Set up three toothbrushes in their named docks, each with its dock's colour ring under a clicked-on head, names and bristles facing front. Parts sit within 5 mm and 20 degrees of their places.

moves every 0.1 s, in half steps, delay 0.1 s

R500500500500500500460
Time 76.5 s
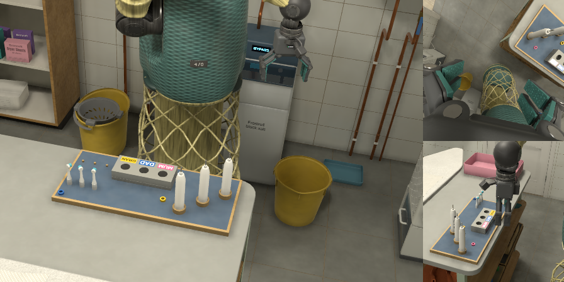C537 R569729638501600500400501492112e465621669

R496498494500498500460
R487498484500496500460
R472506467500494500460
R457520448500488500472
R446534432500482500500e453528450
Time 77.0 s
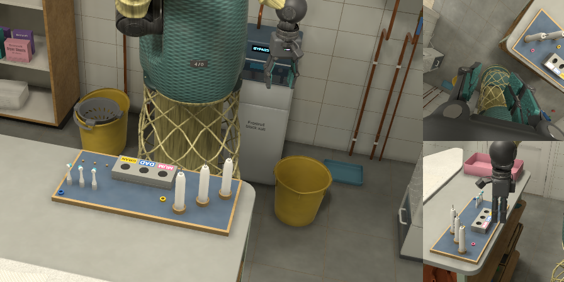C537 R565730633501600500401501488052e462622667

R438540425500478500500e447534444
R438544425500476500500e449536444
R437546427500474500500e450540447
R439548427499474502500e452542450
R440550425499474502500
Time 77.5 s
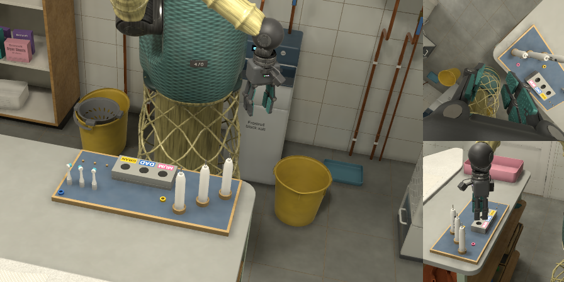C537 R548742613501600501406501467046e449631653

R444552427498474499500
R444554431498478499500
R452552443499482502500e468542463
R466548458499486502500e479536467
R481540473498492499500
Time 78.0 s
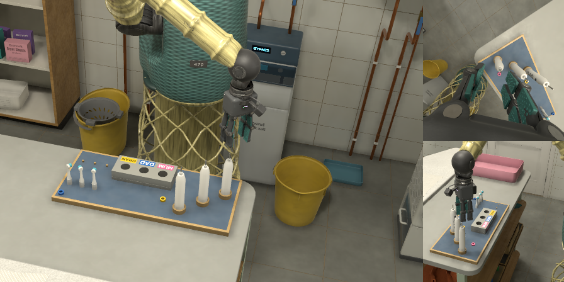C537 R534757595500600501415501448046e437644640

R493528491
R500516500
R502504501
hold
R500500500
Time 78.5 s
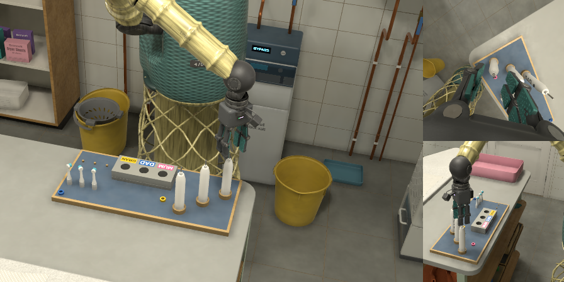C537 R532762592501600500416501446046e436647637

hold
hold
R502502501
R499512502
R499528502
R497552501e510520480
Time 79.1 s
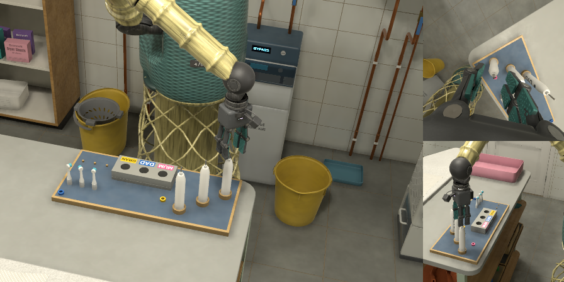C537 R532764592501600500416501446046e437647637

R497572501e515528474
R497574501e521528476
R499564502e521524481
R499544502499500502500e515518485
R500526500
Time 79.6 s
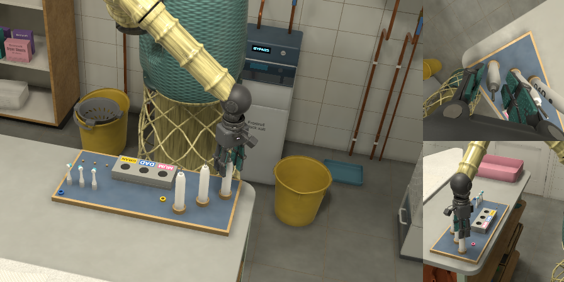C537 R531782593500600500416501446046e441654631

R500512500
R500506500
hold
hold
R502500501500500500460
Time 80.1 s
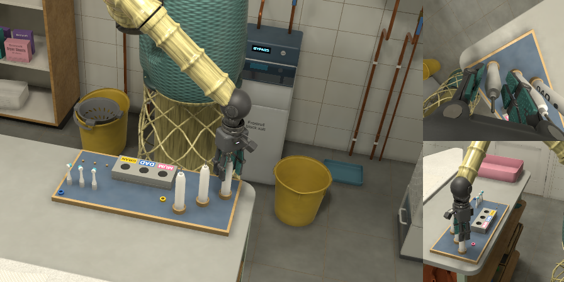C537 R531784592500600500416500446046e443655630

R502500501500500500460
R500498500500500500460
R500498500500500500472
hold
hold
R499488502
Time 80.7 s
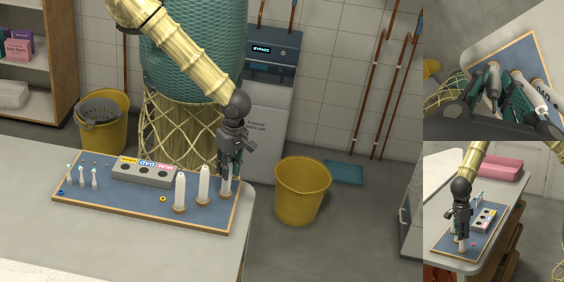C537 R531784592500600500416500446026e443655630

R499472502
R500454500
R500442500
R494446504500502500500e476480521
R483458510500506500500e471482518
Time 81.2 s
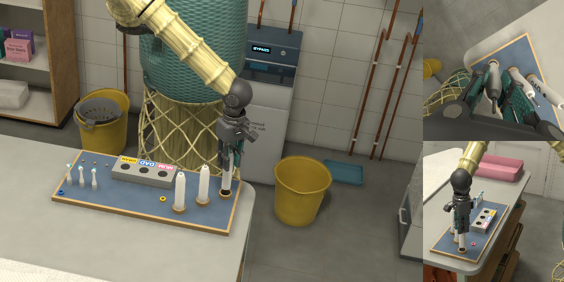C537 R531774593500600500416500446026e440651633

R459466520500512500500e458474528
R434470529500518500500
R415476534500522500500
R405478532502526501500e426468549
R402484527502530501500e424474549
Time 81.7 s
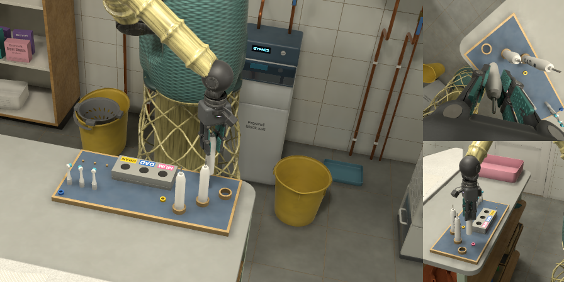C537 R515766599501600499408500460026e427643642

R400486522501532503500e427476552
R399488519501532503500e430478553
R400488517501532503500e432482554
R401490515499532502500e433484557
R399490515500532500500e434488559
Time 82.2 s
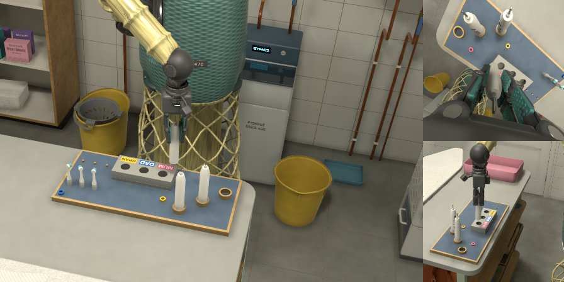C537 R488763605500600500401500488026e407637657

R400490513502532501500e435492558
R400492511501530503500e438496557
R405498510499524502500e441500554
R416500511499520502500e448502548
R433504509501516503500
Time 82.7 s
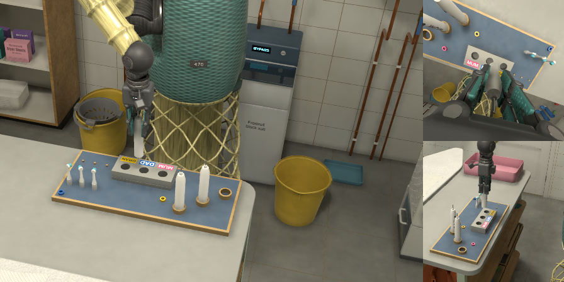C537 R462762609501600500401501515026e388636672

R454510507501510503500
R475516503
R491516501499502502500
R500510500
hold
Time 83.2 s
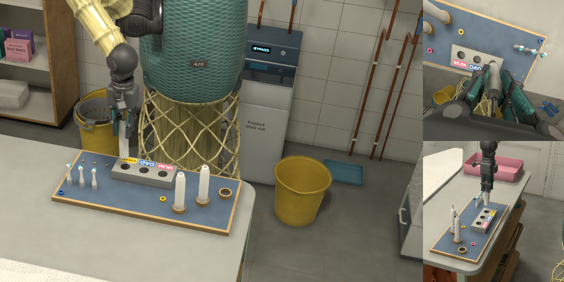C537 R453765610500600500402500521026e383637677

hold
hold
hold
hold
R504508502
R503520503
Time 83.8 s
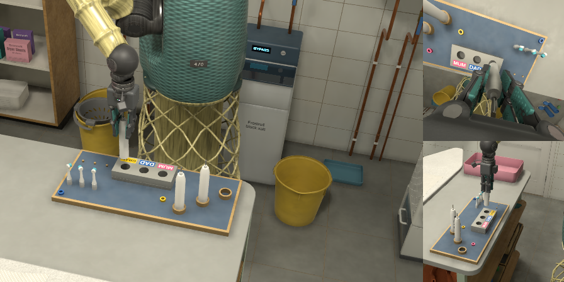C537 R453766610500600500402500521026e383637677

R503528503e502510484
R504530502
R503528503
R502522501
R502516501
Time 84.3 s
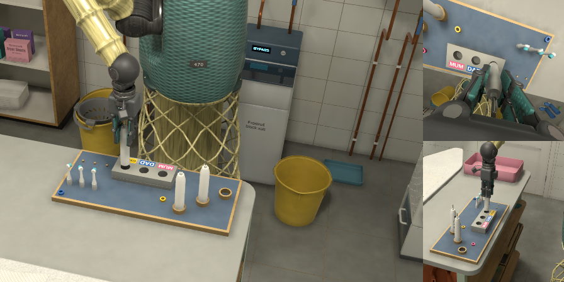C537 R454773611500600500402500521026e385638672

R500514500
R500516500
R502516501
R502518501
R500518500e500510485
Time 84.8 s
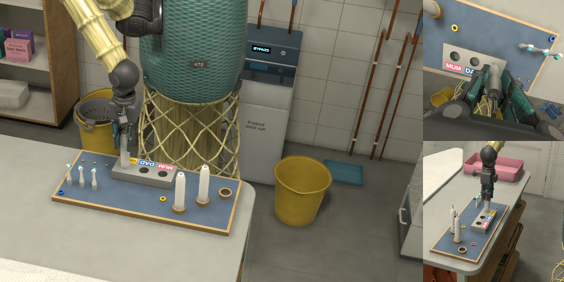C537 R454778611500600500402500521026e387639669

R500518500e497510486
R500514500e501506492
Re503502497
hold
hold
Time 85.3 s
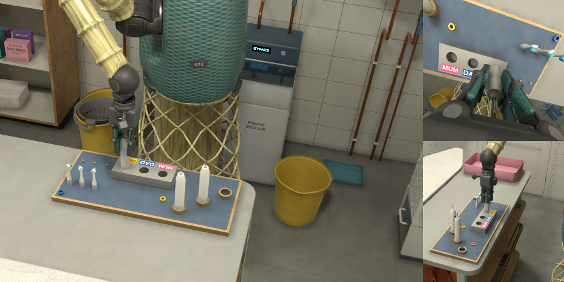C537 R454782610500600500402500521026e388641666

hold
R500500500500500500517
hold
hold
hold
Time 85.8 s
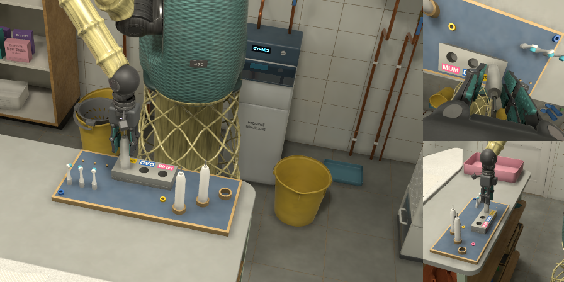C537 R454782611500600500402500521043e388641666

hold
hold
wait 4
R502486501
R502466501
R500436500
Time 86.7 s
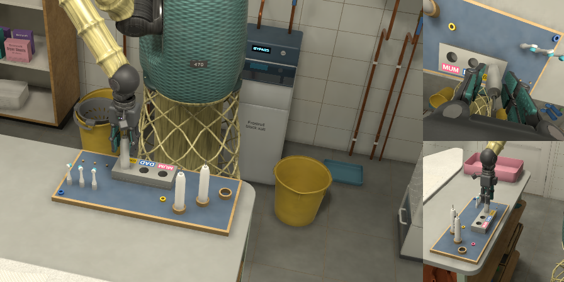C537 R454781610500600500402500521043e388640667

R502416496500502500500e475484550
R507408477500508500500e484486539
R515416454500512500504e505486515
R535436432500512500500e533488483
R552460420500514500500e558492455
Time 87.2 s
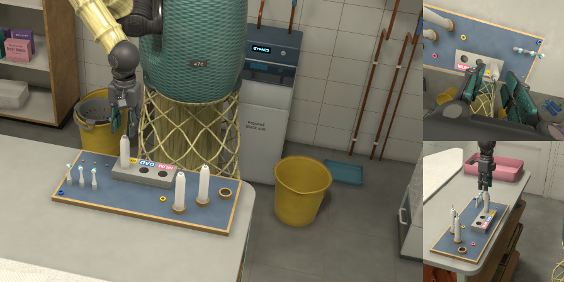C537 R455760606500600500403500526045e385636677

R572482419500518500500e576496436
R584496427501518498500
R593506437500516500500
R596514445498516499500
R600520452498516499500e591510442
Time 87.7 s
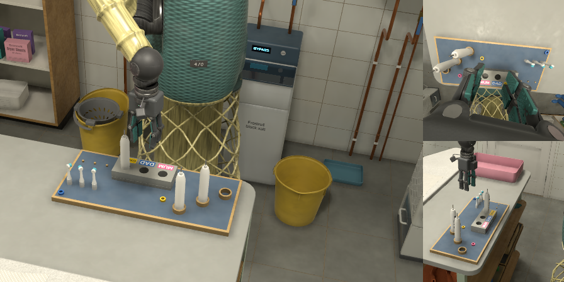C537 R474754586500600501408500540047e405634662

R591522458498514499500e580516447
R574524463498510499500e566516456
R555526473499508497500
R530524484
R511522494
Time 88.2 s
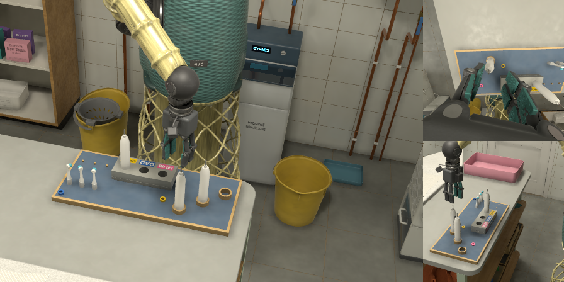C537 R494759575500600501413500550047e425638648

R501512498
hold
hold
hold
hold
R501512503500502500500
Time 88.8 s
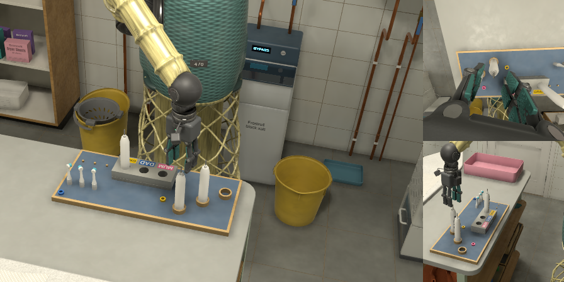C537 R497763574501600500414501551047e427639646

R501528503500504500500
R501554503500508500500
R501572503500512500500e524522473
R501574503500510500500e521526470
R500562500500506500500e517524475
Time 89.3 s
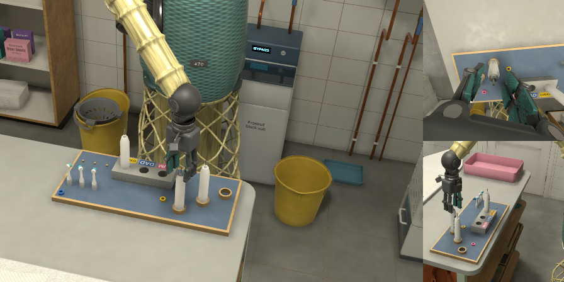C537 R497774575501600500417500556047e431642643

R499544502e514518482
R499526502e508510490
R502512501e504504495
R502504501e501502498
R500500500
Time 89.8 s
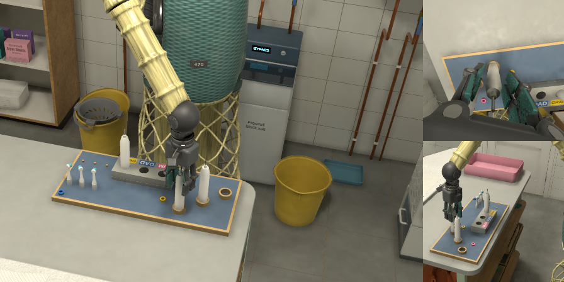C537 R497785575501600501419500558047e434647638

hold
R500498500500500500460
R502500501500500500460
R502500501500500500460
R500500500500500500472
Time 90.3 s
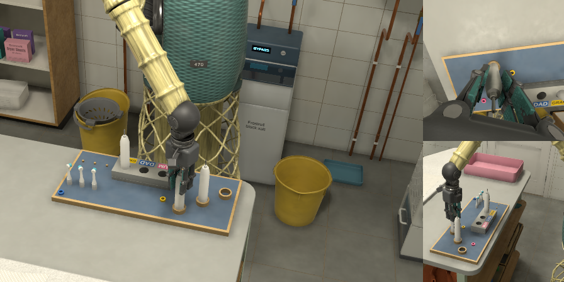C537 R497785575501600501419500558026e434647638

hold
hold
R500488500
R500474500
R502454501
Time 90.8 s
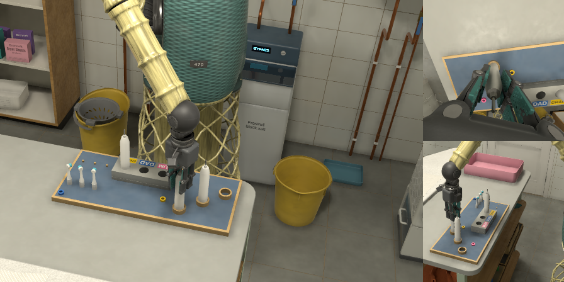C537 R497783574501600501419500558026e434646638

R501444503e485478522
R495448507499498502500e480480522
R488460513500494500500e477482523
R474468532500488500500e463480532
R457468552500484500500
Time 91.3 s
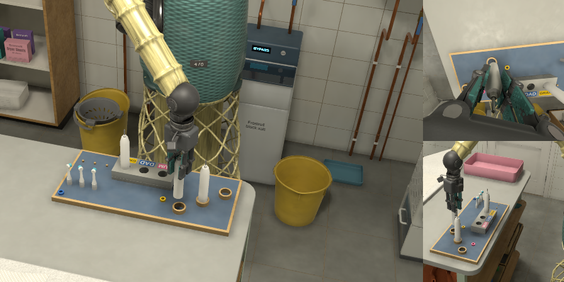C537 R496772576501600500417500556025e429641644

R444470568500478500500
R438474572502474501500
R435478573502470501500e415486554
R436480571502470501500e413492555
R440484566502476501500e424494553
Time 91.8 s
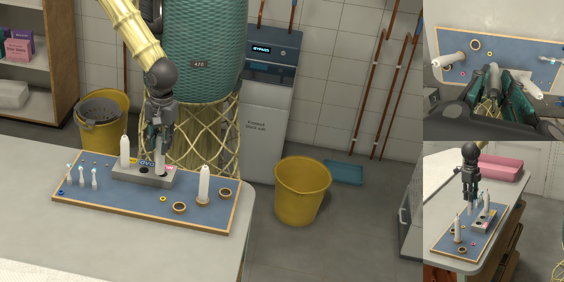C537 R480764595501600500406501535025e411634659

R449490561502480501500e437498548
R461500547502486501500e454502533
R474510532502490501500e472504516
R488516514e491504501
R497516503e503504493
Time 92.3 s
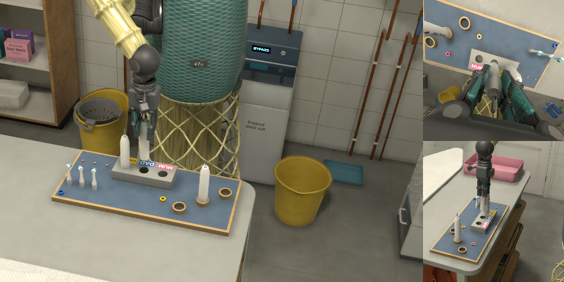C537 R468764608501600501402501520025e395634669

R500510500e505502493
Re503500499
hold
hold
hold
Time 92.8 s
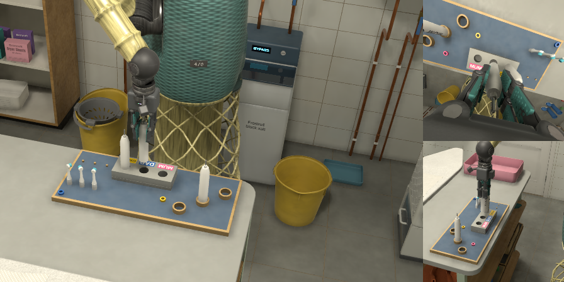C537 R468766608501600501402501520025e396634669

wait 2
R502508501
R502518501
R503526499e509508482
R503530499e508510480
R500528500e509508482
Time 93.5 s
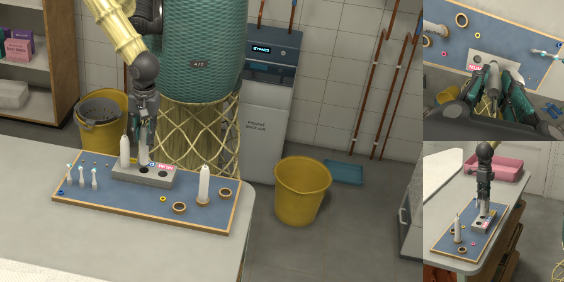C537 R468769607501600501402501520025e397635666

R500522500e508506486
R502516501e506506490
R501514503e508506490
R502514501e506504490
R500516500e507504488
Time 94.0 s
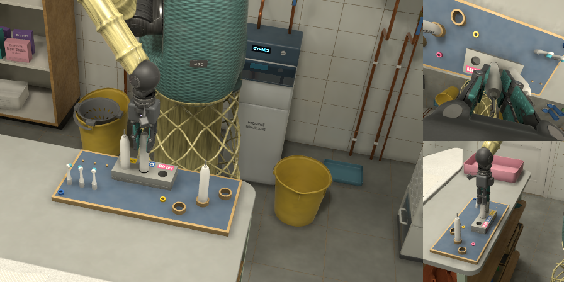C537 R468776608501600501402501520025e399637663

R500518500e507506488
R500520500e507506488
R500518500e507506488
R500512500e506504492
R502506501e503502497
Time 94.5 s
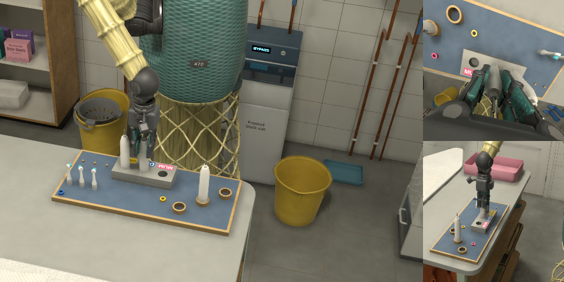C537 R468781607501600501402501520025e401638659

R501500503e502502501
hold
hold
R501500498500500500517
hold
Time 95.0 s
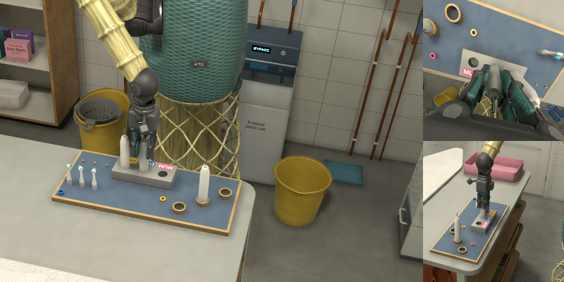C537 R468782608501600501402501520026e401638659

hold
hold
hold
hold
R502484501
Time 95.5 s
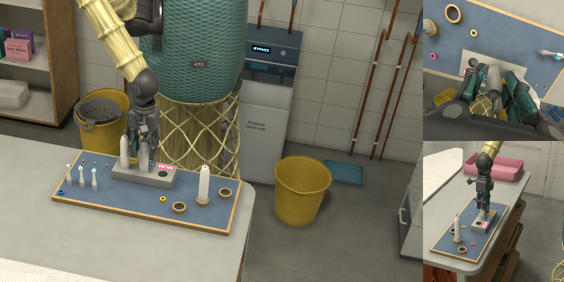C537 R468782607501600501402501520043e402638659

R502466501
R499438502500498500500e474486537
R502416501500494500500e466484546
R511400494500488500500e468484545
R524400488499480502504e480490533
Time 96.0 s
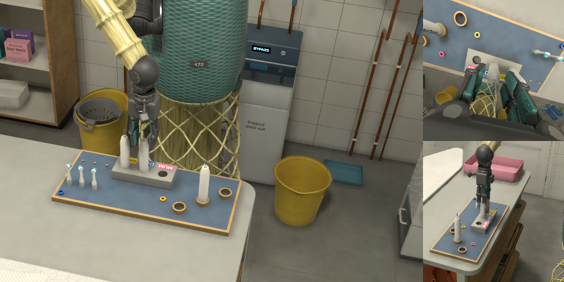C537 R469769607501600501402501518043e397635666

R545416475499474502500
R564440466502472501500
R584470454502470501500
R594496450500468500500e564516433
R601514449500466500500e568526424
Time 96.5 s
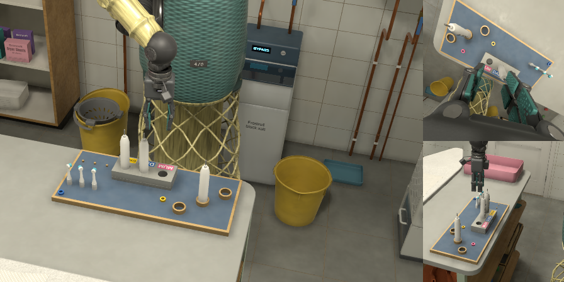C537 R482750600500600501400500495047e400634666

R597526449498468499500e571530423
R593534452498470499500e571534428
R587536456499474497500e569536433
R573538465499480497500e557534446
R554534475498486499500e545528458
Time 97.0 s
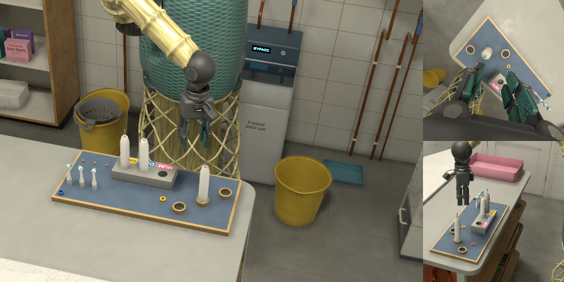C537 R507756587500600501405500468047e419642646

R529530486498492499500e526520474
R510522496e510512487
R502514501e502504494
Re501500498
R502500501500498500500
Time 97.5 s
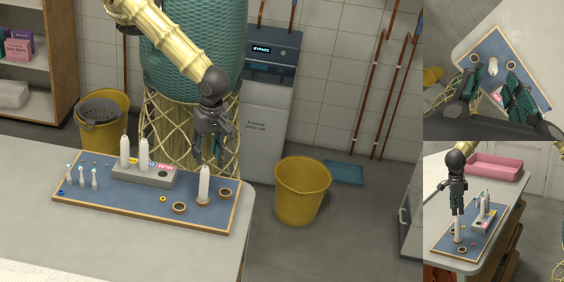C537 R514763583500600500408500461047e426647640

hold
hold
hold
R500512500
R500528500
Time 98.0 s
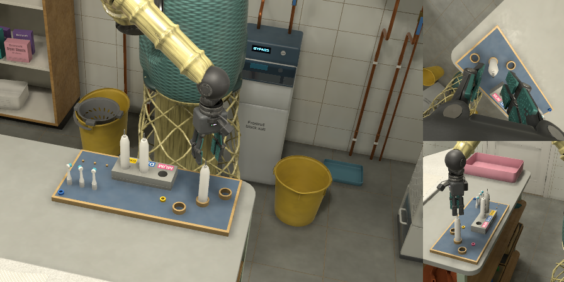C537 R514763583500600500408500461047e426647639

R500554500
R500572500
R501574503500498500500e514532471
R501562503
R499544502
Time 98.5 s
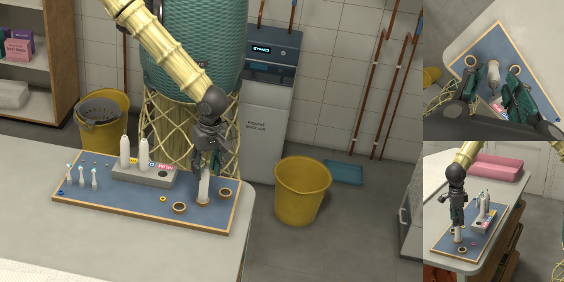C537 R514779583500600500408500460047e430652634

R500524500
R502512501
hold
R500500500
R500500500501500498460
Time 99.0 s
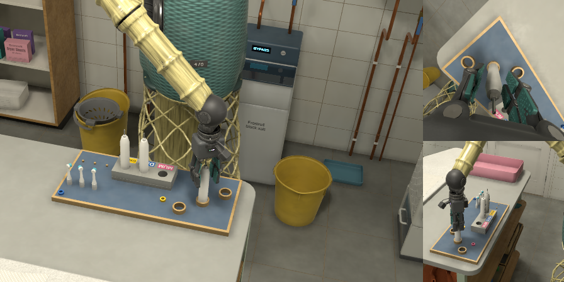C537 R514785583500600500408500460047e432655632

R500500500500500500460
R500500500500500500460
R502498501500500500465
hold
hold
hold
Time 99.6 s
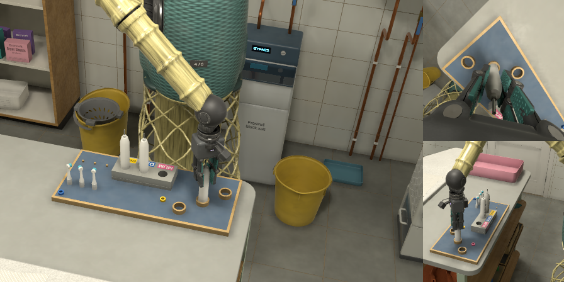C537 R514785583500600500408500460026e432655632

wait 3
R499486502
R499470502
R500452500
R499442502e482482518
R493446506500504500500
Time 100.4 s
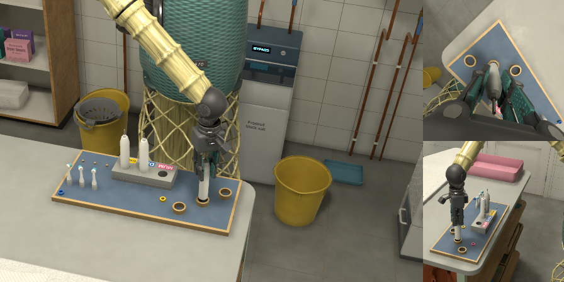C537 R514777583500600500408500460026e430652634

R481460514502512501500
R463468526500522500500
R447470534500530500500
R440472540500534500500e460464549
R441476538502536501500e462466549
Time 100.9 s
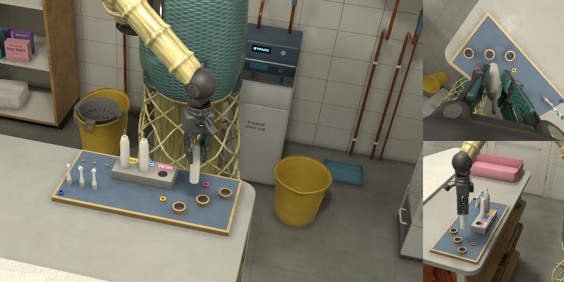C537 R505767590501600500403501477026e423644643

R444482537501538503500e469466550
R444484537501536503500
R445486540500534500500
R445488538500530500500
R453496530500524500500
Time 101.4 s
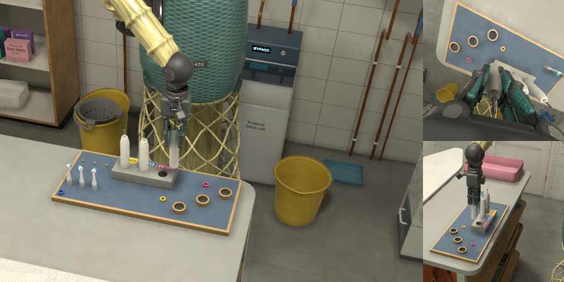C537 R489763600501600500401501511026e413635657

R465506522501516503500
R482516512501508503500e494500504
R494518504e499506493
hold
R500502500500500500500
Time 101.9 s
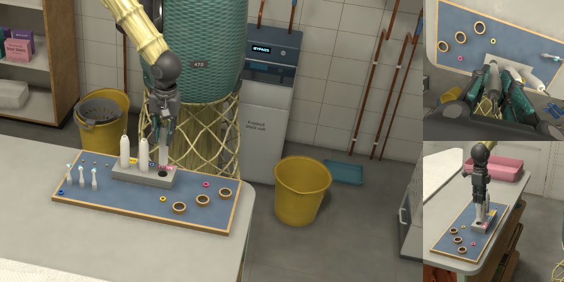C537 R483766604500600500402500521026e410632662

hold
hold
hold
R502508501
R502520501
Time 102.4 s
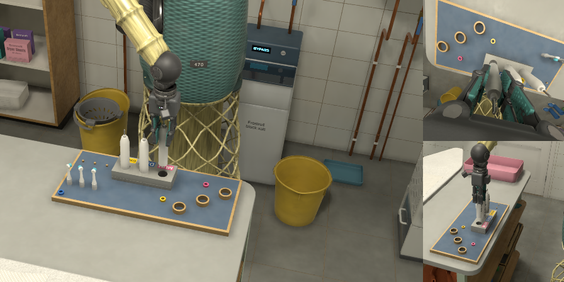C537 R483766604500600500402500521026e410632662

R502528501
R501528498
R500526500
R499524502
R502518501
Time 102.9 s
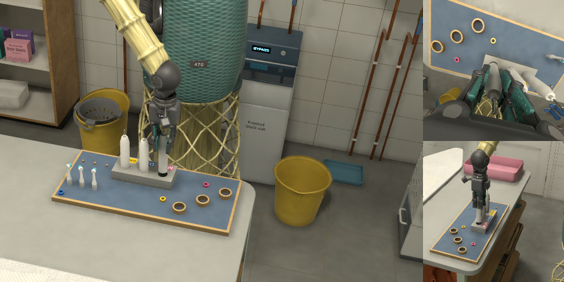C537 R483773604500600500402500521026e413634658

R502514501e500508489
R500514500
R500516500
R500518500
R502520501
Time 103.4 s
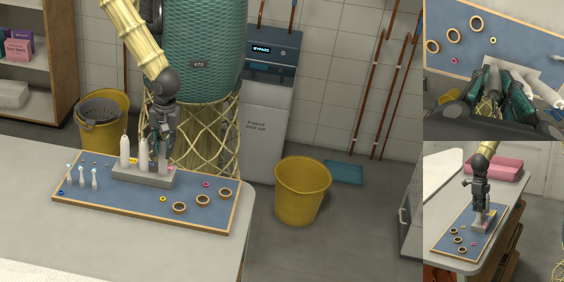C537 R483778604500600500402500521026e415635655

R502516501
R500512500
hold
hold
hold
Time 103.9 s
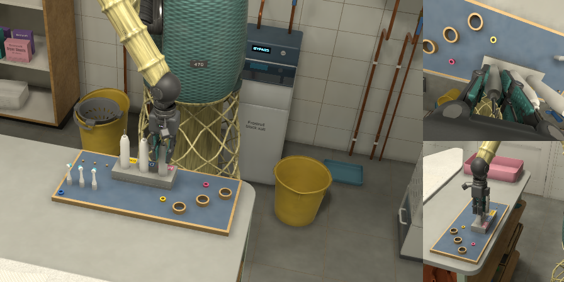C537 R483782604500600500402500521026e417637653

hold
R500500500500500500517
hold
hold
hold
hold
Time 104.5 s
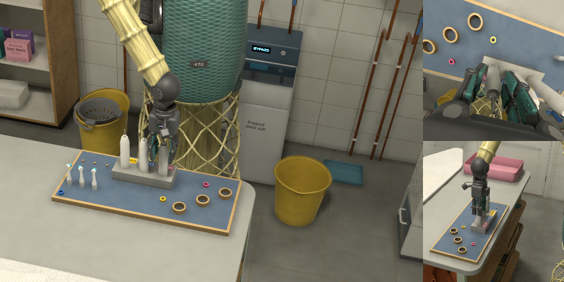C537 R483782604500600500402500521043e417637653

hold
hold
hold
hold
hold
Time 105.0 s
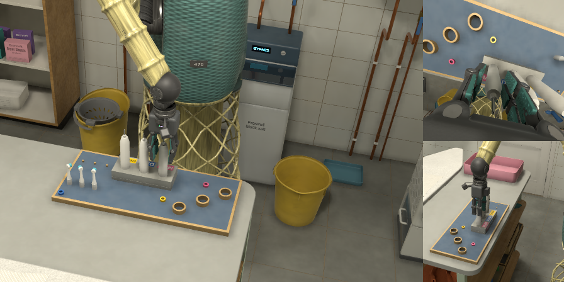C537 R483782604500600500402500521043e417637653

hold
R502498501
R502488501
R500472500
R500446500e473486528
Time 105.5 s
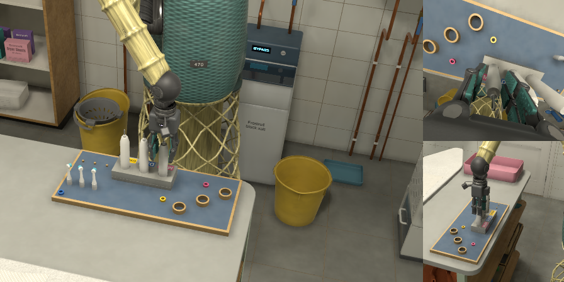C537 R483780604500600500402500521043e417636654

R502426501e464482539
R506414500e469478543
R511414500e479478541
R523434497e496484526
R533460494500500500488e513492505
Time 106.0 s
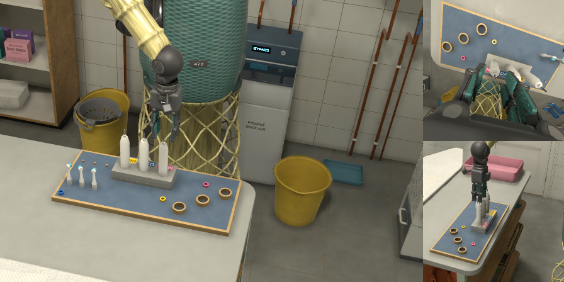C537 R485759604500600500402500521043e409631664

R546494489
R558524485
R567552484
R569568490e574524442
R565578494
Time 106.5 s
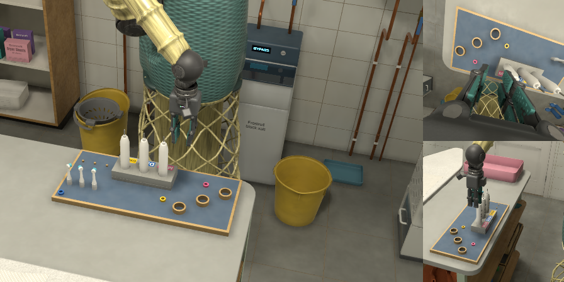C537 R499764601500600500402500521031e421631658

R559584498501500498500
R554588505e575534449
R548588509e573534454
R540588514e571534460
R529586514e565534464
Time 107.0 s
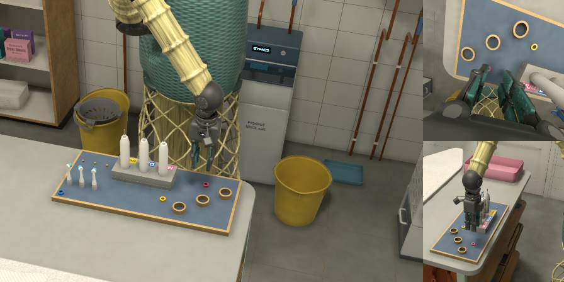C537 R514787602500600501402500521031e442640644

R515576511e552532469
R507560505e538526477
R502538501e521518485
R499524502e513512490
hold
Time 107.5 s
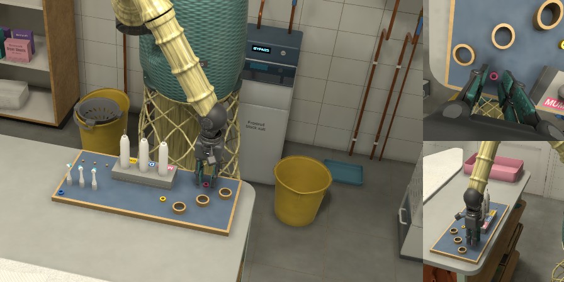C537 R517803603500600501402500521031e455648636

R500502500
hold
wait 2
R501506498
R501512498
R501512498
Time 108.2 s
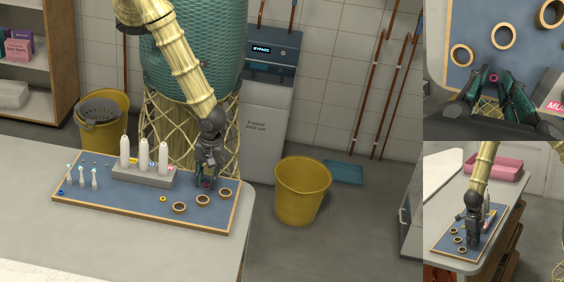C537 R517805603500600501402500521031e456649635

R500508500
hold
hold
R500500500498500499470
hold
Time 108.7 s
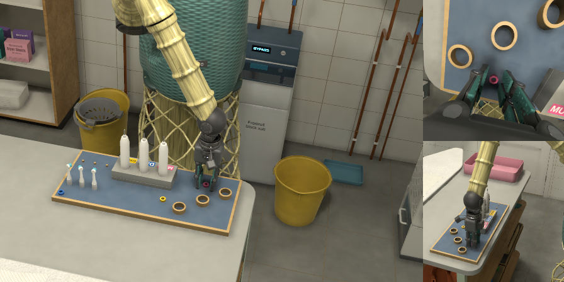C537 R517806603501600500402500521031e457650634

R500498500500500500500
hold
R500500500
hold
hold
R502488501
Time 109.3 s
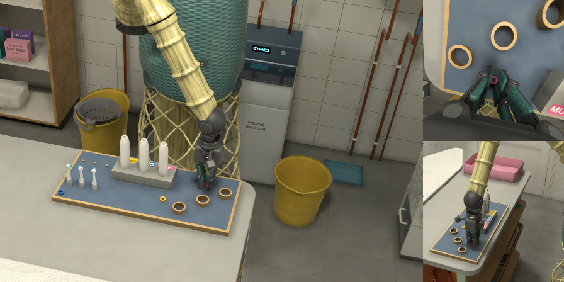C537 R517806603501600500402501521013e457649635

R500472500
R497446501e466474520
R495424502e451466530
R487410501e441460538
R478406502e434458544
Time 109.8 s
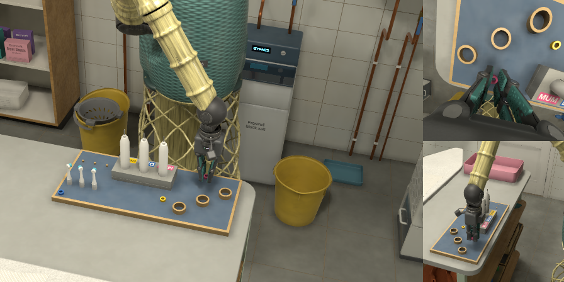C537 R516796603501600500402501521013e451644639

R469406502e429460546
R457410504e424464549
R445416503e418470551
R436426504e418476551
R428432503e417480550
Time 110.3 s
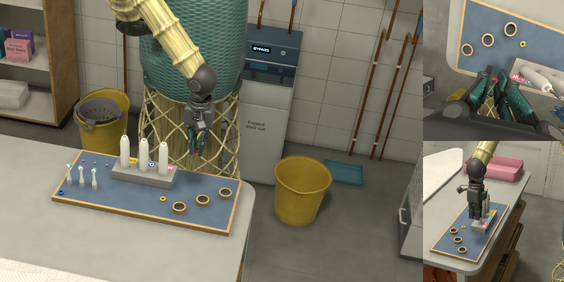C537 R506771604501600500402501521013e431633652

R426440502e419486549
R428454501e430492545
R436470502e442496537
R454490502e461500521
R470508500e482504506
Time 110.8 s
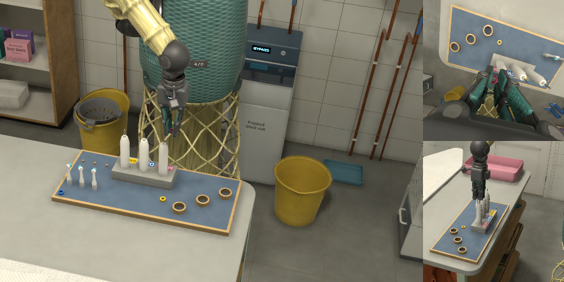C537 R487757604502600500402502521013e410630665

R486518498e497504497
R496518498e504504491
R500512500e505502493
Re503500499
hold
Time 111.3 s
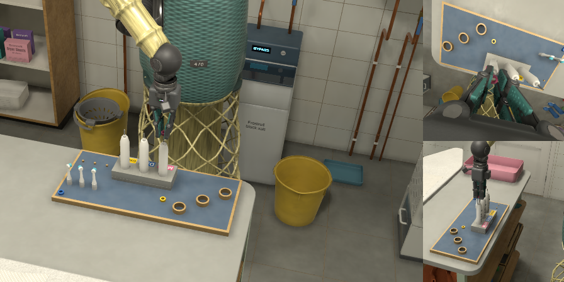C537 R483760604501600500402501521013e408631665

hold
hold
R502504501
R502508501
R500512500
R500514500
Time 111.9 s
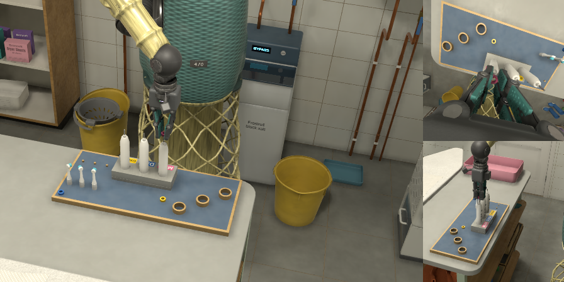C537 R483761604501600500402501521013e408631665

R500518500
R502520501
R502518501
R499514502e499506491
R499512502e499506491
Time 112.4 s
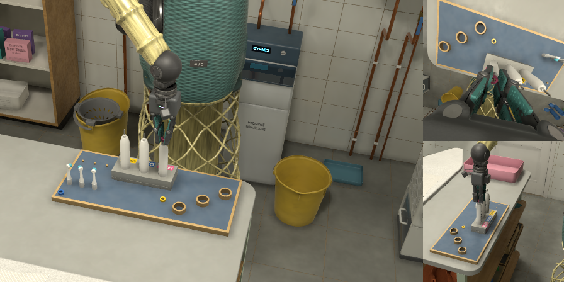C537 R483766604501600500402501521013e410632662

R500512500e503504493
R502510501e504504495
R502508501
hold
hold
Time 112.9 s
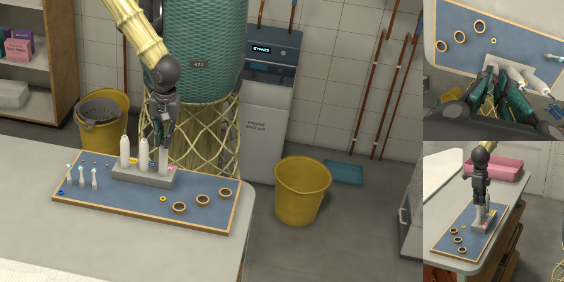C537 R483769604501600500402501521013e411633660

hold
R500500500500500500516
hold
hold
hold
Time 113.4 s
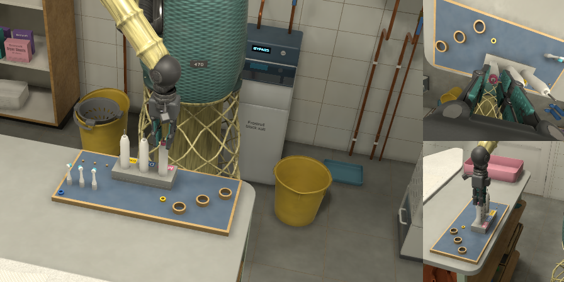C537 R483769604501600500402501521029e410633660

hold
hold
R502486501
R500470500
R492452494
R479446487e466496525
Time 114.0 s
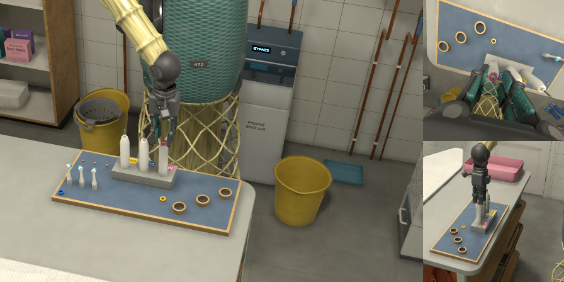C537 R483764604501600500402501521029e410632662

R459460472e456506518
R440482458e451518508
R425508452e450528496
R417528450e452532491
R414540456e454534490
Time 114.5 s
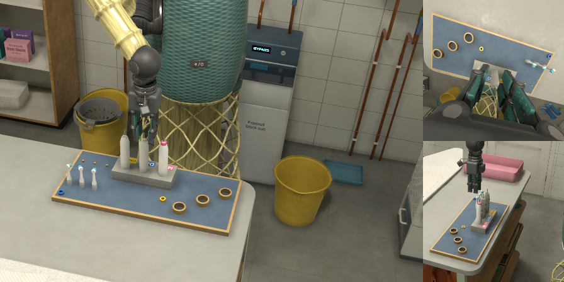C537 R468759595501600500402501521029e397635666

R413544460e454536490
R412550466e454536490
R413552470e458536491
R414554478e458536496
R412556483e458536498
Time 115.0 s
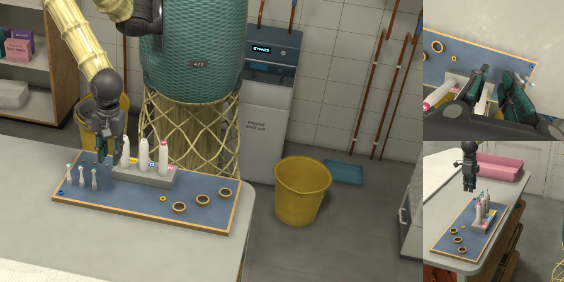C537 R444773585501600501402501521029e384645663

R411556489e456536501
R414556495499500502500e455536503
R414560504e456536506
R417560507e458534508
R428556511e461532510
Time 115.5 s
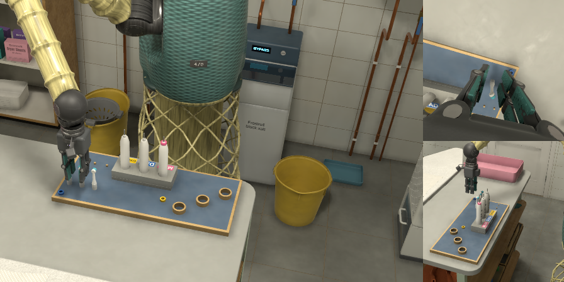C537 R420789584501600501402501521029e372656664

R443550513e471526507
R465546512e484520498
R484540507e496516490
R495532502
R499522502
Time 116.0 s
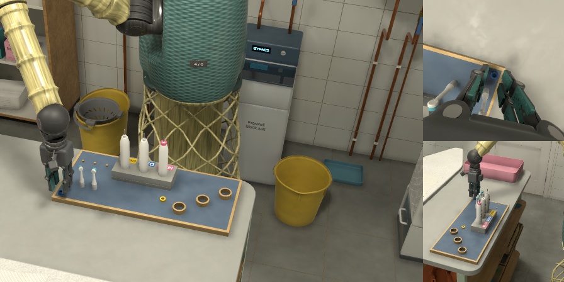C537 R408802586501600501402501521029e365663664

R502510501
R502502501
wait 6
R502498501
hold
hold
R501508503
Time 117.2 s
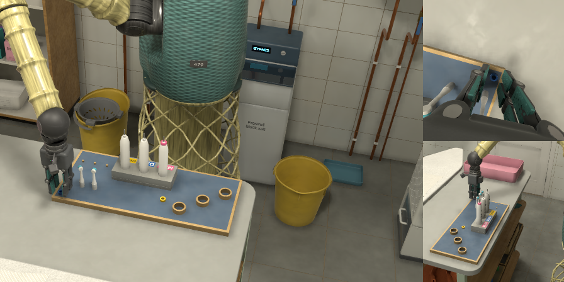C537 R408804586500600500402500521029e365664663

R501516503
R501514503
R500506500
hold
hold
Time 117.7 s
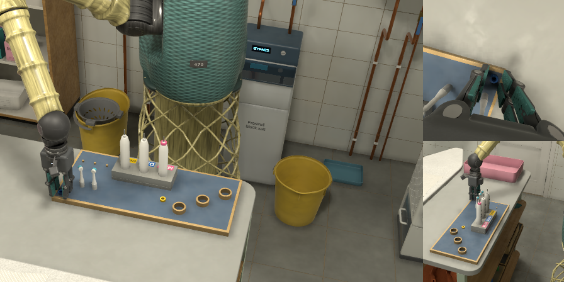C537 R408807586500600501402500521029e366665661

R502500501500500500471
hold
hold
hold
hold
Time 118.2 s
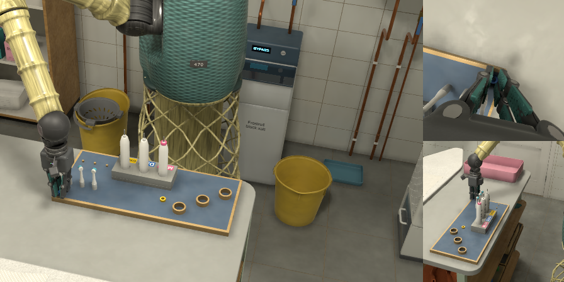C537 R408807586500600501402500521013e366665661

hold
R502484501
R505468498500498500500e497490514
R524450490500492500500e502484512
R544438482500486500500e514480503
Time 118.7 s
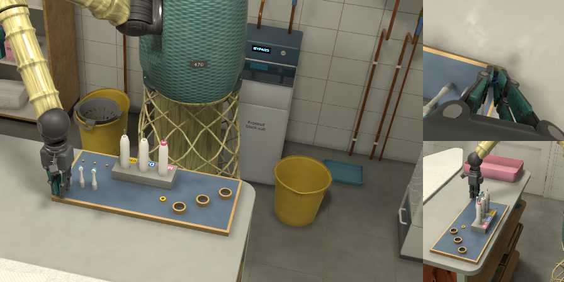C537 R409804586501600500402500520013e365664663

R566432477499478502500e526476495
R580430483500474500500e530476491
R586430496500470500500e528474494
R588432508500468500500e526474500
R586436522501466498500
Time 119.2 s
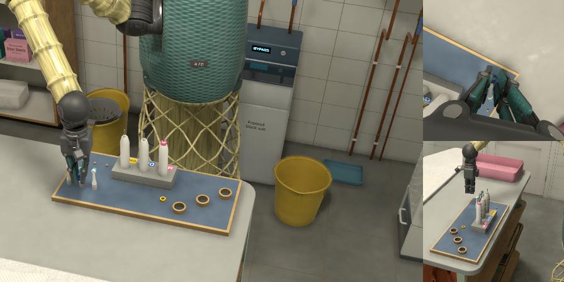C537 R426786582500600500400500500013e372657662

R583438534501466498500
R579438544501466498500e515472515
R578440552503466499500e510476517
R576444557503468499500e511476520
R574448561502470501500e514476519
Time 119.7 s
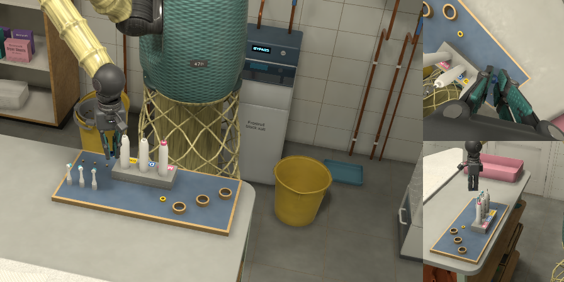C537 R448769592500600500405500468013e377649666

R569454559500474500500
R563462552501478498500
R551480538503484499500
R539498525503490499500
R523512512
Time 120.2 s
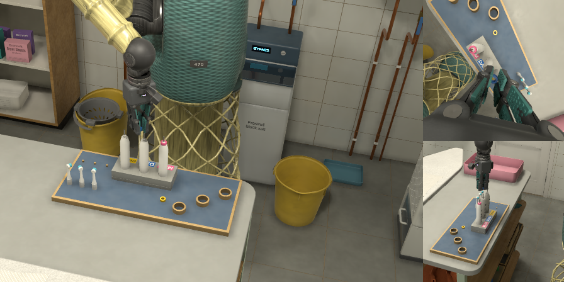C537 R466757606500600500415500447013e383642670

R507518505e500506489
R499512502e495508491
hold
hold
hold
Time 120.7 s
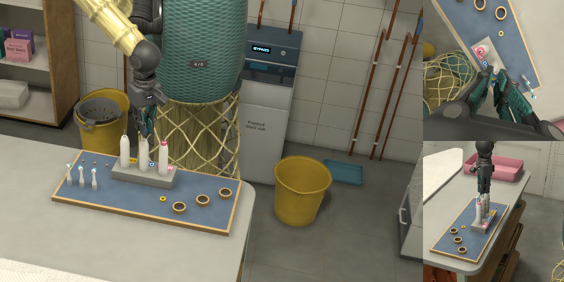C537 R468760607501600501416501446013e384643667

hold
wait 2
R500502500
R498506499
R498510499
R500514500
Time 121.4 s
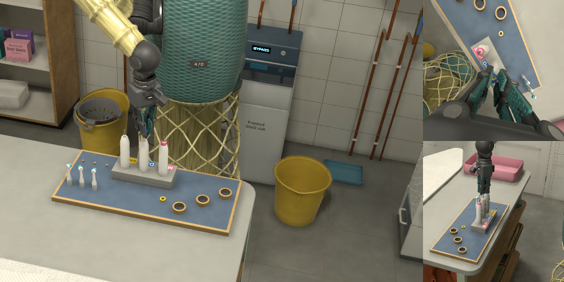C537 R468761607501600501416501446013e384643667

R500518500
R500520500
R500518500
R502514501
R502512501
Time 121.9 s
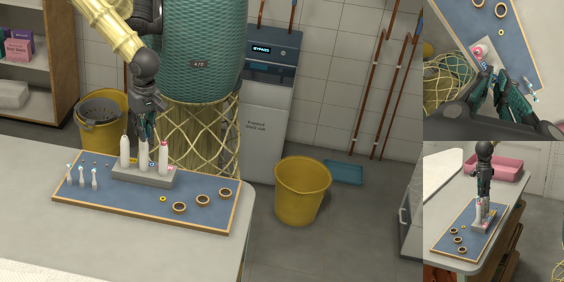C537 R468765607500600501416501446013e385644665

R502510501
R500510500
R500508500
hold
hold
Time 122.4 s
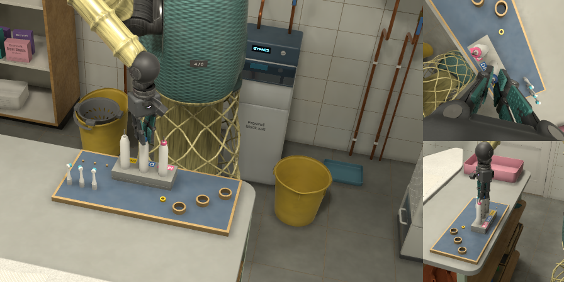C537 R468769607501600501416501446013e386644663

hold
R500500500500498500516
hold
hold
R502500501
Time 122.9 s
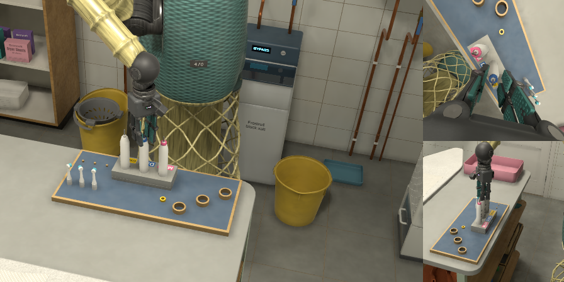C537 R468769607501600501416501445029e386644663

hold
hold
R500488500e493500506
R502474501e491498511
R506454496500494500500e489494517
R511442489500486500500e492494514
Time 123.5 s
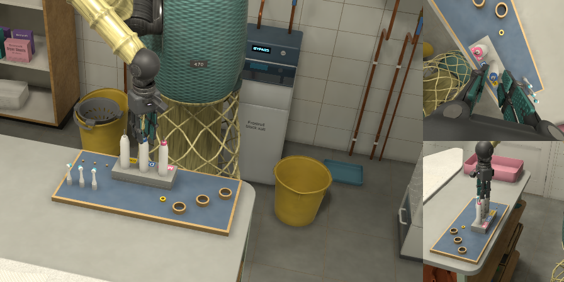C537 R468765607501600501417501445029e385644664

R520450473500482500500e503500497
R530472458500480500500e520508473
R541504443500474500500e534518449
R546528437500468500500e543528433
R543548442500466500500e540536430
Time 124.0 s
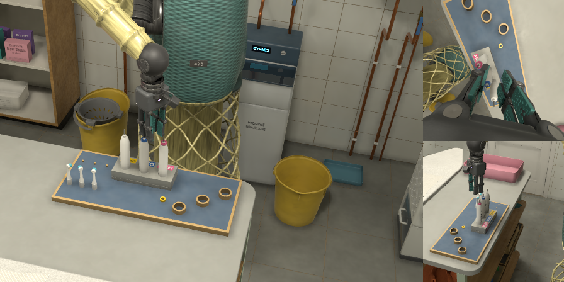C537 R476758597500600501430501429029e388645661

R535562452498466499500e534542434
R526572463498466499500e524544441
R520580473498464499500e518548445
R515588480498464499500e514550450
R511592485498466499500e513552453
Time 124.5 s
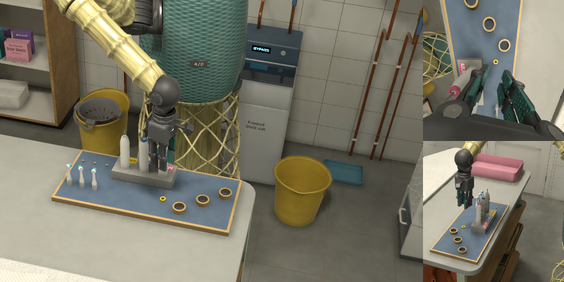C537 R483776586500600501456501410029e397656643

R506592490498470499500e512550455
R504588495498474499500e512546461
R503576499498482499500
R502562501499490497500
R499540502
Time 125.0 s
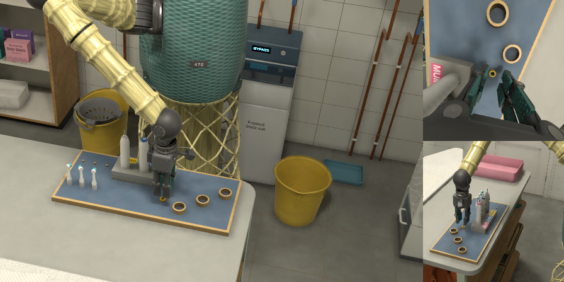C537 R485799584500600500478500402029e401669632

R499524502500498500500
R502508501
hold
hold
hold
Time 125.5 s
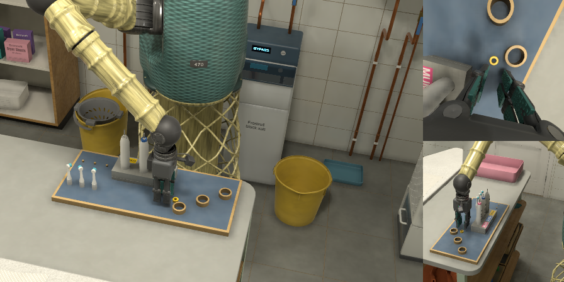C537 R485804584500600500480500402029e402672629

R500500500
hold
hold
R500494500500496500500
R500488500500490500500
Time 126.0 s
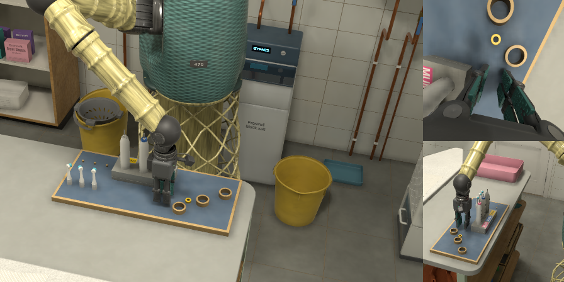C537 R485804584501600500480500402029e402672629

R502482501500480500500
R502476501500472500500e482502506
R502472501500468500500e480504507
R501474503500466500500e484502507
R503476503500464500500e486502507
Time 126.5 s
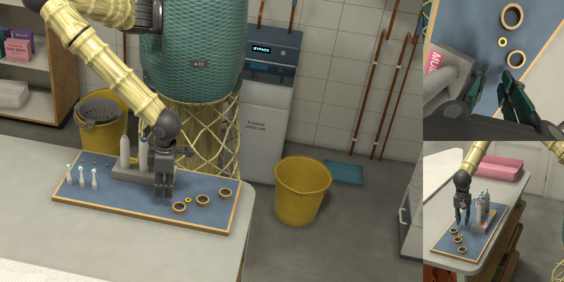C537 R485798584501600500503500400029e399672631

R504476502500464500500e487502505
R504476502500462500500e490504504
R504478502500462500500e490502504
R506480502500464500500e492504503
R507480503499464502500e493504501
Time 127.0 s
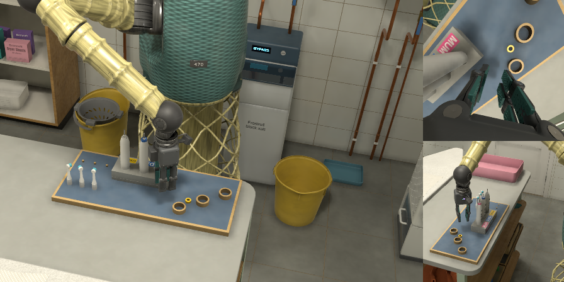C537 R486792584501600500537500407029e395672632

R507482503499464502500
R507482503500464500500
R509482504500464500500
R508482506500464500500
R511484505500464500500e494508498
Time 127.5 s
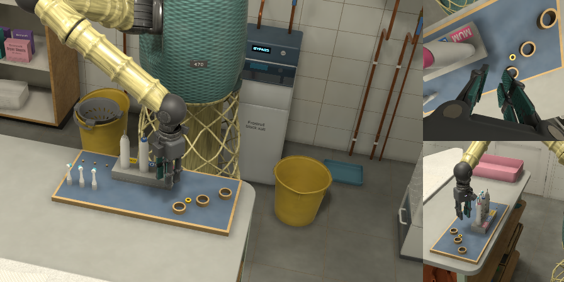C537 R488787585500600500566500425029e393673633

R513486505500464500500
R515492506502464501500
R516498509502464501500
R514506508500464500500
R511512505500464500500e498520490
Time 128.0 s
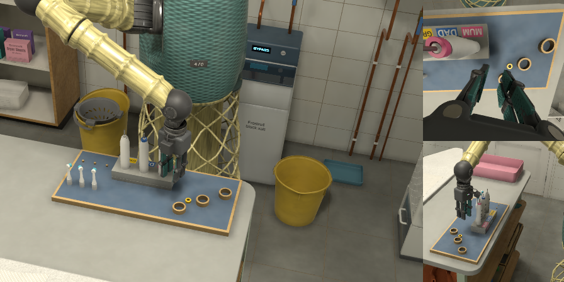C537 R491785587500600500588500452029e394674632

R507516503500464500500
R506520502500464500500
R505522504500462500500
R504522502500464500500
R502522501500464500500e493524491
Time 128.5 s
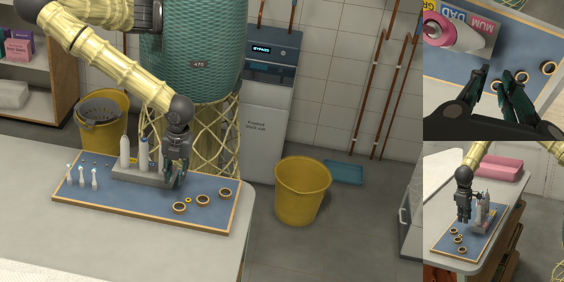C537 R493790588499600500599501485029e394679629

R502524501500464500500
R502524501500464500500
R504526502500464500500
R504526502500468500500
R502524501500474500500
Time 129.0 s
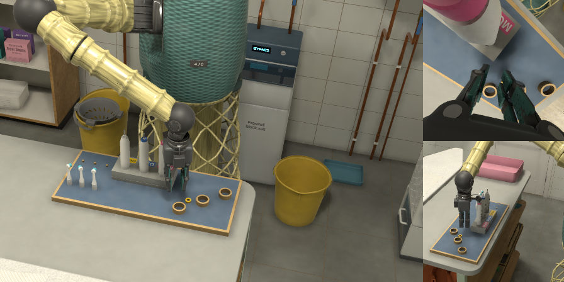C537 R493797588499600500598501519029e394685627

R500526500501480498500e497522492
R500526500500488500500e497522492
R500524500
R502520501500498500500
R501512503
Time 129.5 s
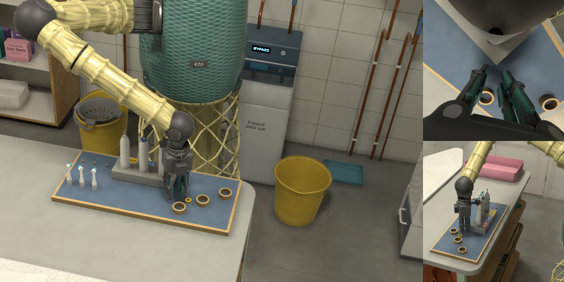C537 R493803588499600500595501531029e394689624

hold
hold
hold
hold
R501486498498502499500
R503474499498506499500
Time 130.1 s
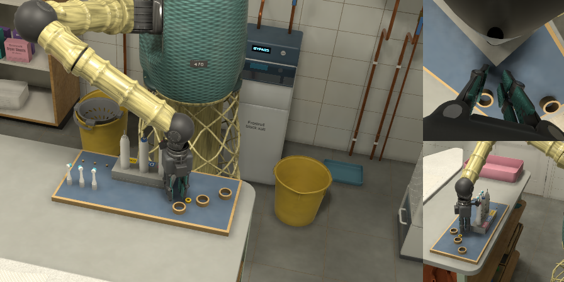C537 R493804588500600500595500532029e394690624

R506474500496514500500
R508480501492520499500
R512488498488526497500e507482505
R512494498486532498500e510484502
R512498498486532498500
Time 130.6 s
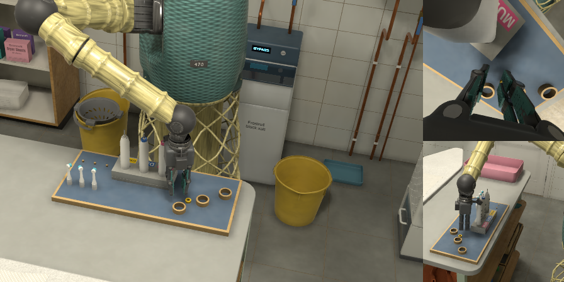C537 R495799588501600494599500517029e395685626

R513496499486532498500
R513494499487534501500
R513496501487534501500
R512498498486532503500e533482494
R512496498486532503500e535484493
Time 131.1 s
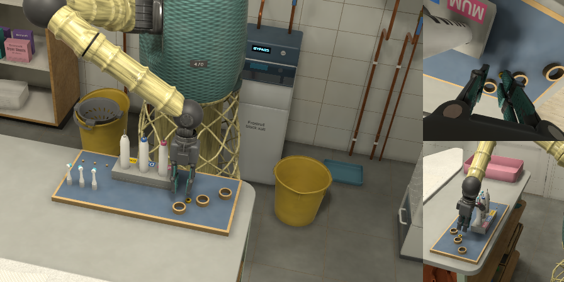C537 R498798587497598481599500485029e402679626

R512496498486532503500e540482493
R512496498487532505500e546482493
R511496500487532505500e551482493
R512496498487532505500e555482492
R512494498488532508500e556484491
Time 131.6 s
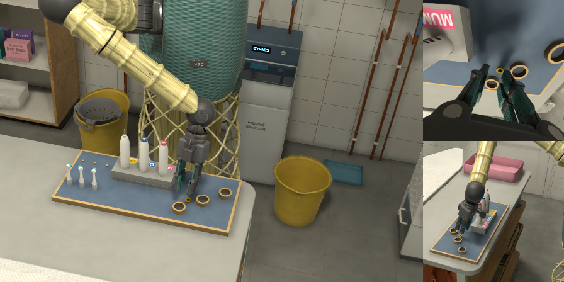C537 R501797587486595471590500456029e413674624

R511496500488534508500e558488491
R513496501488534508500e560490492
R511496500490532509500e561492493
R511496500491532511500e564494492
R511496500491532511500e564496492
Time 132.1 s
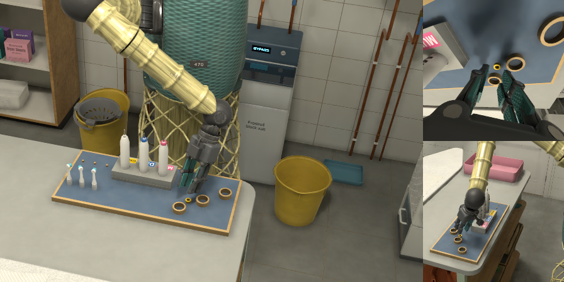C537 R504796586470590468572500431029e428671622

R513498501491532511500e561498493
R511496500491532511500e559500494
R511496500494528510500e550502495
R509496499494524508500e540502497
R504498500496516505500
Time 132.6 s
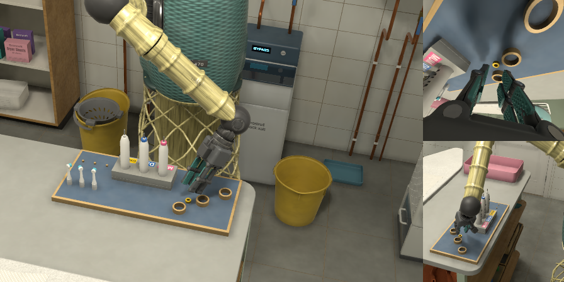C537 R507795586452584473549500413029e444670620

R504500502497510503500
hold
hold
hold
R500498500
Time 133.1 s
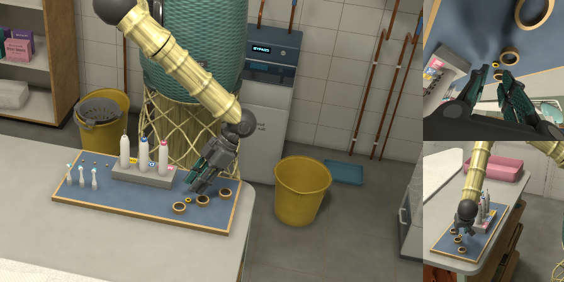C537 R508795586448582476541499409029e448671620

hold
hold
hold
R494510498
R485520494502500501500
R479532489
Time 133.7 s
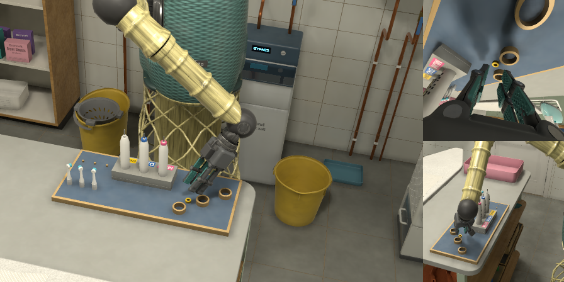C537 R508795586448582476541499409029e448671620

R475538487e490524487
R480530490e489522489
R487518495e494514493
R494508500
hold
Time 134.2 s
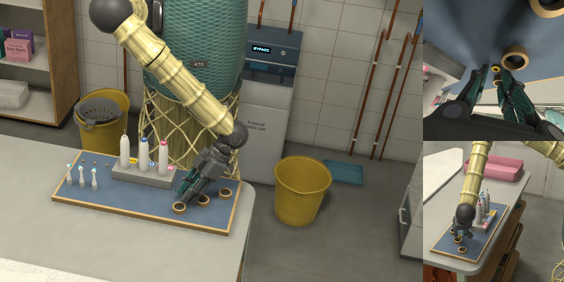C537 R502803583447582476541500409029e446676617

R500500500
R500500500499500502471
hold
hold
hold
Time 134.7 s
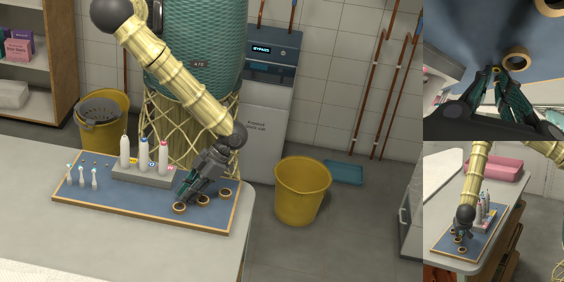C537 R502804584447581476541500409017e446676617

hold
hold
R507486503
R513470505
R518442508e498470516
R520420510e492458525
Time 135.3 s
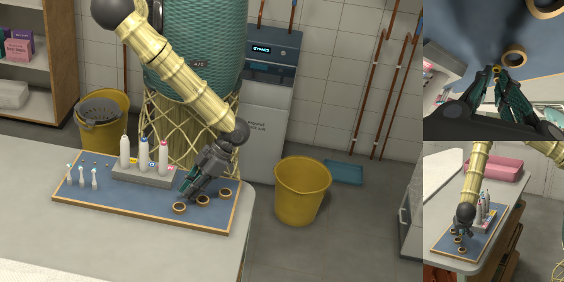C537 R503801584447581476541500409017e447674618

R512406507e485448531
R504400502e480446533
R500400500e477448534
R500400500e477452536
R502400501e478454537
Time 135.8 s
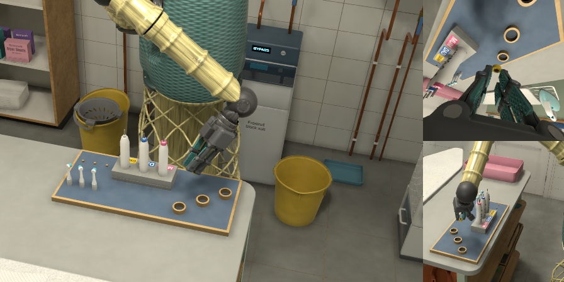C537 R506773585447581476541500409017e442660626

R500404500e481456535
R492418503e479462530
R482438508e471470527
R457466519e456478527
R434484529e438482529
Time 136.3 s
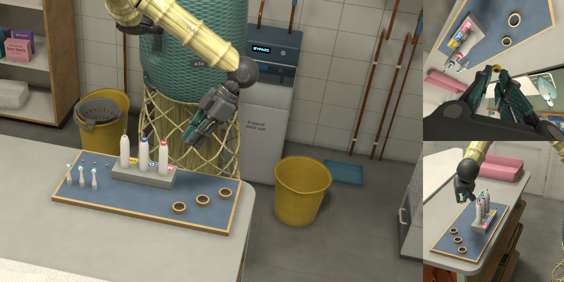C537 R503752587447581476541500409017e435649635

R416494537e422486531
R408498540e417490533
R405500541e413492538
R407498542e414496540
R407498542e413500544
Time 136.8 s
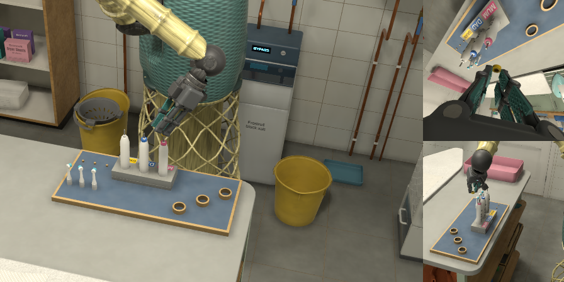C537 R479751597447581476541499409017e414645644

R410500541e414502545
R410500539e415504549
R418502537e423510546
R436514530e442514530
R457524519e465516512
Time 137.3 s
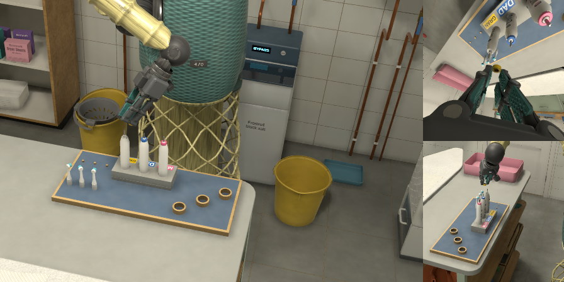C537 R456751607447582476541499409017e390647657

R480528507e486514497
R495524502e502510490
R502512501e506504492
R502502501
hold
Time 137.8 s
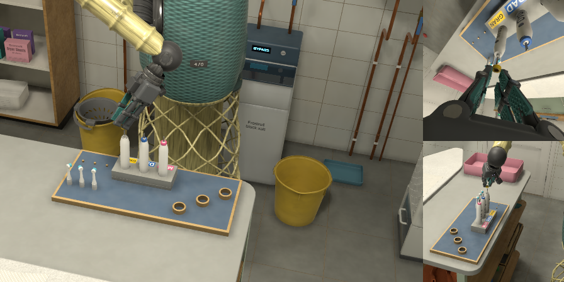C537 R452757609447581476541500409017e385649658

hold
hold
R501504503
R500510504
R501514503
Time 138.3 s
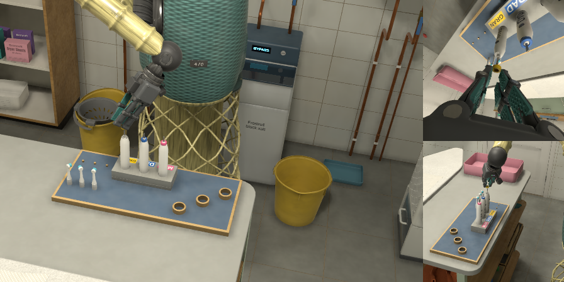C537 R452758610447581476541500409017e385649658

R502516501
R502518501
R502518501
R502516501
R500516500e502510490
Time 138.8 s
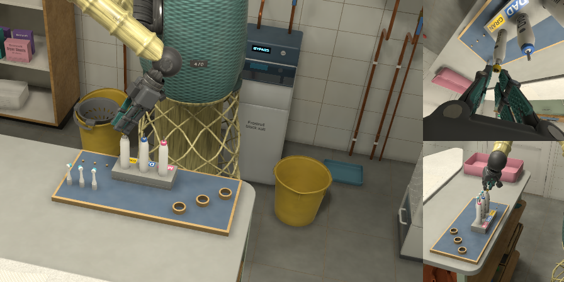C537 R452762610447581476541500409017e387651655

R500514500e499510491
R500512500e501508492
R502508501e503504493
R502506501e502504494
R502504501
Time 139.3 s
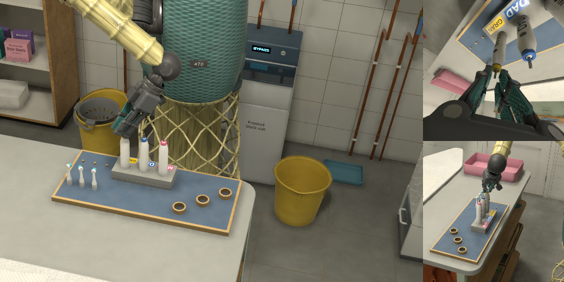C537 R452766610447581476541500409017e387652653

hold
hold
R500500500500500500512
hold
hold
hold
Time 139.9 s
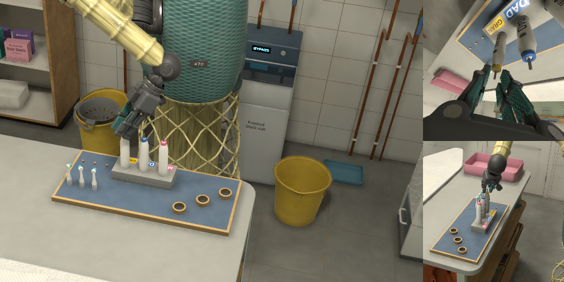C537 R452766610447581476541500409029e387653653

hold
hold
R500486500
R500472500502500496500
R501468503505500489500
R503472503508500482500
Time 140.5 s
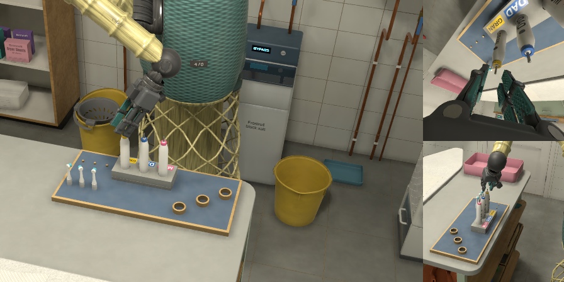C537 R452762610449583477541500409029e386652655

R502478501513500475500e432530533
R503484499515500469500e424544532
R502486501516500467500e424546532
R502486501516500467500e431546530
R504486502514500467500e436550530
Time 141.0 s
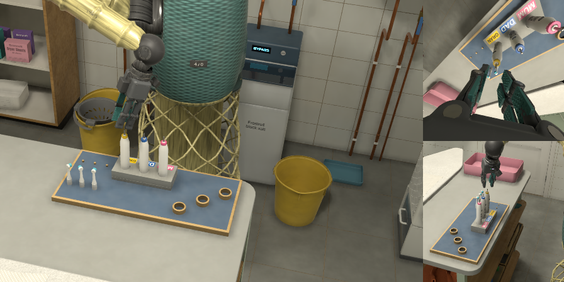C537 R452757610472595488541500409029e369659663

R504488502513502469500e441550528
R502488501513502473500
R503490499512500477500
R504492502507500483500
R504494502504500491500
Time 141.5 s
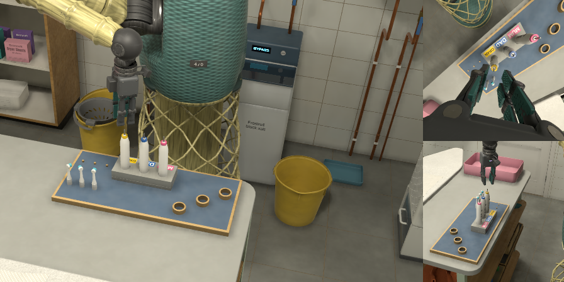C537 R453754610497600499541500409029e355671670

hold
R503500499501500498500
hold
hold
R488498497500502500500
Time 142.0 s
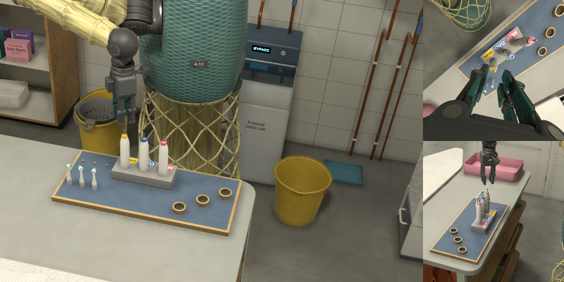C537 R453753610501600500541500409029e353673671

R474502494500508500500
R451518486500516500500
R431536478500524500505e463540526
R419548475500532500500e458550528
R419554475499536502500e461548527
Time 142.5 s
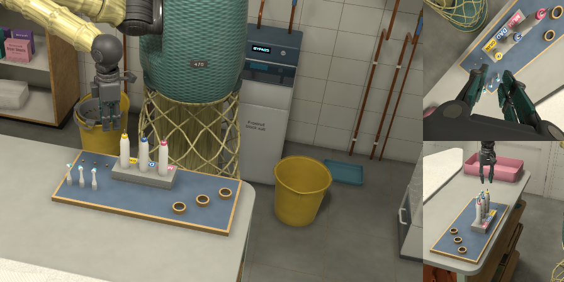C537 R441759606501600500527500404034e347678675

R423554477499538502500e466544525
R427556478499538502500e471544523
R427558478499538502500e473542523
R429562479499534502500e477540519
R442558483499526502500e482534512
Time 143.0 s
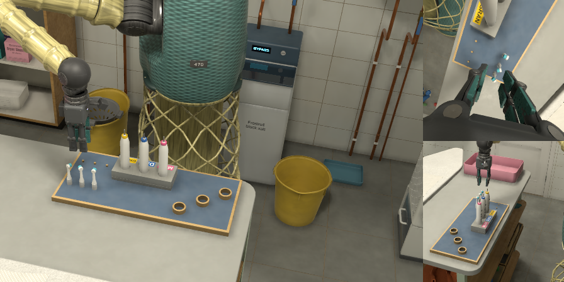C537 R420775600501600501492501400034e337691682

R460552488499520502500e490528504
R481540494499512502500
R494526498
R502512501
R502502501500500500500
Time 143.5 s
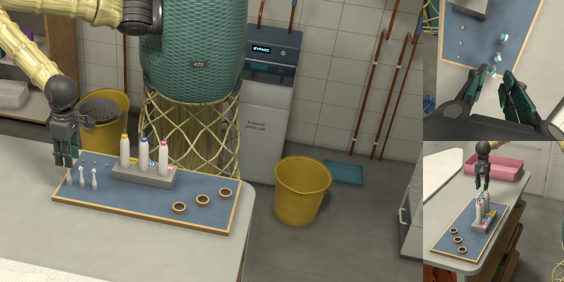C537 R412786598500600501480501402034e335697684

hold
hold
hold
R502512501
R503528499
R503550499
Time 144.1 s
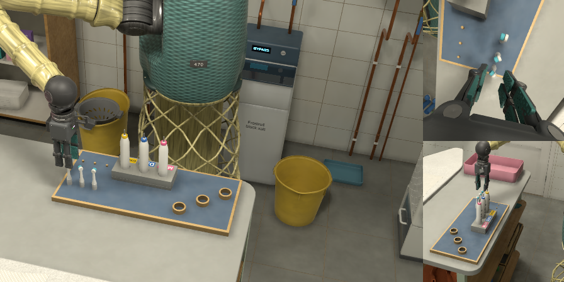C537 R412787598500600501480501402034e335698683

R503566499
R502568501e504518480
R500558500
R500540500498500499500
R502522501
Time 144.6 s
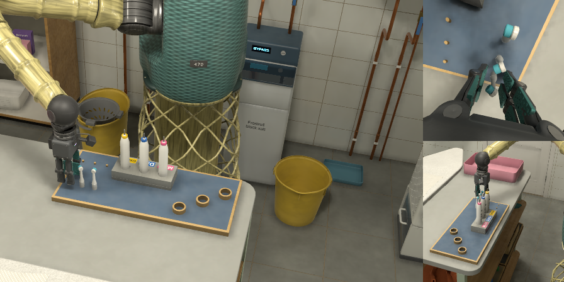C537 R412803598500600501480501402034e336701678

R504510502
R502504501
hold
R500500500500500500466
hold
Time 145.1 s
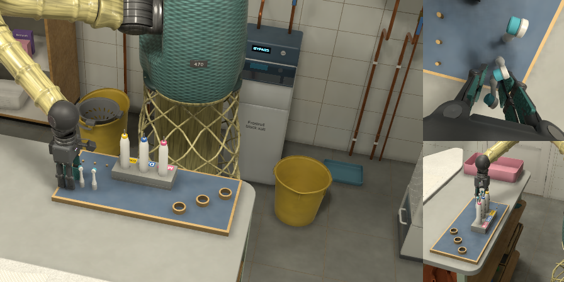C537 R412807598500600500480500402034e336701677

hold
hold
hold
hold
R502486501
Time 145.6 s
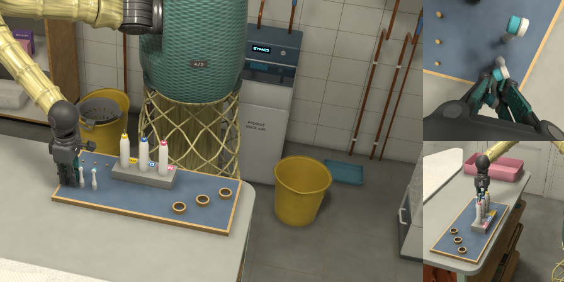C537 R412807598500600500480500402009e336701677

R502470501
R502444501
R502424501e493488523
R504422502e493488521
R510426502502498501500e499482513
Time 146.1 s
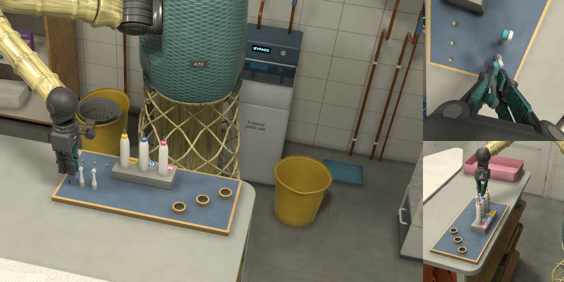C537 R412796598500600500480500402009e335699681

R532430502502492501500e513468495
R557430504500486500500e523458481
R577434508499484502500e532452470
R587440510500482500500
R591446510500480500500
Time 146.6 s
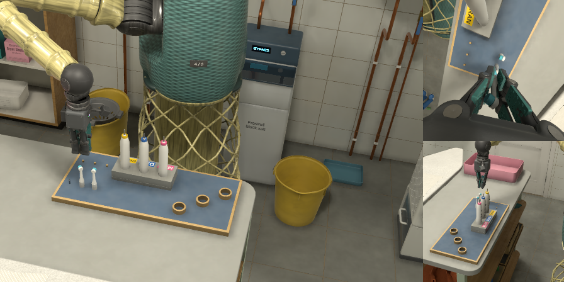C537 R426775599499600500490500401009e339690679

R592450508501478498500
R594452508501478498500e550452458
R596454509501478498500e553456455
R595456511500478500500e557456456
R594460508500478500500e561456458
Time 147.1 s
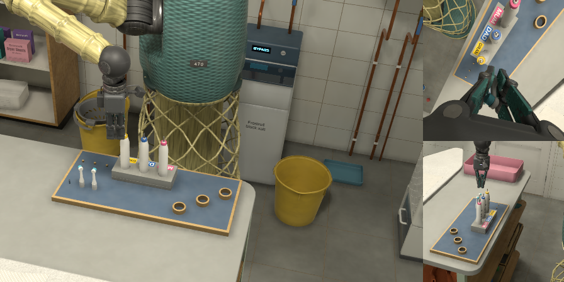C537 R451761601499600500510500401009e353675668

R596460509501480498500e562458459
R598462510501480498500e564460459
R589470511501484498500e563468463
R579478509501488498500e557474467
R560492505501490498500e544484473
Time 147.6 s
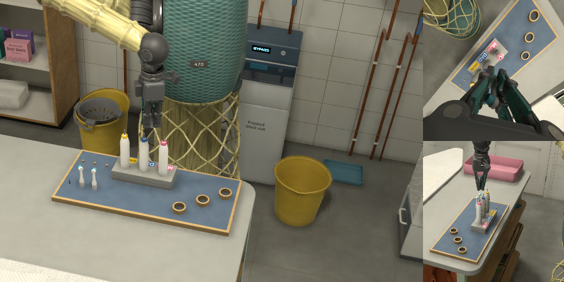C537 R476752604499600500527500404009e371664657

R540506503e531494478
R521516502500498500500
R506518500
hold
hold
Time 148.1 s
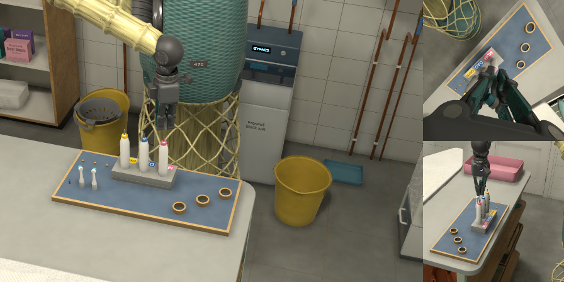C537 R483754605500600500531500405009e379662651

R500500500
hold
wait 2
R499510502
R500522500
R500528500
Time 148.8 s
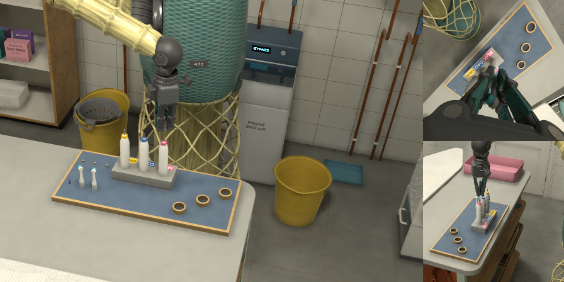C537 R483756605500600500531500405009e379662651

R500528500
R500522500
R500514500
R500510500e496512494
R502510501e496512494
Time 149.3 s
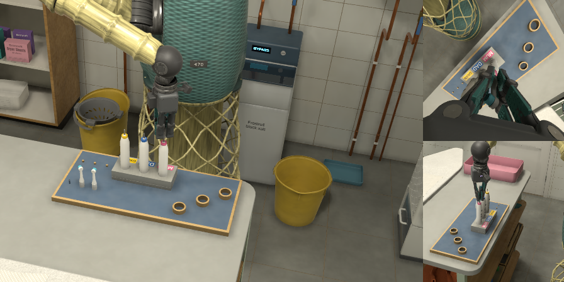C537 R483762604499600500531500405009e379664649

R500508500e499504497
hold
hold
hold
R502510501
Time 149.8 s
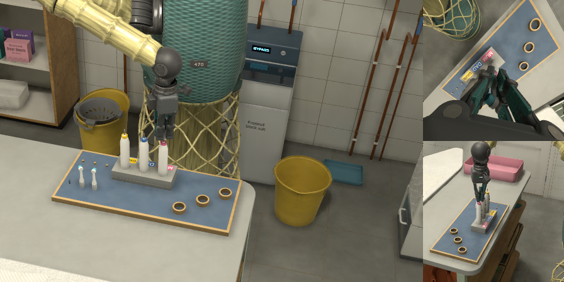C537 R483763604500600500531500405009e379665648

R502518501
R502522501
R500520500
R500522500
R500520500
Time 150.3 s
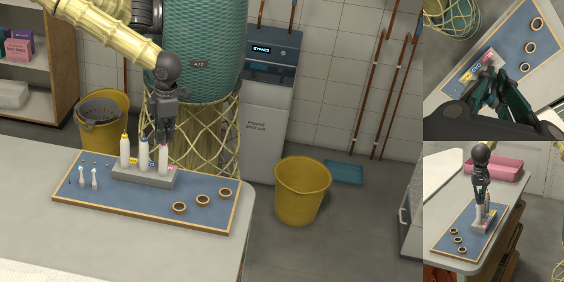C537 R483766604500600500531500405009e380666647

R500518500
hold
R498508499
R498498499
R500496500
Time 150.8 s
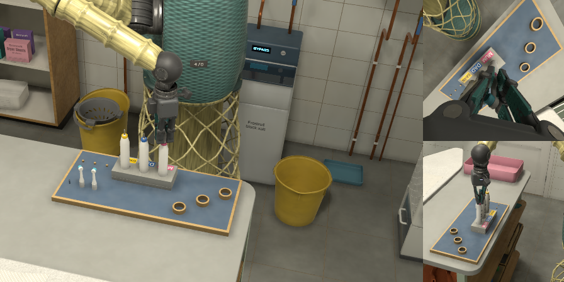C537 R483766604500600500531500405009e380665647

hold
hold
R500498500
hold
hold
hold
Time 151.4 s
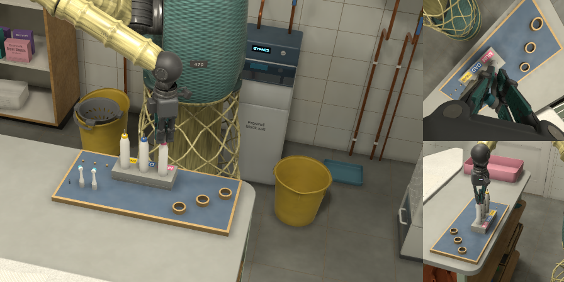C537 R483766604500600500531500405009e380665647

R500498500
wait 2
R499500502
hold
R500500500
R500502500
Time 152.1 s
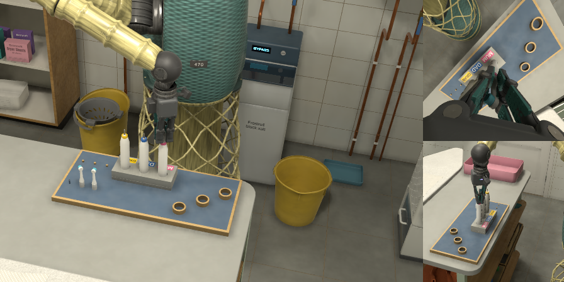C537 R482766604500600500531500405009e380665648

R502502501500500500524
hold
hold
hold
R500500500
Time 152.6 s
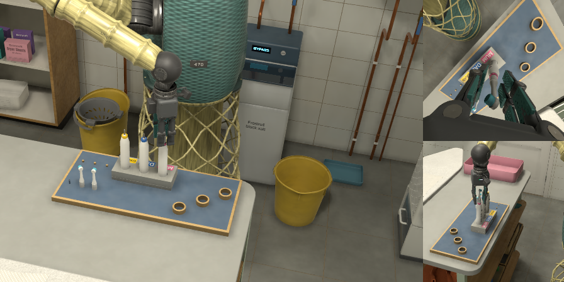C537 R483766604500600500531500405033e380665647

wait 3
R502488501e496504500
R502472501
R500448500
R502428501
R502424501e492478525
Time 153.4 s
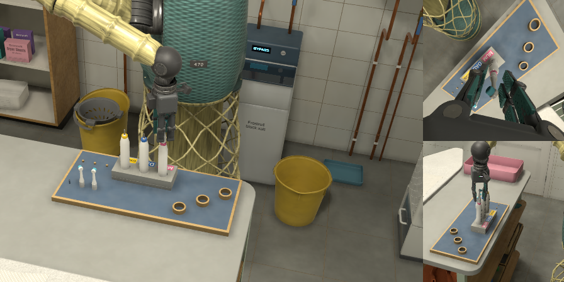C537 R482760604500600500531500405033e379664649

R497432501e491484522
R480452496500504500500e482492523
R463474491500508500500e470502525
R439500486500512500500e457518526
R420518478500514500500e447530530
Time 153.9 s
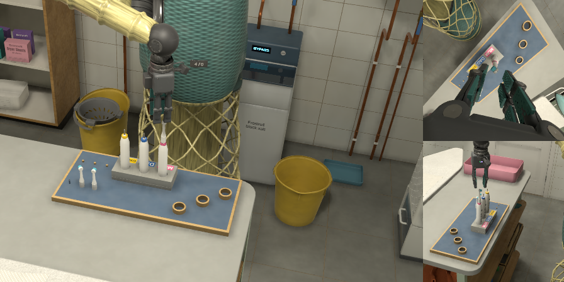C537 R478745604500600500528500404033e374661656

R410532476500518500500e441536532
R410540476502520501500e445538529
R411544479500522500500e447542530
R413546481499524502500e447542530
R414550484499524502500e451542530
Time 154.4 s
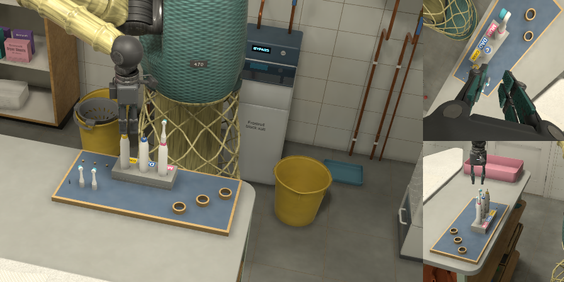C537 R457752598501600501514500401033e359671664

R415554486500522500500e453544530
R417558492500522500500e454546533
R421560498499520502500e457546532
R430566501499518502500e463546528
R442568504499516502500e466544525
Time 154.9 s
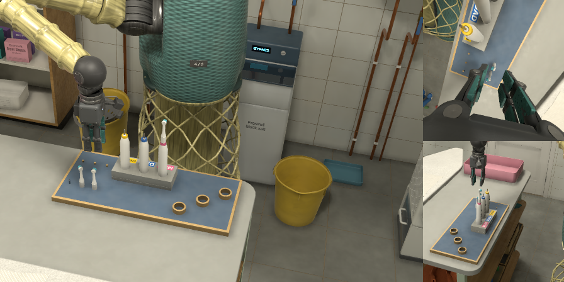C537 R432769595501600501490501400033e345683673

R461564506499514502500
R479554504499510502500
R493538501
R499524502
R502510501
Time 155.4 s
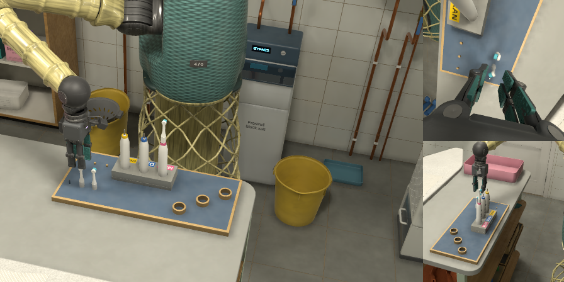C537 R422785596500600500480500402033e341691676

hold
hold
hold
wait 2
R502512501
R502526501
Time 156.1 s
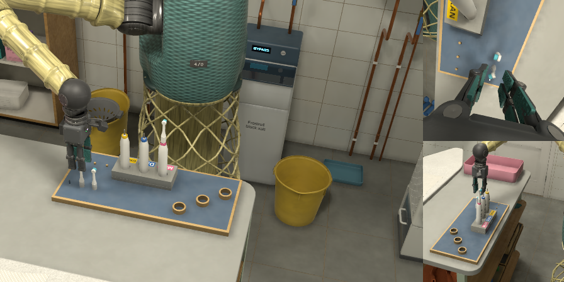C537 R422786596500600500480500402033e341691675

R502548501e502518486
R503566499
R502568501
R502556501
R502538501
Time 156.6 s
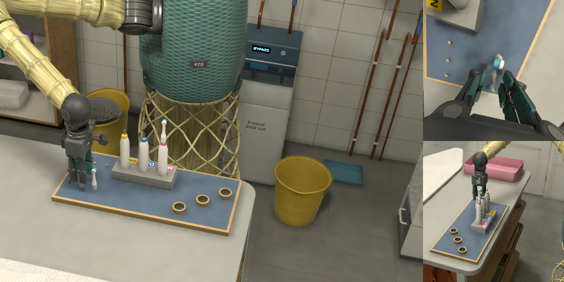C537 R422800596500600501480500402033e342695671

R502522501
R502512501
R502506501
hold
hold
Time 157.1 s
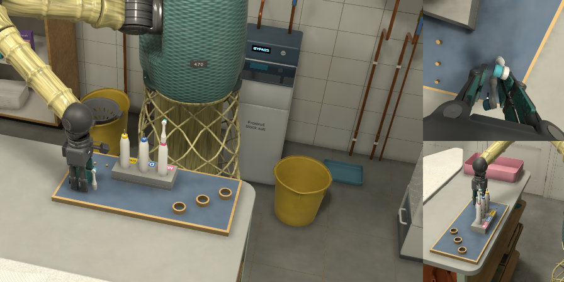C537 R422807596500600500480500402033e343696668

R500498500500500500467
hold
hold
hold
hold
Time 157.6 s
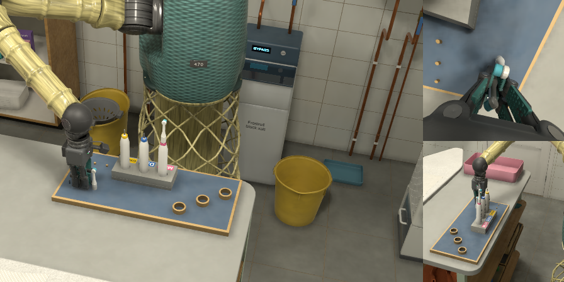C537 R422806596500600500480500402010e343696669

R502500501
hold
hold
hold
R502486501e492504508
R502468501
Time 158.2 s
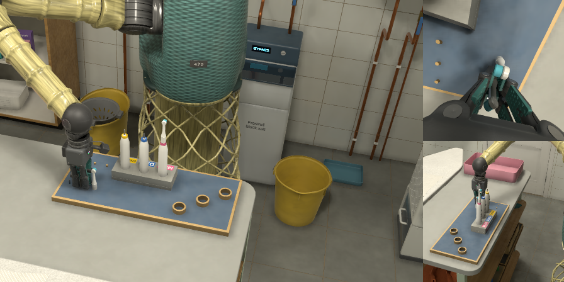C537 R422806596500600500480500402009e343696668

R502440501
R502420501
R506410502500504500500e493478527
R516412504500510500500e501474518
R536416508502520501500e514462502
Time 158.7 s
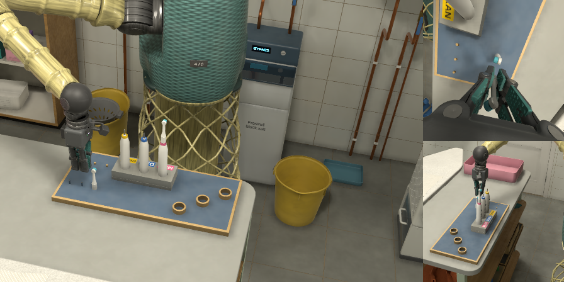C537 R423788596501600500478500403009e341692674

R559418514502528501500e526450489
R575424518502532501500e535444482
R579430519502534501500e541442480
R576438520502536501500e546442478
R579440519500538500500e547440480
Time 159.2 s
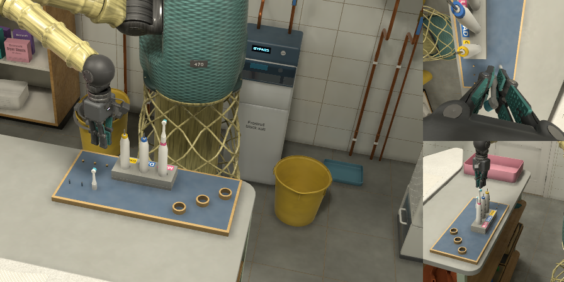C537 R440767600500600500452500412009e348679672

R582444521501536498500
R584444522501534498500
R578452521500530500500e554446483
R570462518500526500500e548456483
R555482514501518498500
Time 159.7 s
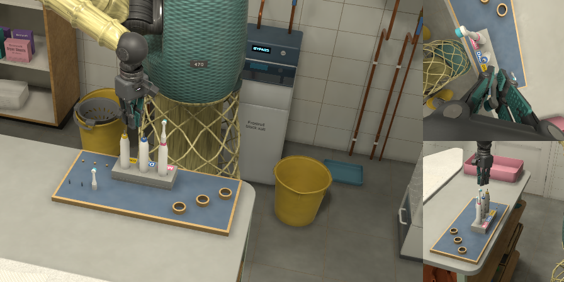C537 R461753606499600500427500432009e363663667

R539500510501510498500
R521514507501504498500
R507518503
R500512500
hold
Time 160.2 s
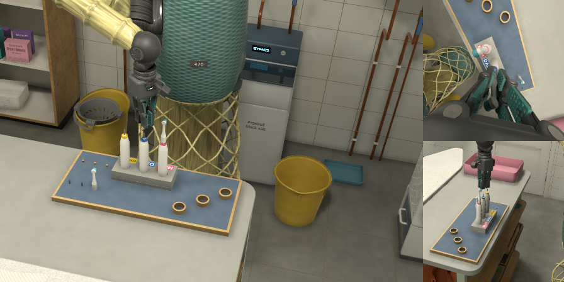C537 R468754607500600501422501437009e370658664

hold
hold
hold
R500500500500504500500
R500500500500508500500
R502500501500514500500
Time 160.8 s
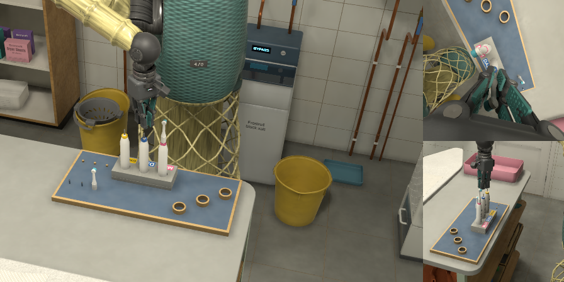C537 R468754607501600501422501438009e370658664

R502500501500520500500
R500500500500524500500e503494503
R500502500500524500500
R500512500500520500500
R502520501500516500500
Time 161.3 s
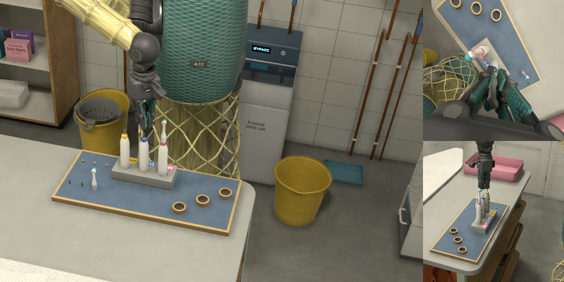C537 R468755607501600501411501455009e371656664

R502520501
R500516500500504500500
hold
hold
R502500501
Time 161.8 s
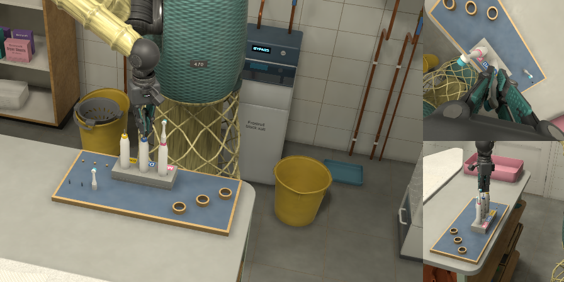C537 R468759607501600501408501461009e372656663

hold
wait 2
R502504501
R502510501
R502514501e497508492
R500512500
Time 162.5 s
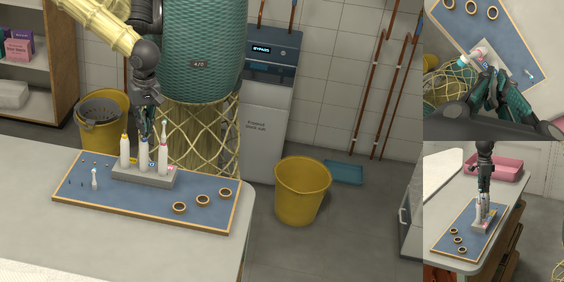C537 R468760607501600501408501461009e372656663

R500512500
R502510501
R502506501
hold
hold
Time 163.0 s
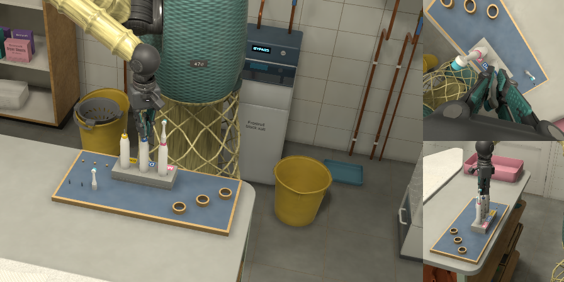C537 R468763607501600501408501461009e372657661

R500512500
R502520501
R500522500
R500520500
R500524500
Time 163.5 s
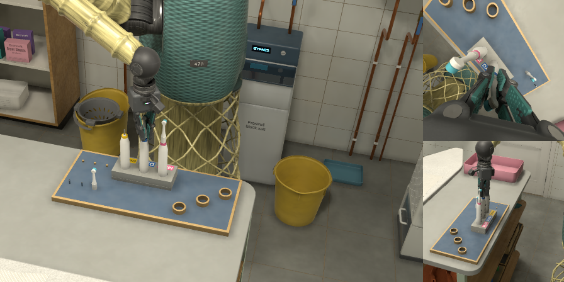C537 R468765607501600501408501461009e373658660

R500522500
hold
R500518500
R500510500e497510497
R500500500e496508500
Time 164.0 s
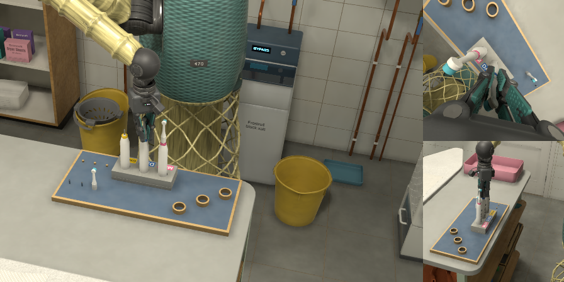C537 R468766607501600501408501461009e373658660

R500498500
R502498501
hold
hold
hold
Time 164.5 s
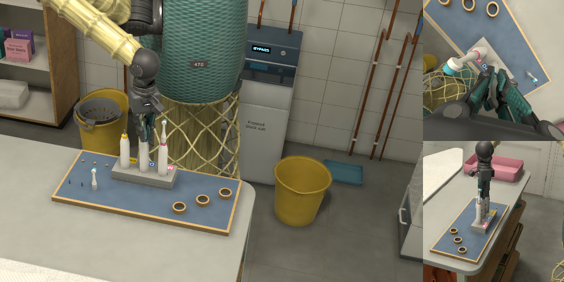C537 R468766607501600501408501461009e373659660

R500498500500500500524
R500500500
hold
hold
hold
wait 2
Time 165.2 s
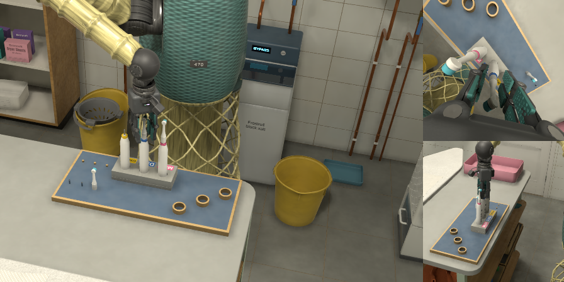C537 R468766607501600501408501461033e373659660

R502486501
R502470501
R502446501
R500426500e490484528
R500420500500498500500e488486530
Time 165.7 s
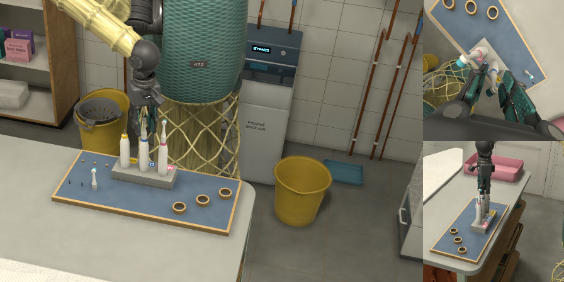C537 R468757607501600501408501461033e372656663

R496428500500494500500e487488525
R480450492500488500500e480500522
R463472485500482500500e471516518
R442498478499476502500e459534516
R431516474499470502500e452544512
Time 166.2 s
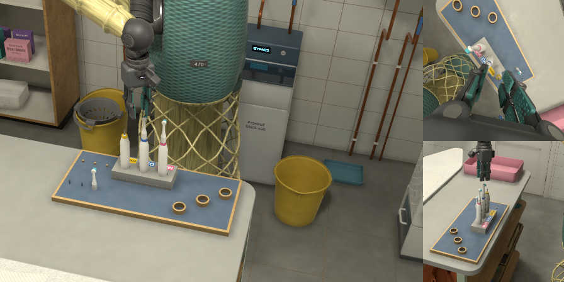C537 R462743605501600501413501451033e367656670

R431528474500466500500e453550509
R437534474500464500500e458548508
R443540476499464502500e461548506
R447544480499464502500
R451550482499464502500
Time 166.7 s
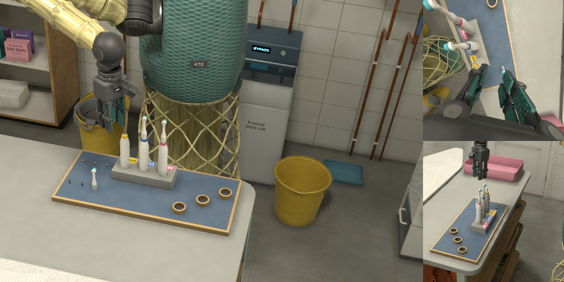C537 R444752598501600501433501425033e354669672

R457554484497466501500
R465560486497466501500
R470568488500464500500e482544492
R478574491500466500500e486544488
R483578493500468500500e491538485
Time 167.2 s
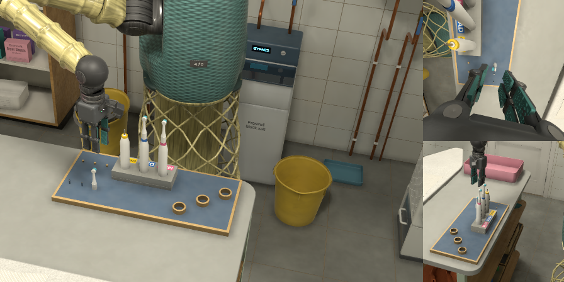C537 R434769594501600500462501408033e348680672

R491572496499474502500e496528483
R498560499497480501500
R502542501498488499500
R500524500
R500510500500500500500
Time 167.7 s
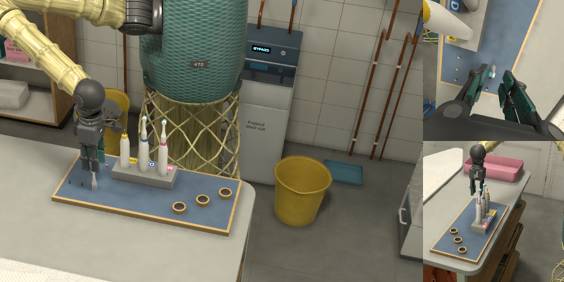C537 R432785594501600500480500402033e347687668

hold
hold
hold
hold
R500512500
R502526501
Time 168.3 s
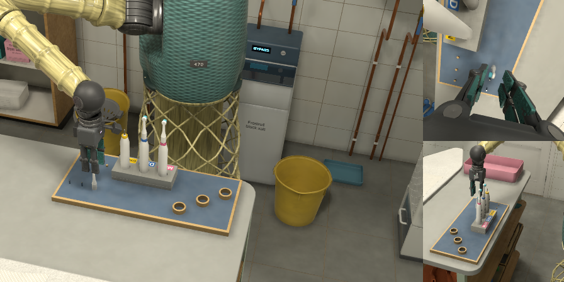C537 R432786594500600500480500402033e347688668

R502548501
R503564499e505522478
R501568498e505526476
R500560500e506520481
R502540501e503514486
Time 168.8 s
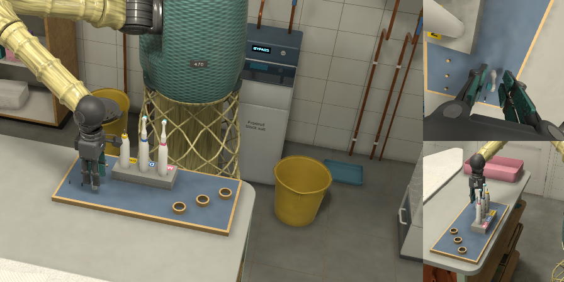C537 R432800593500600500479500402033e348692663

R501524503
R502510501
hold
R502500501
R500500500500500500467
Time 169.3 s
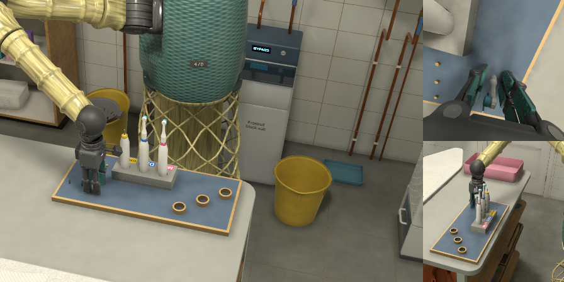C537 R432806593500600500479500402033e349694661

hold
hold
hold
R502500501
hold
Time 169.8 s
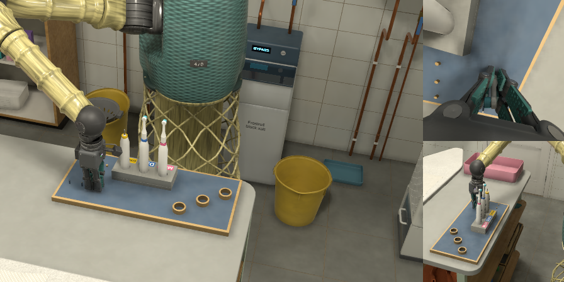C537 R432806593500600500479500402009e349694661

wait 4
R504500502
hold
hold
R504484502
R502466501
R502436501
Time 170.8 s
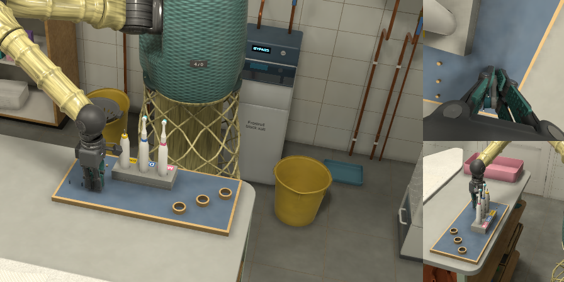C537 R432805594500600500479500402009e349694661

R502412501e490476530
R506396502e491474531
R510392506e497468527
R524394516e503462523
R536400528e508460518
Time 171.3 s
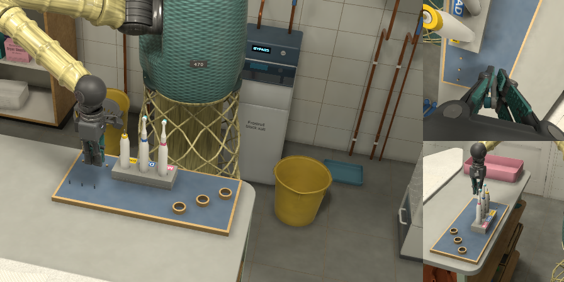C537 R434780595501600500480500402009e347687669

R549408540e514458512
R555416544e518456508
R557426545e522456505
R555438544e523460503
R549458540e520468499
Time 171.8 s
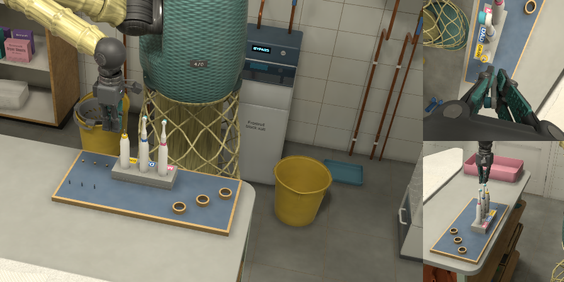C537 R447756605500600499480499402009e350675673

R537478530e514480497
R520498515
R507514505
R502514501
hold
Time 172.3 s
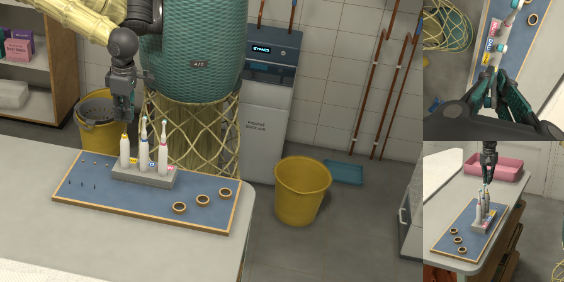C537 R453754611500600500480500402009e353670672

hold
hold
hold
R500500500500504500500
R500500500500508500500
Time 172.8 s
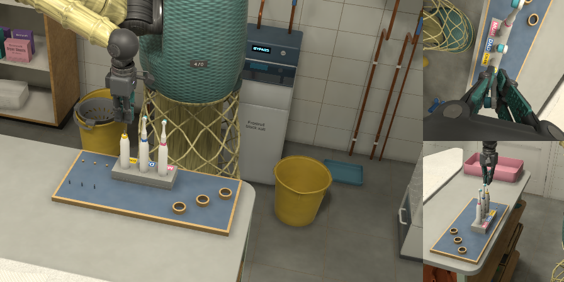C537 R453754611501600500479500402009e353671672

R502498501500514500500
R503498499500522500500
R501500498500526500500
R500502500500524500500
R502510501500520500500e502500496
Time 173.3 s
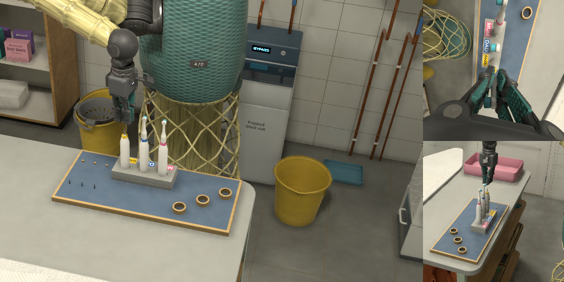C537 R453754610501600500462500407009e354669672

R502520501500516500500e500504494
R500522500500510500500e500506494
R500516500e499504497
R502506501e501502498
Re501500498
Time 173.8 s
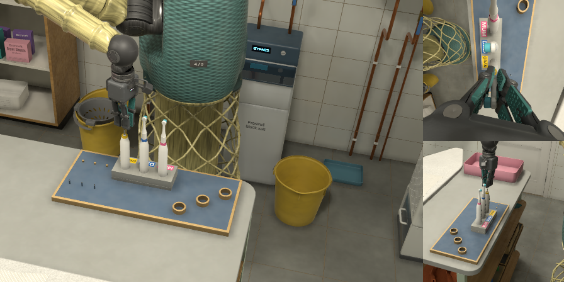C537 R453759610501600500453501412009e355669671

hold
hold
R500500500
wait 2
R502506501
R500512500
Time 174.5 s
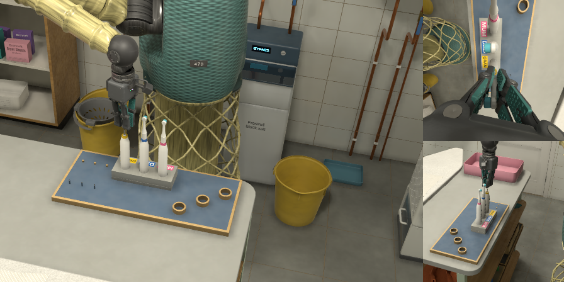C537 R453759610501600500453500412009e355669671

R500514500
R502514501
R502512501
R502512501
hold
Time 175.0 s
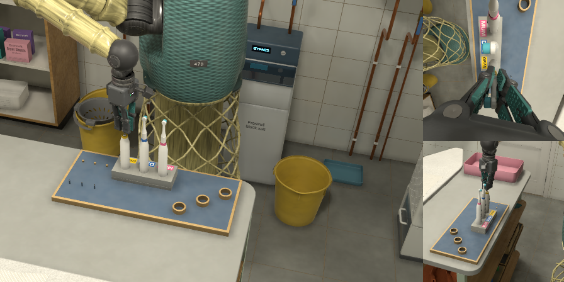C537 R453763610501600500453500412009e355670670

hold
hold
R500510500
R500518500
R500522500
R502520501
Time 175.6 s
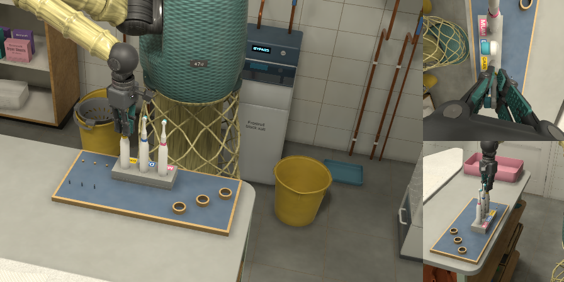C537 R453765610501600500453500412009e355671669

R502522501e499512491
R500520500
R500520500
R500518500
R500510500
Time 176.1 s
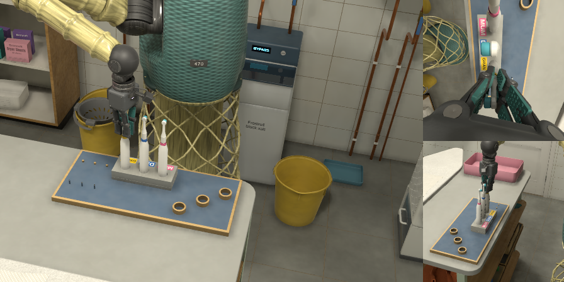C537 R454766610501600500453500412009e355672668

R500500500
R500498500
hold
hold
hold
R500500500500500500524
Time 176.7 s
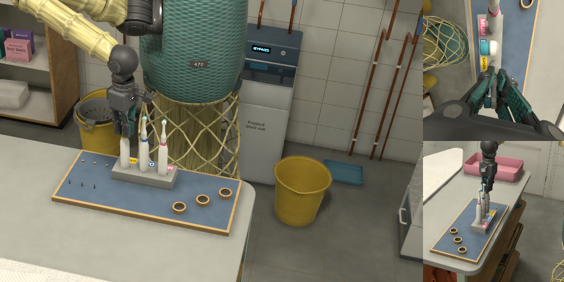C537 R453766610501600500453500412009e355671669

hold
hold
hold
hold
hold
R502486501
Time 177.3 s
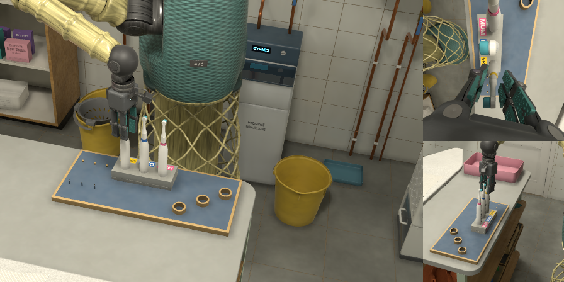C537 R453766610501600500453500412033e355671669

R502470501
R502442501e497486518
R502420501499500502537e496482524
R500406500e499476528
R500406500e502474527
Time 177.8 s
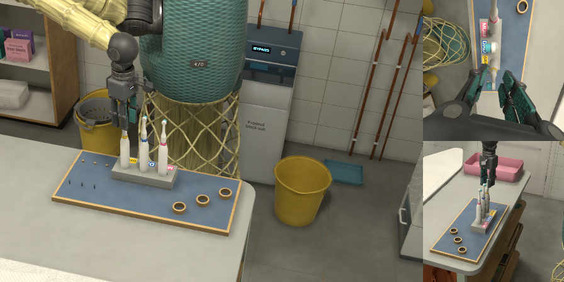C537 R453755610501600500453500412038e355668673

R502416501e502476520
R502434501
R502458501
R503474499
R503488499
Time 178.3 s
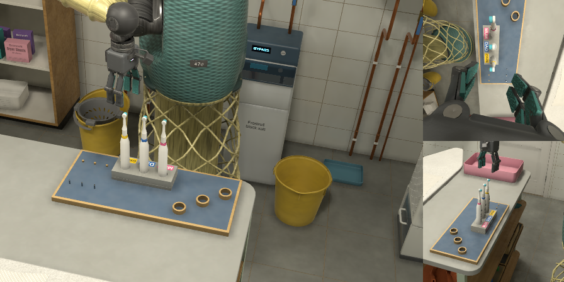C537 R453735611500600500453500412070e355663678

hold
R500500500
hold
hold
hold
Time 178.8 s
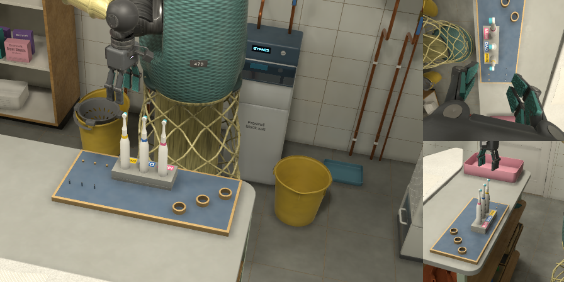C537 R453733610500600500453500412070e355662678

hold
hold
hold
hold
hold
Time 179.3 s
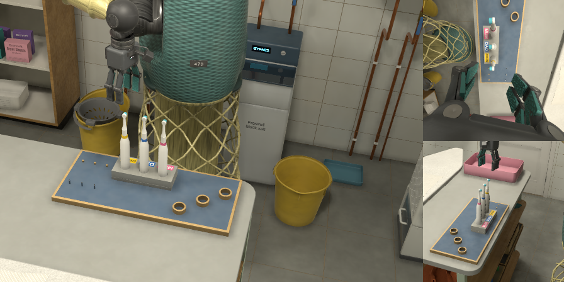C537 R453733610500600500453500412070e355662678

done
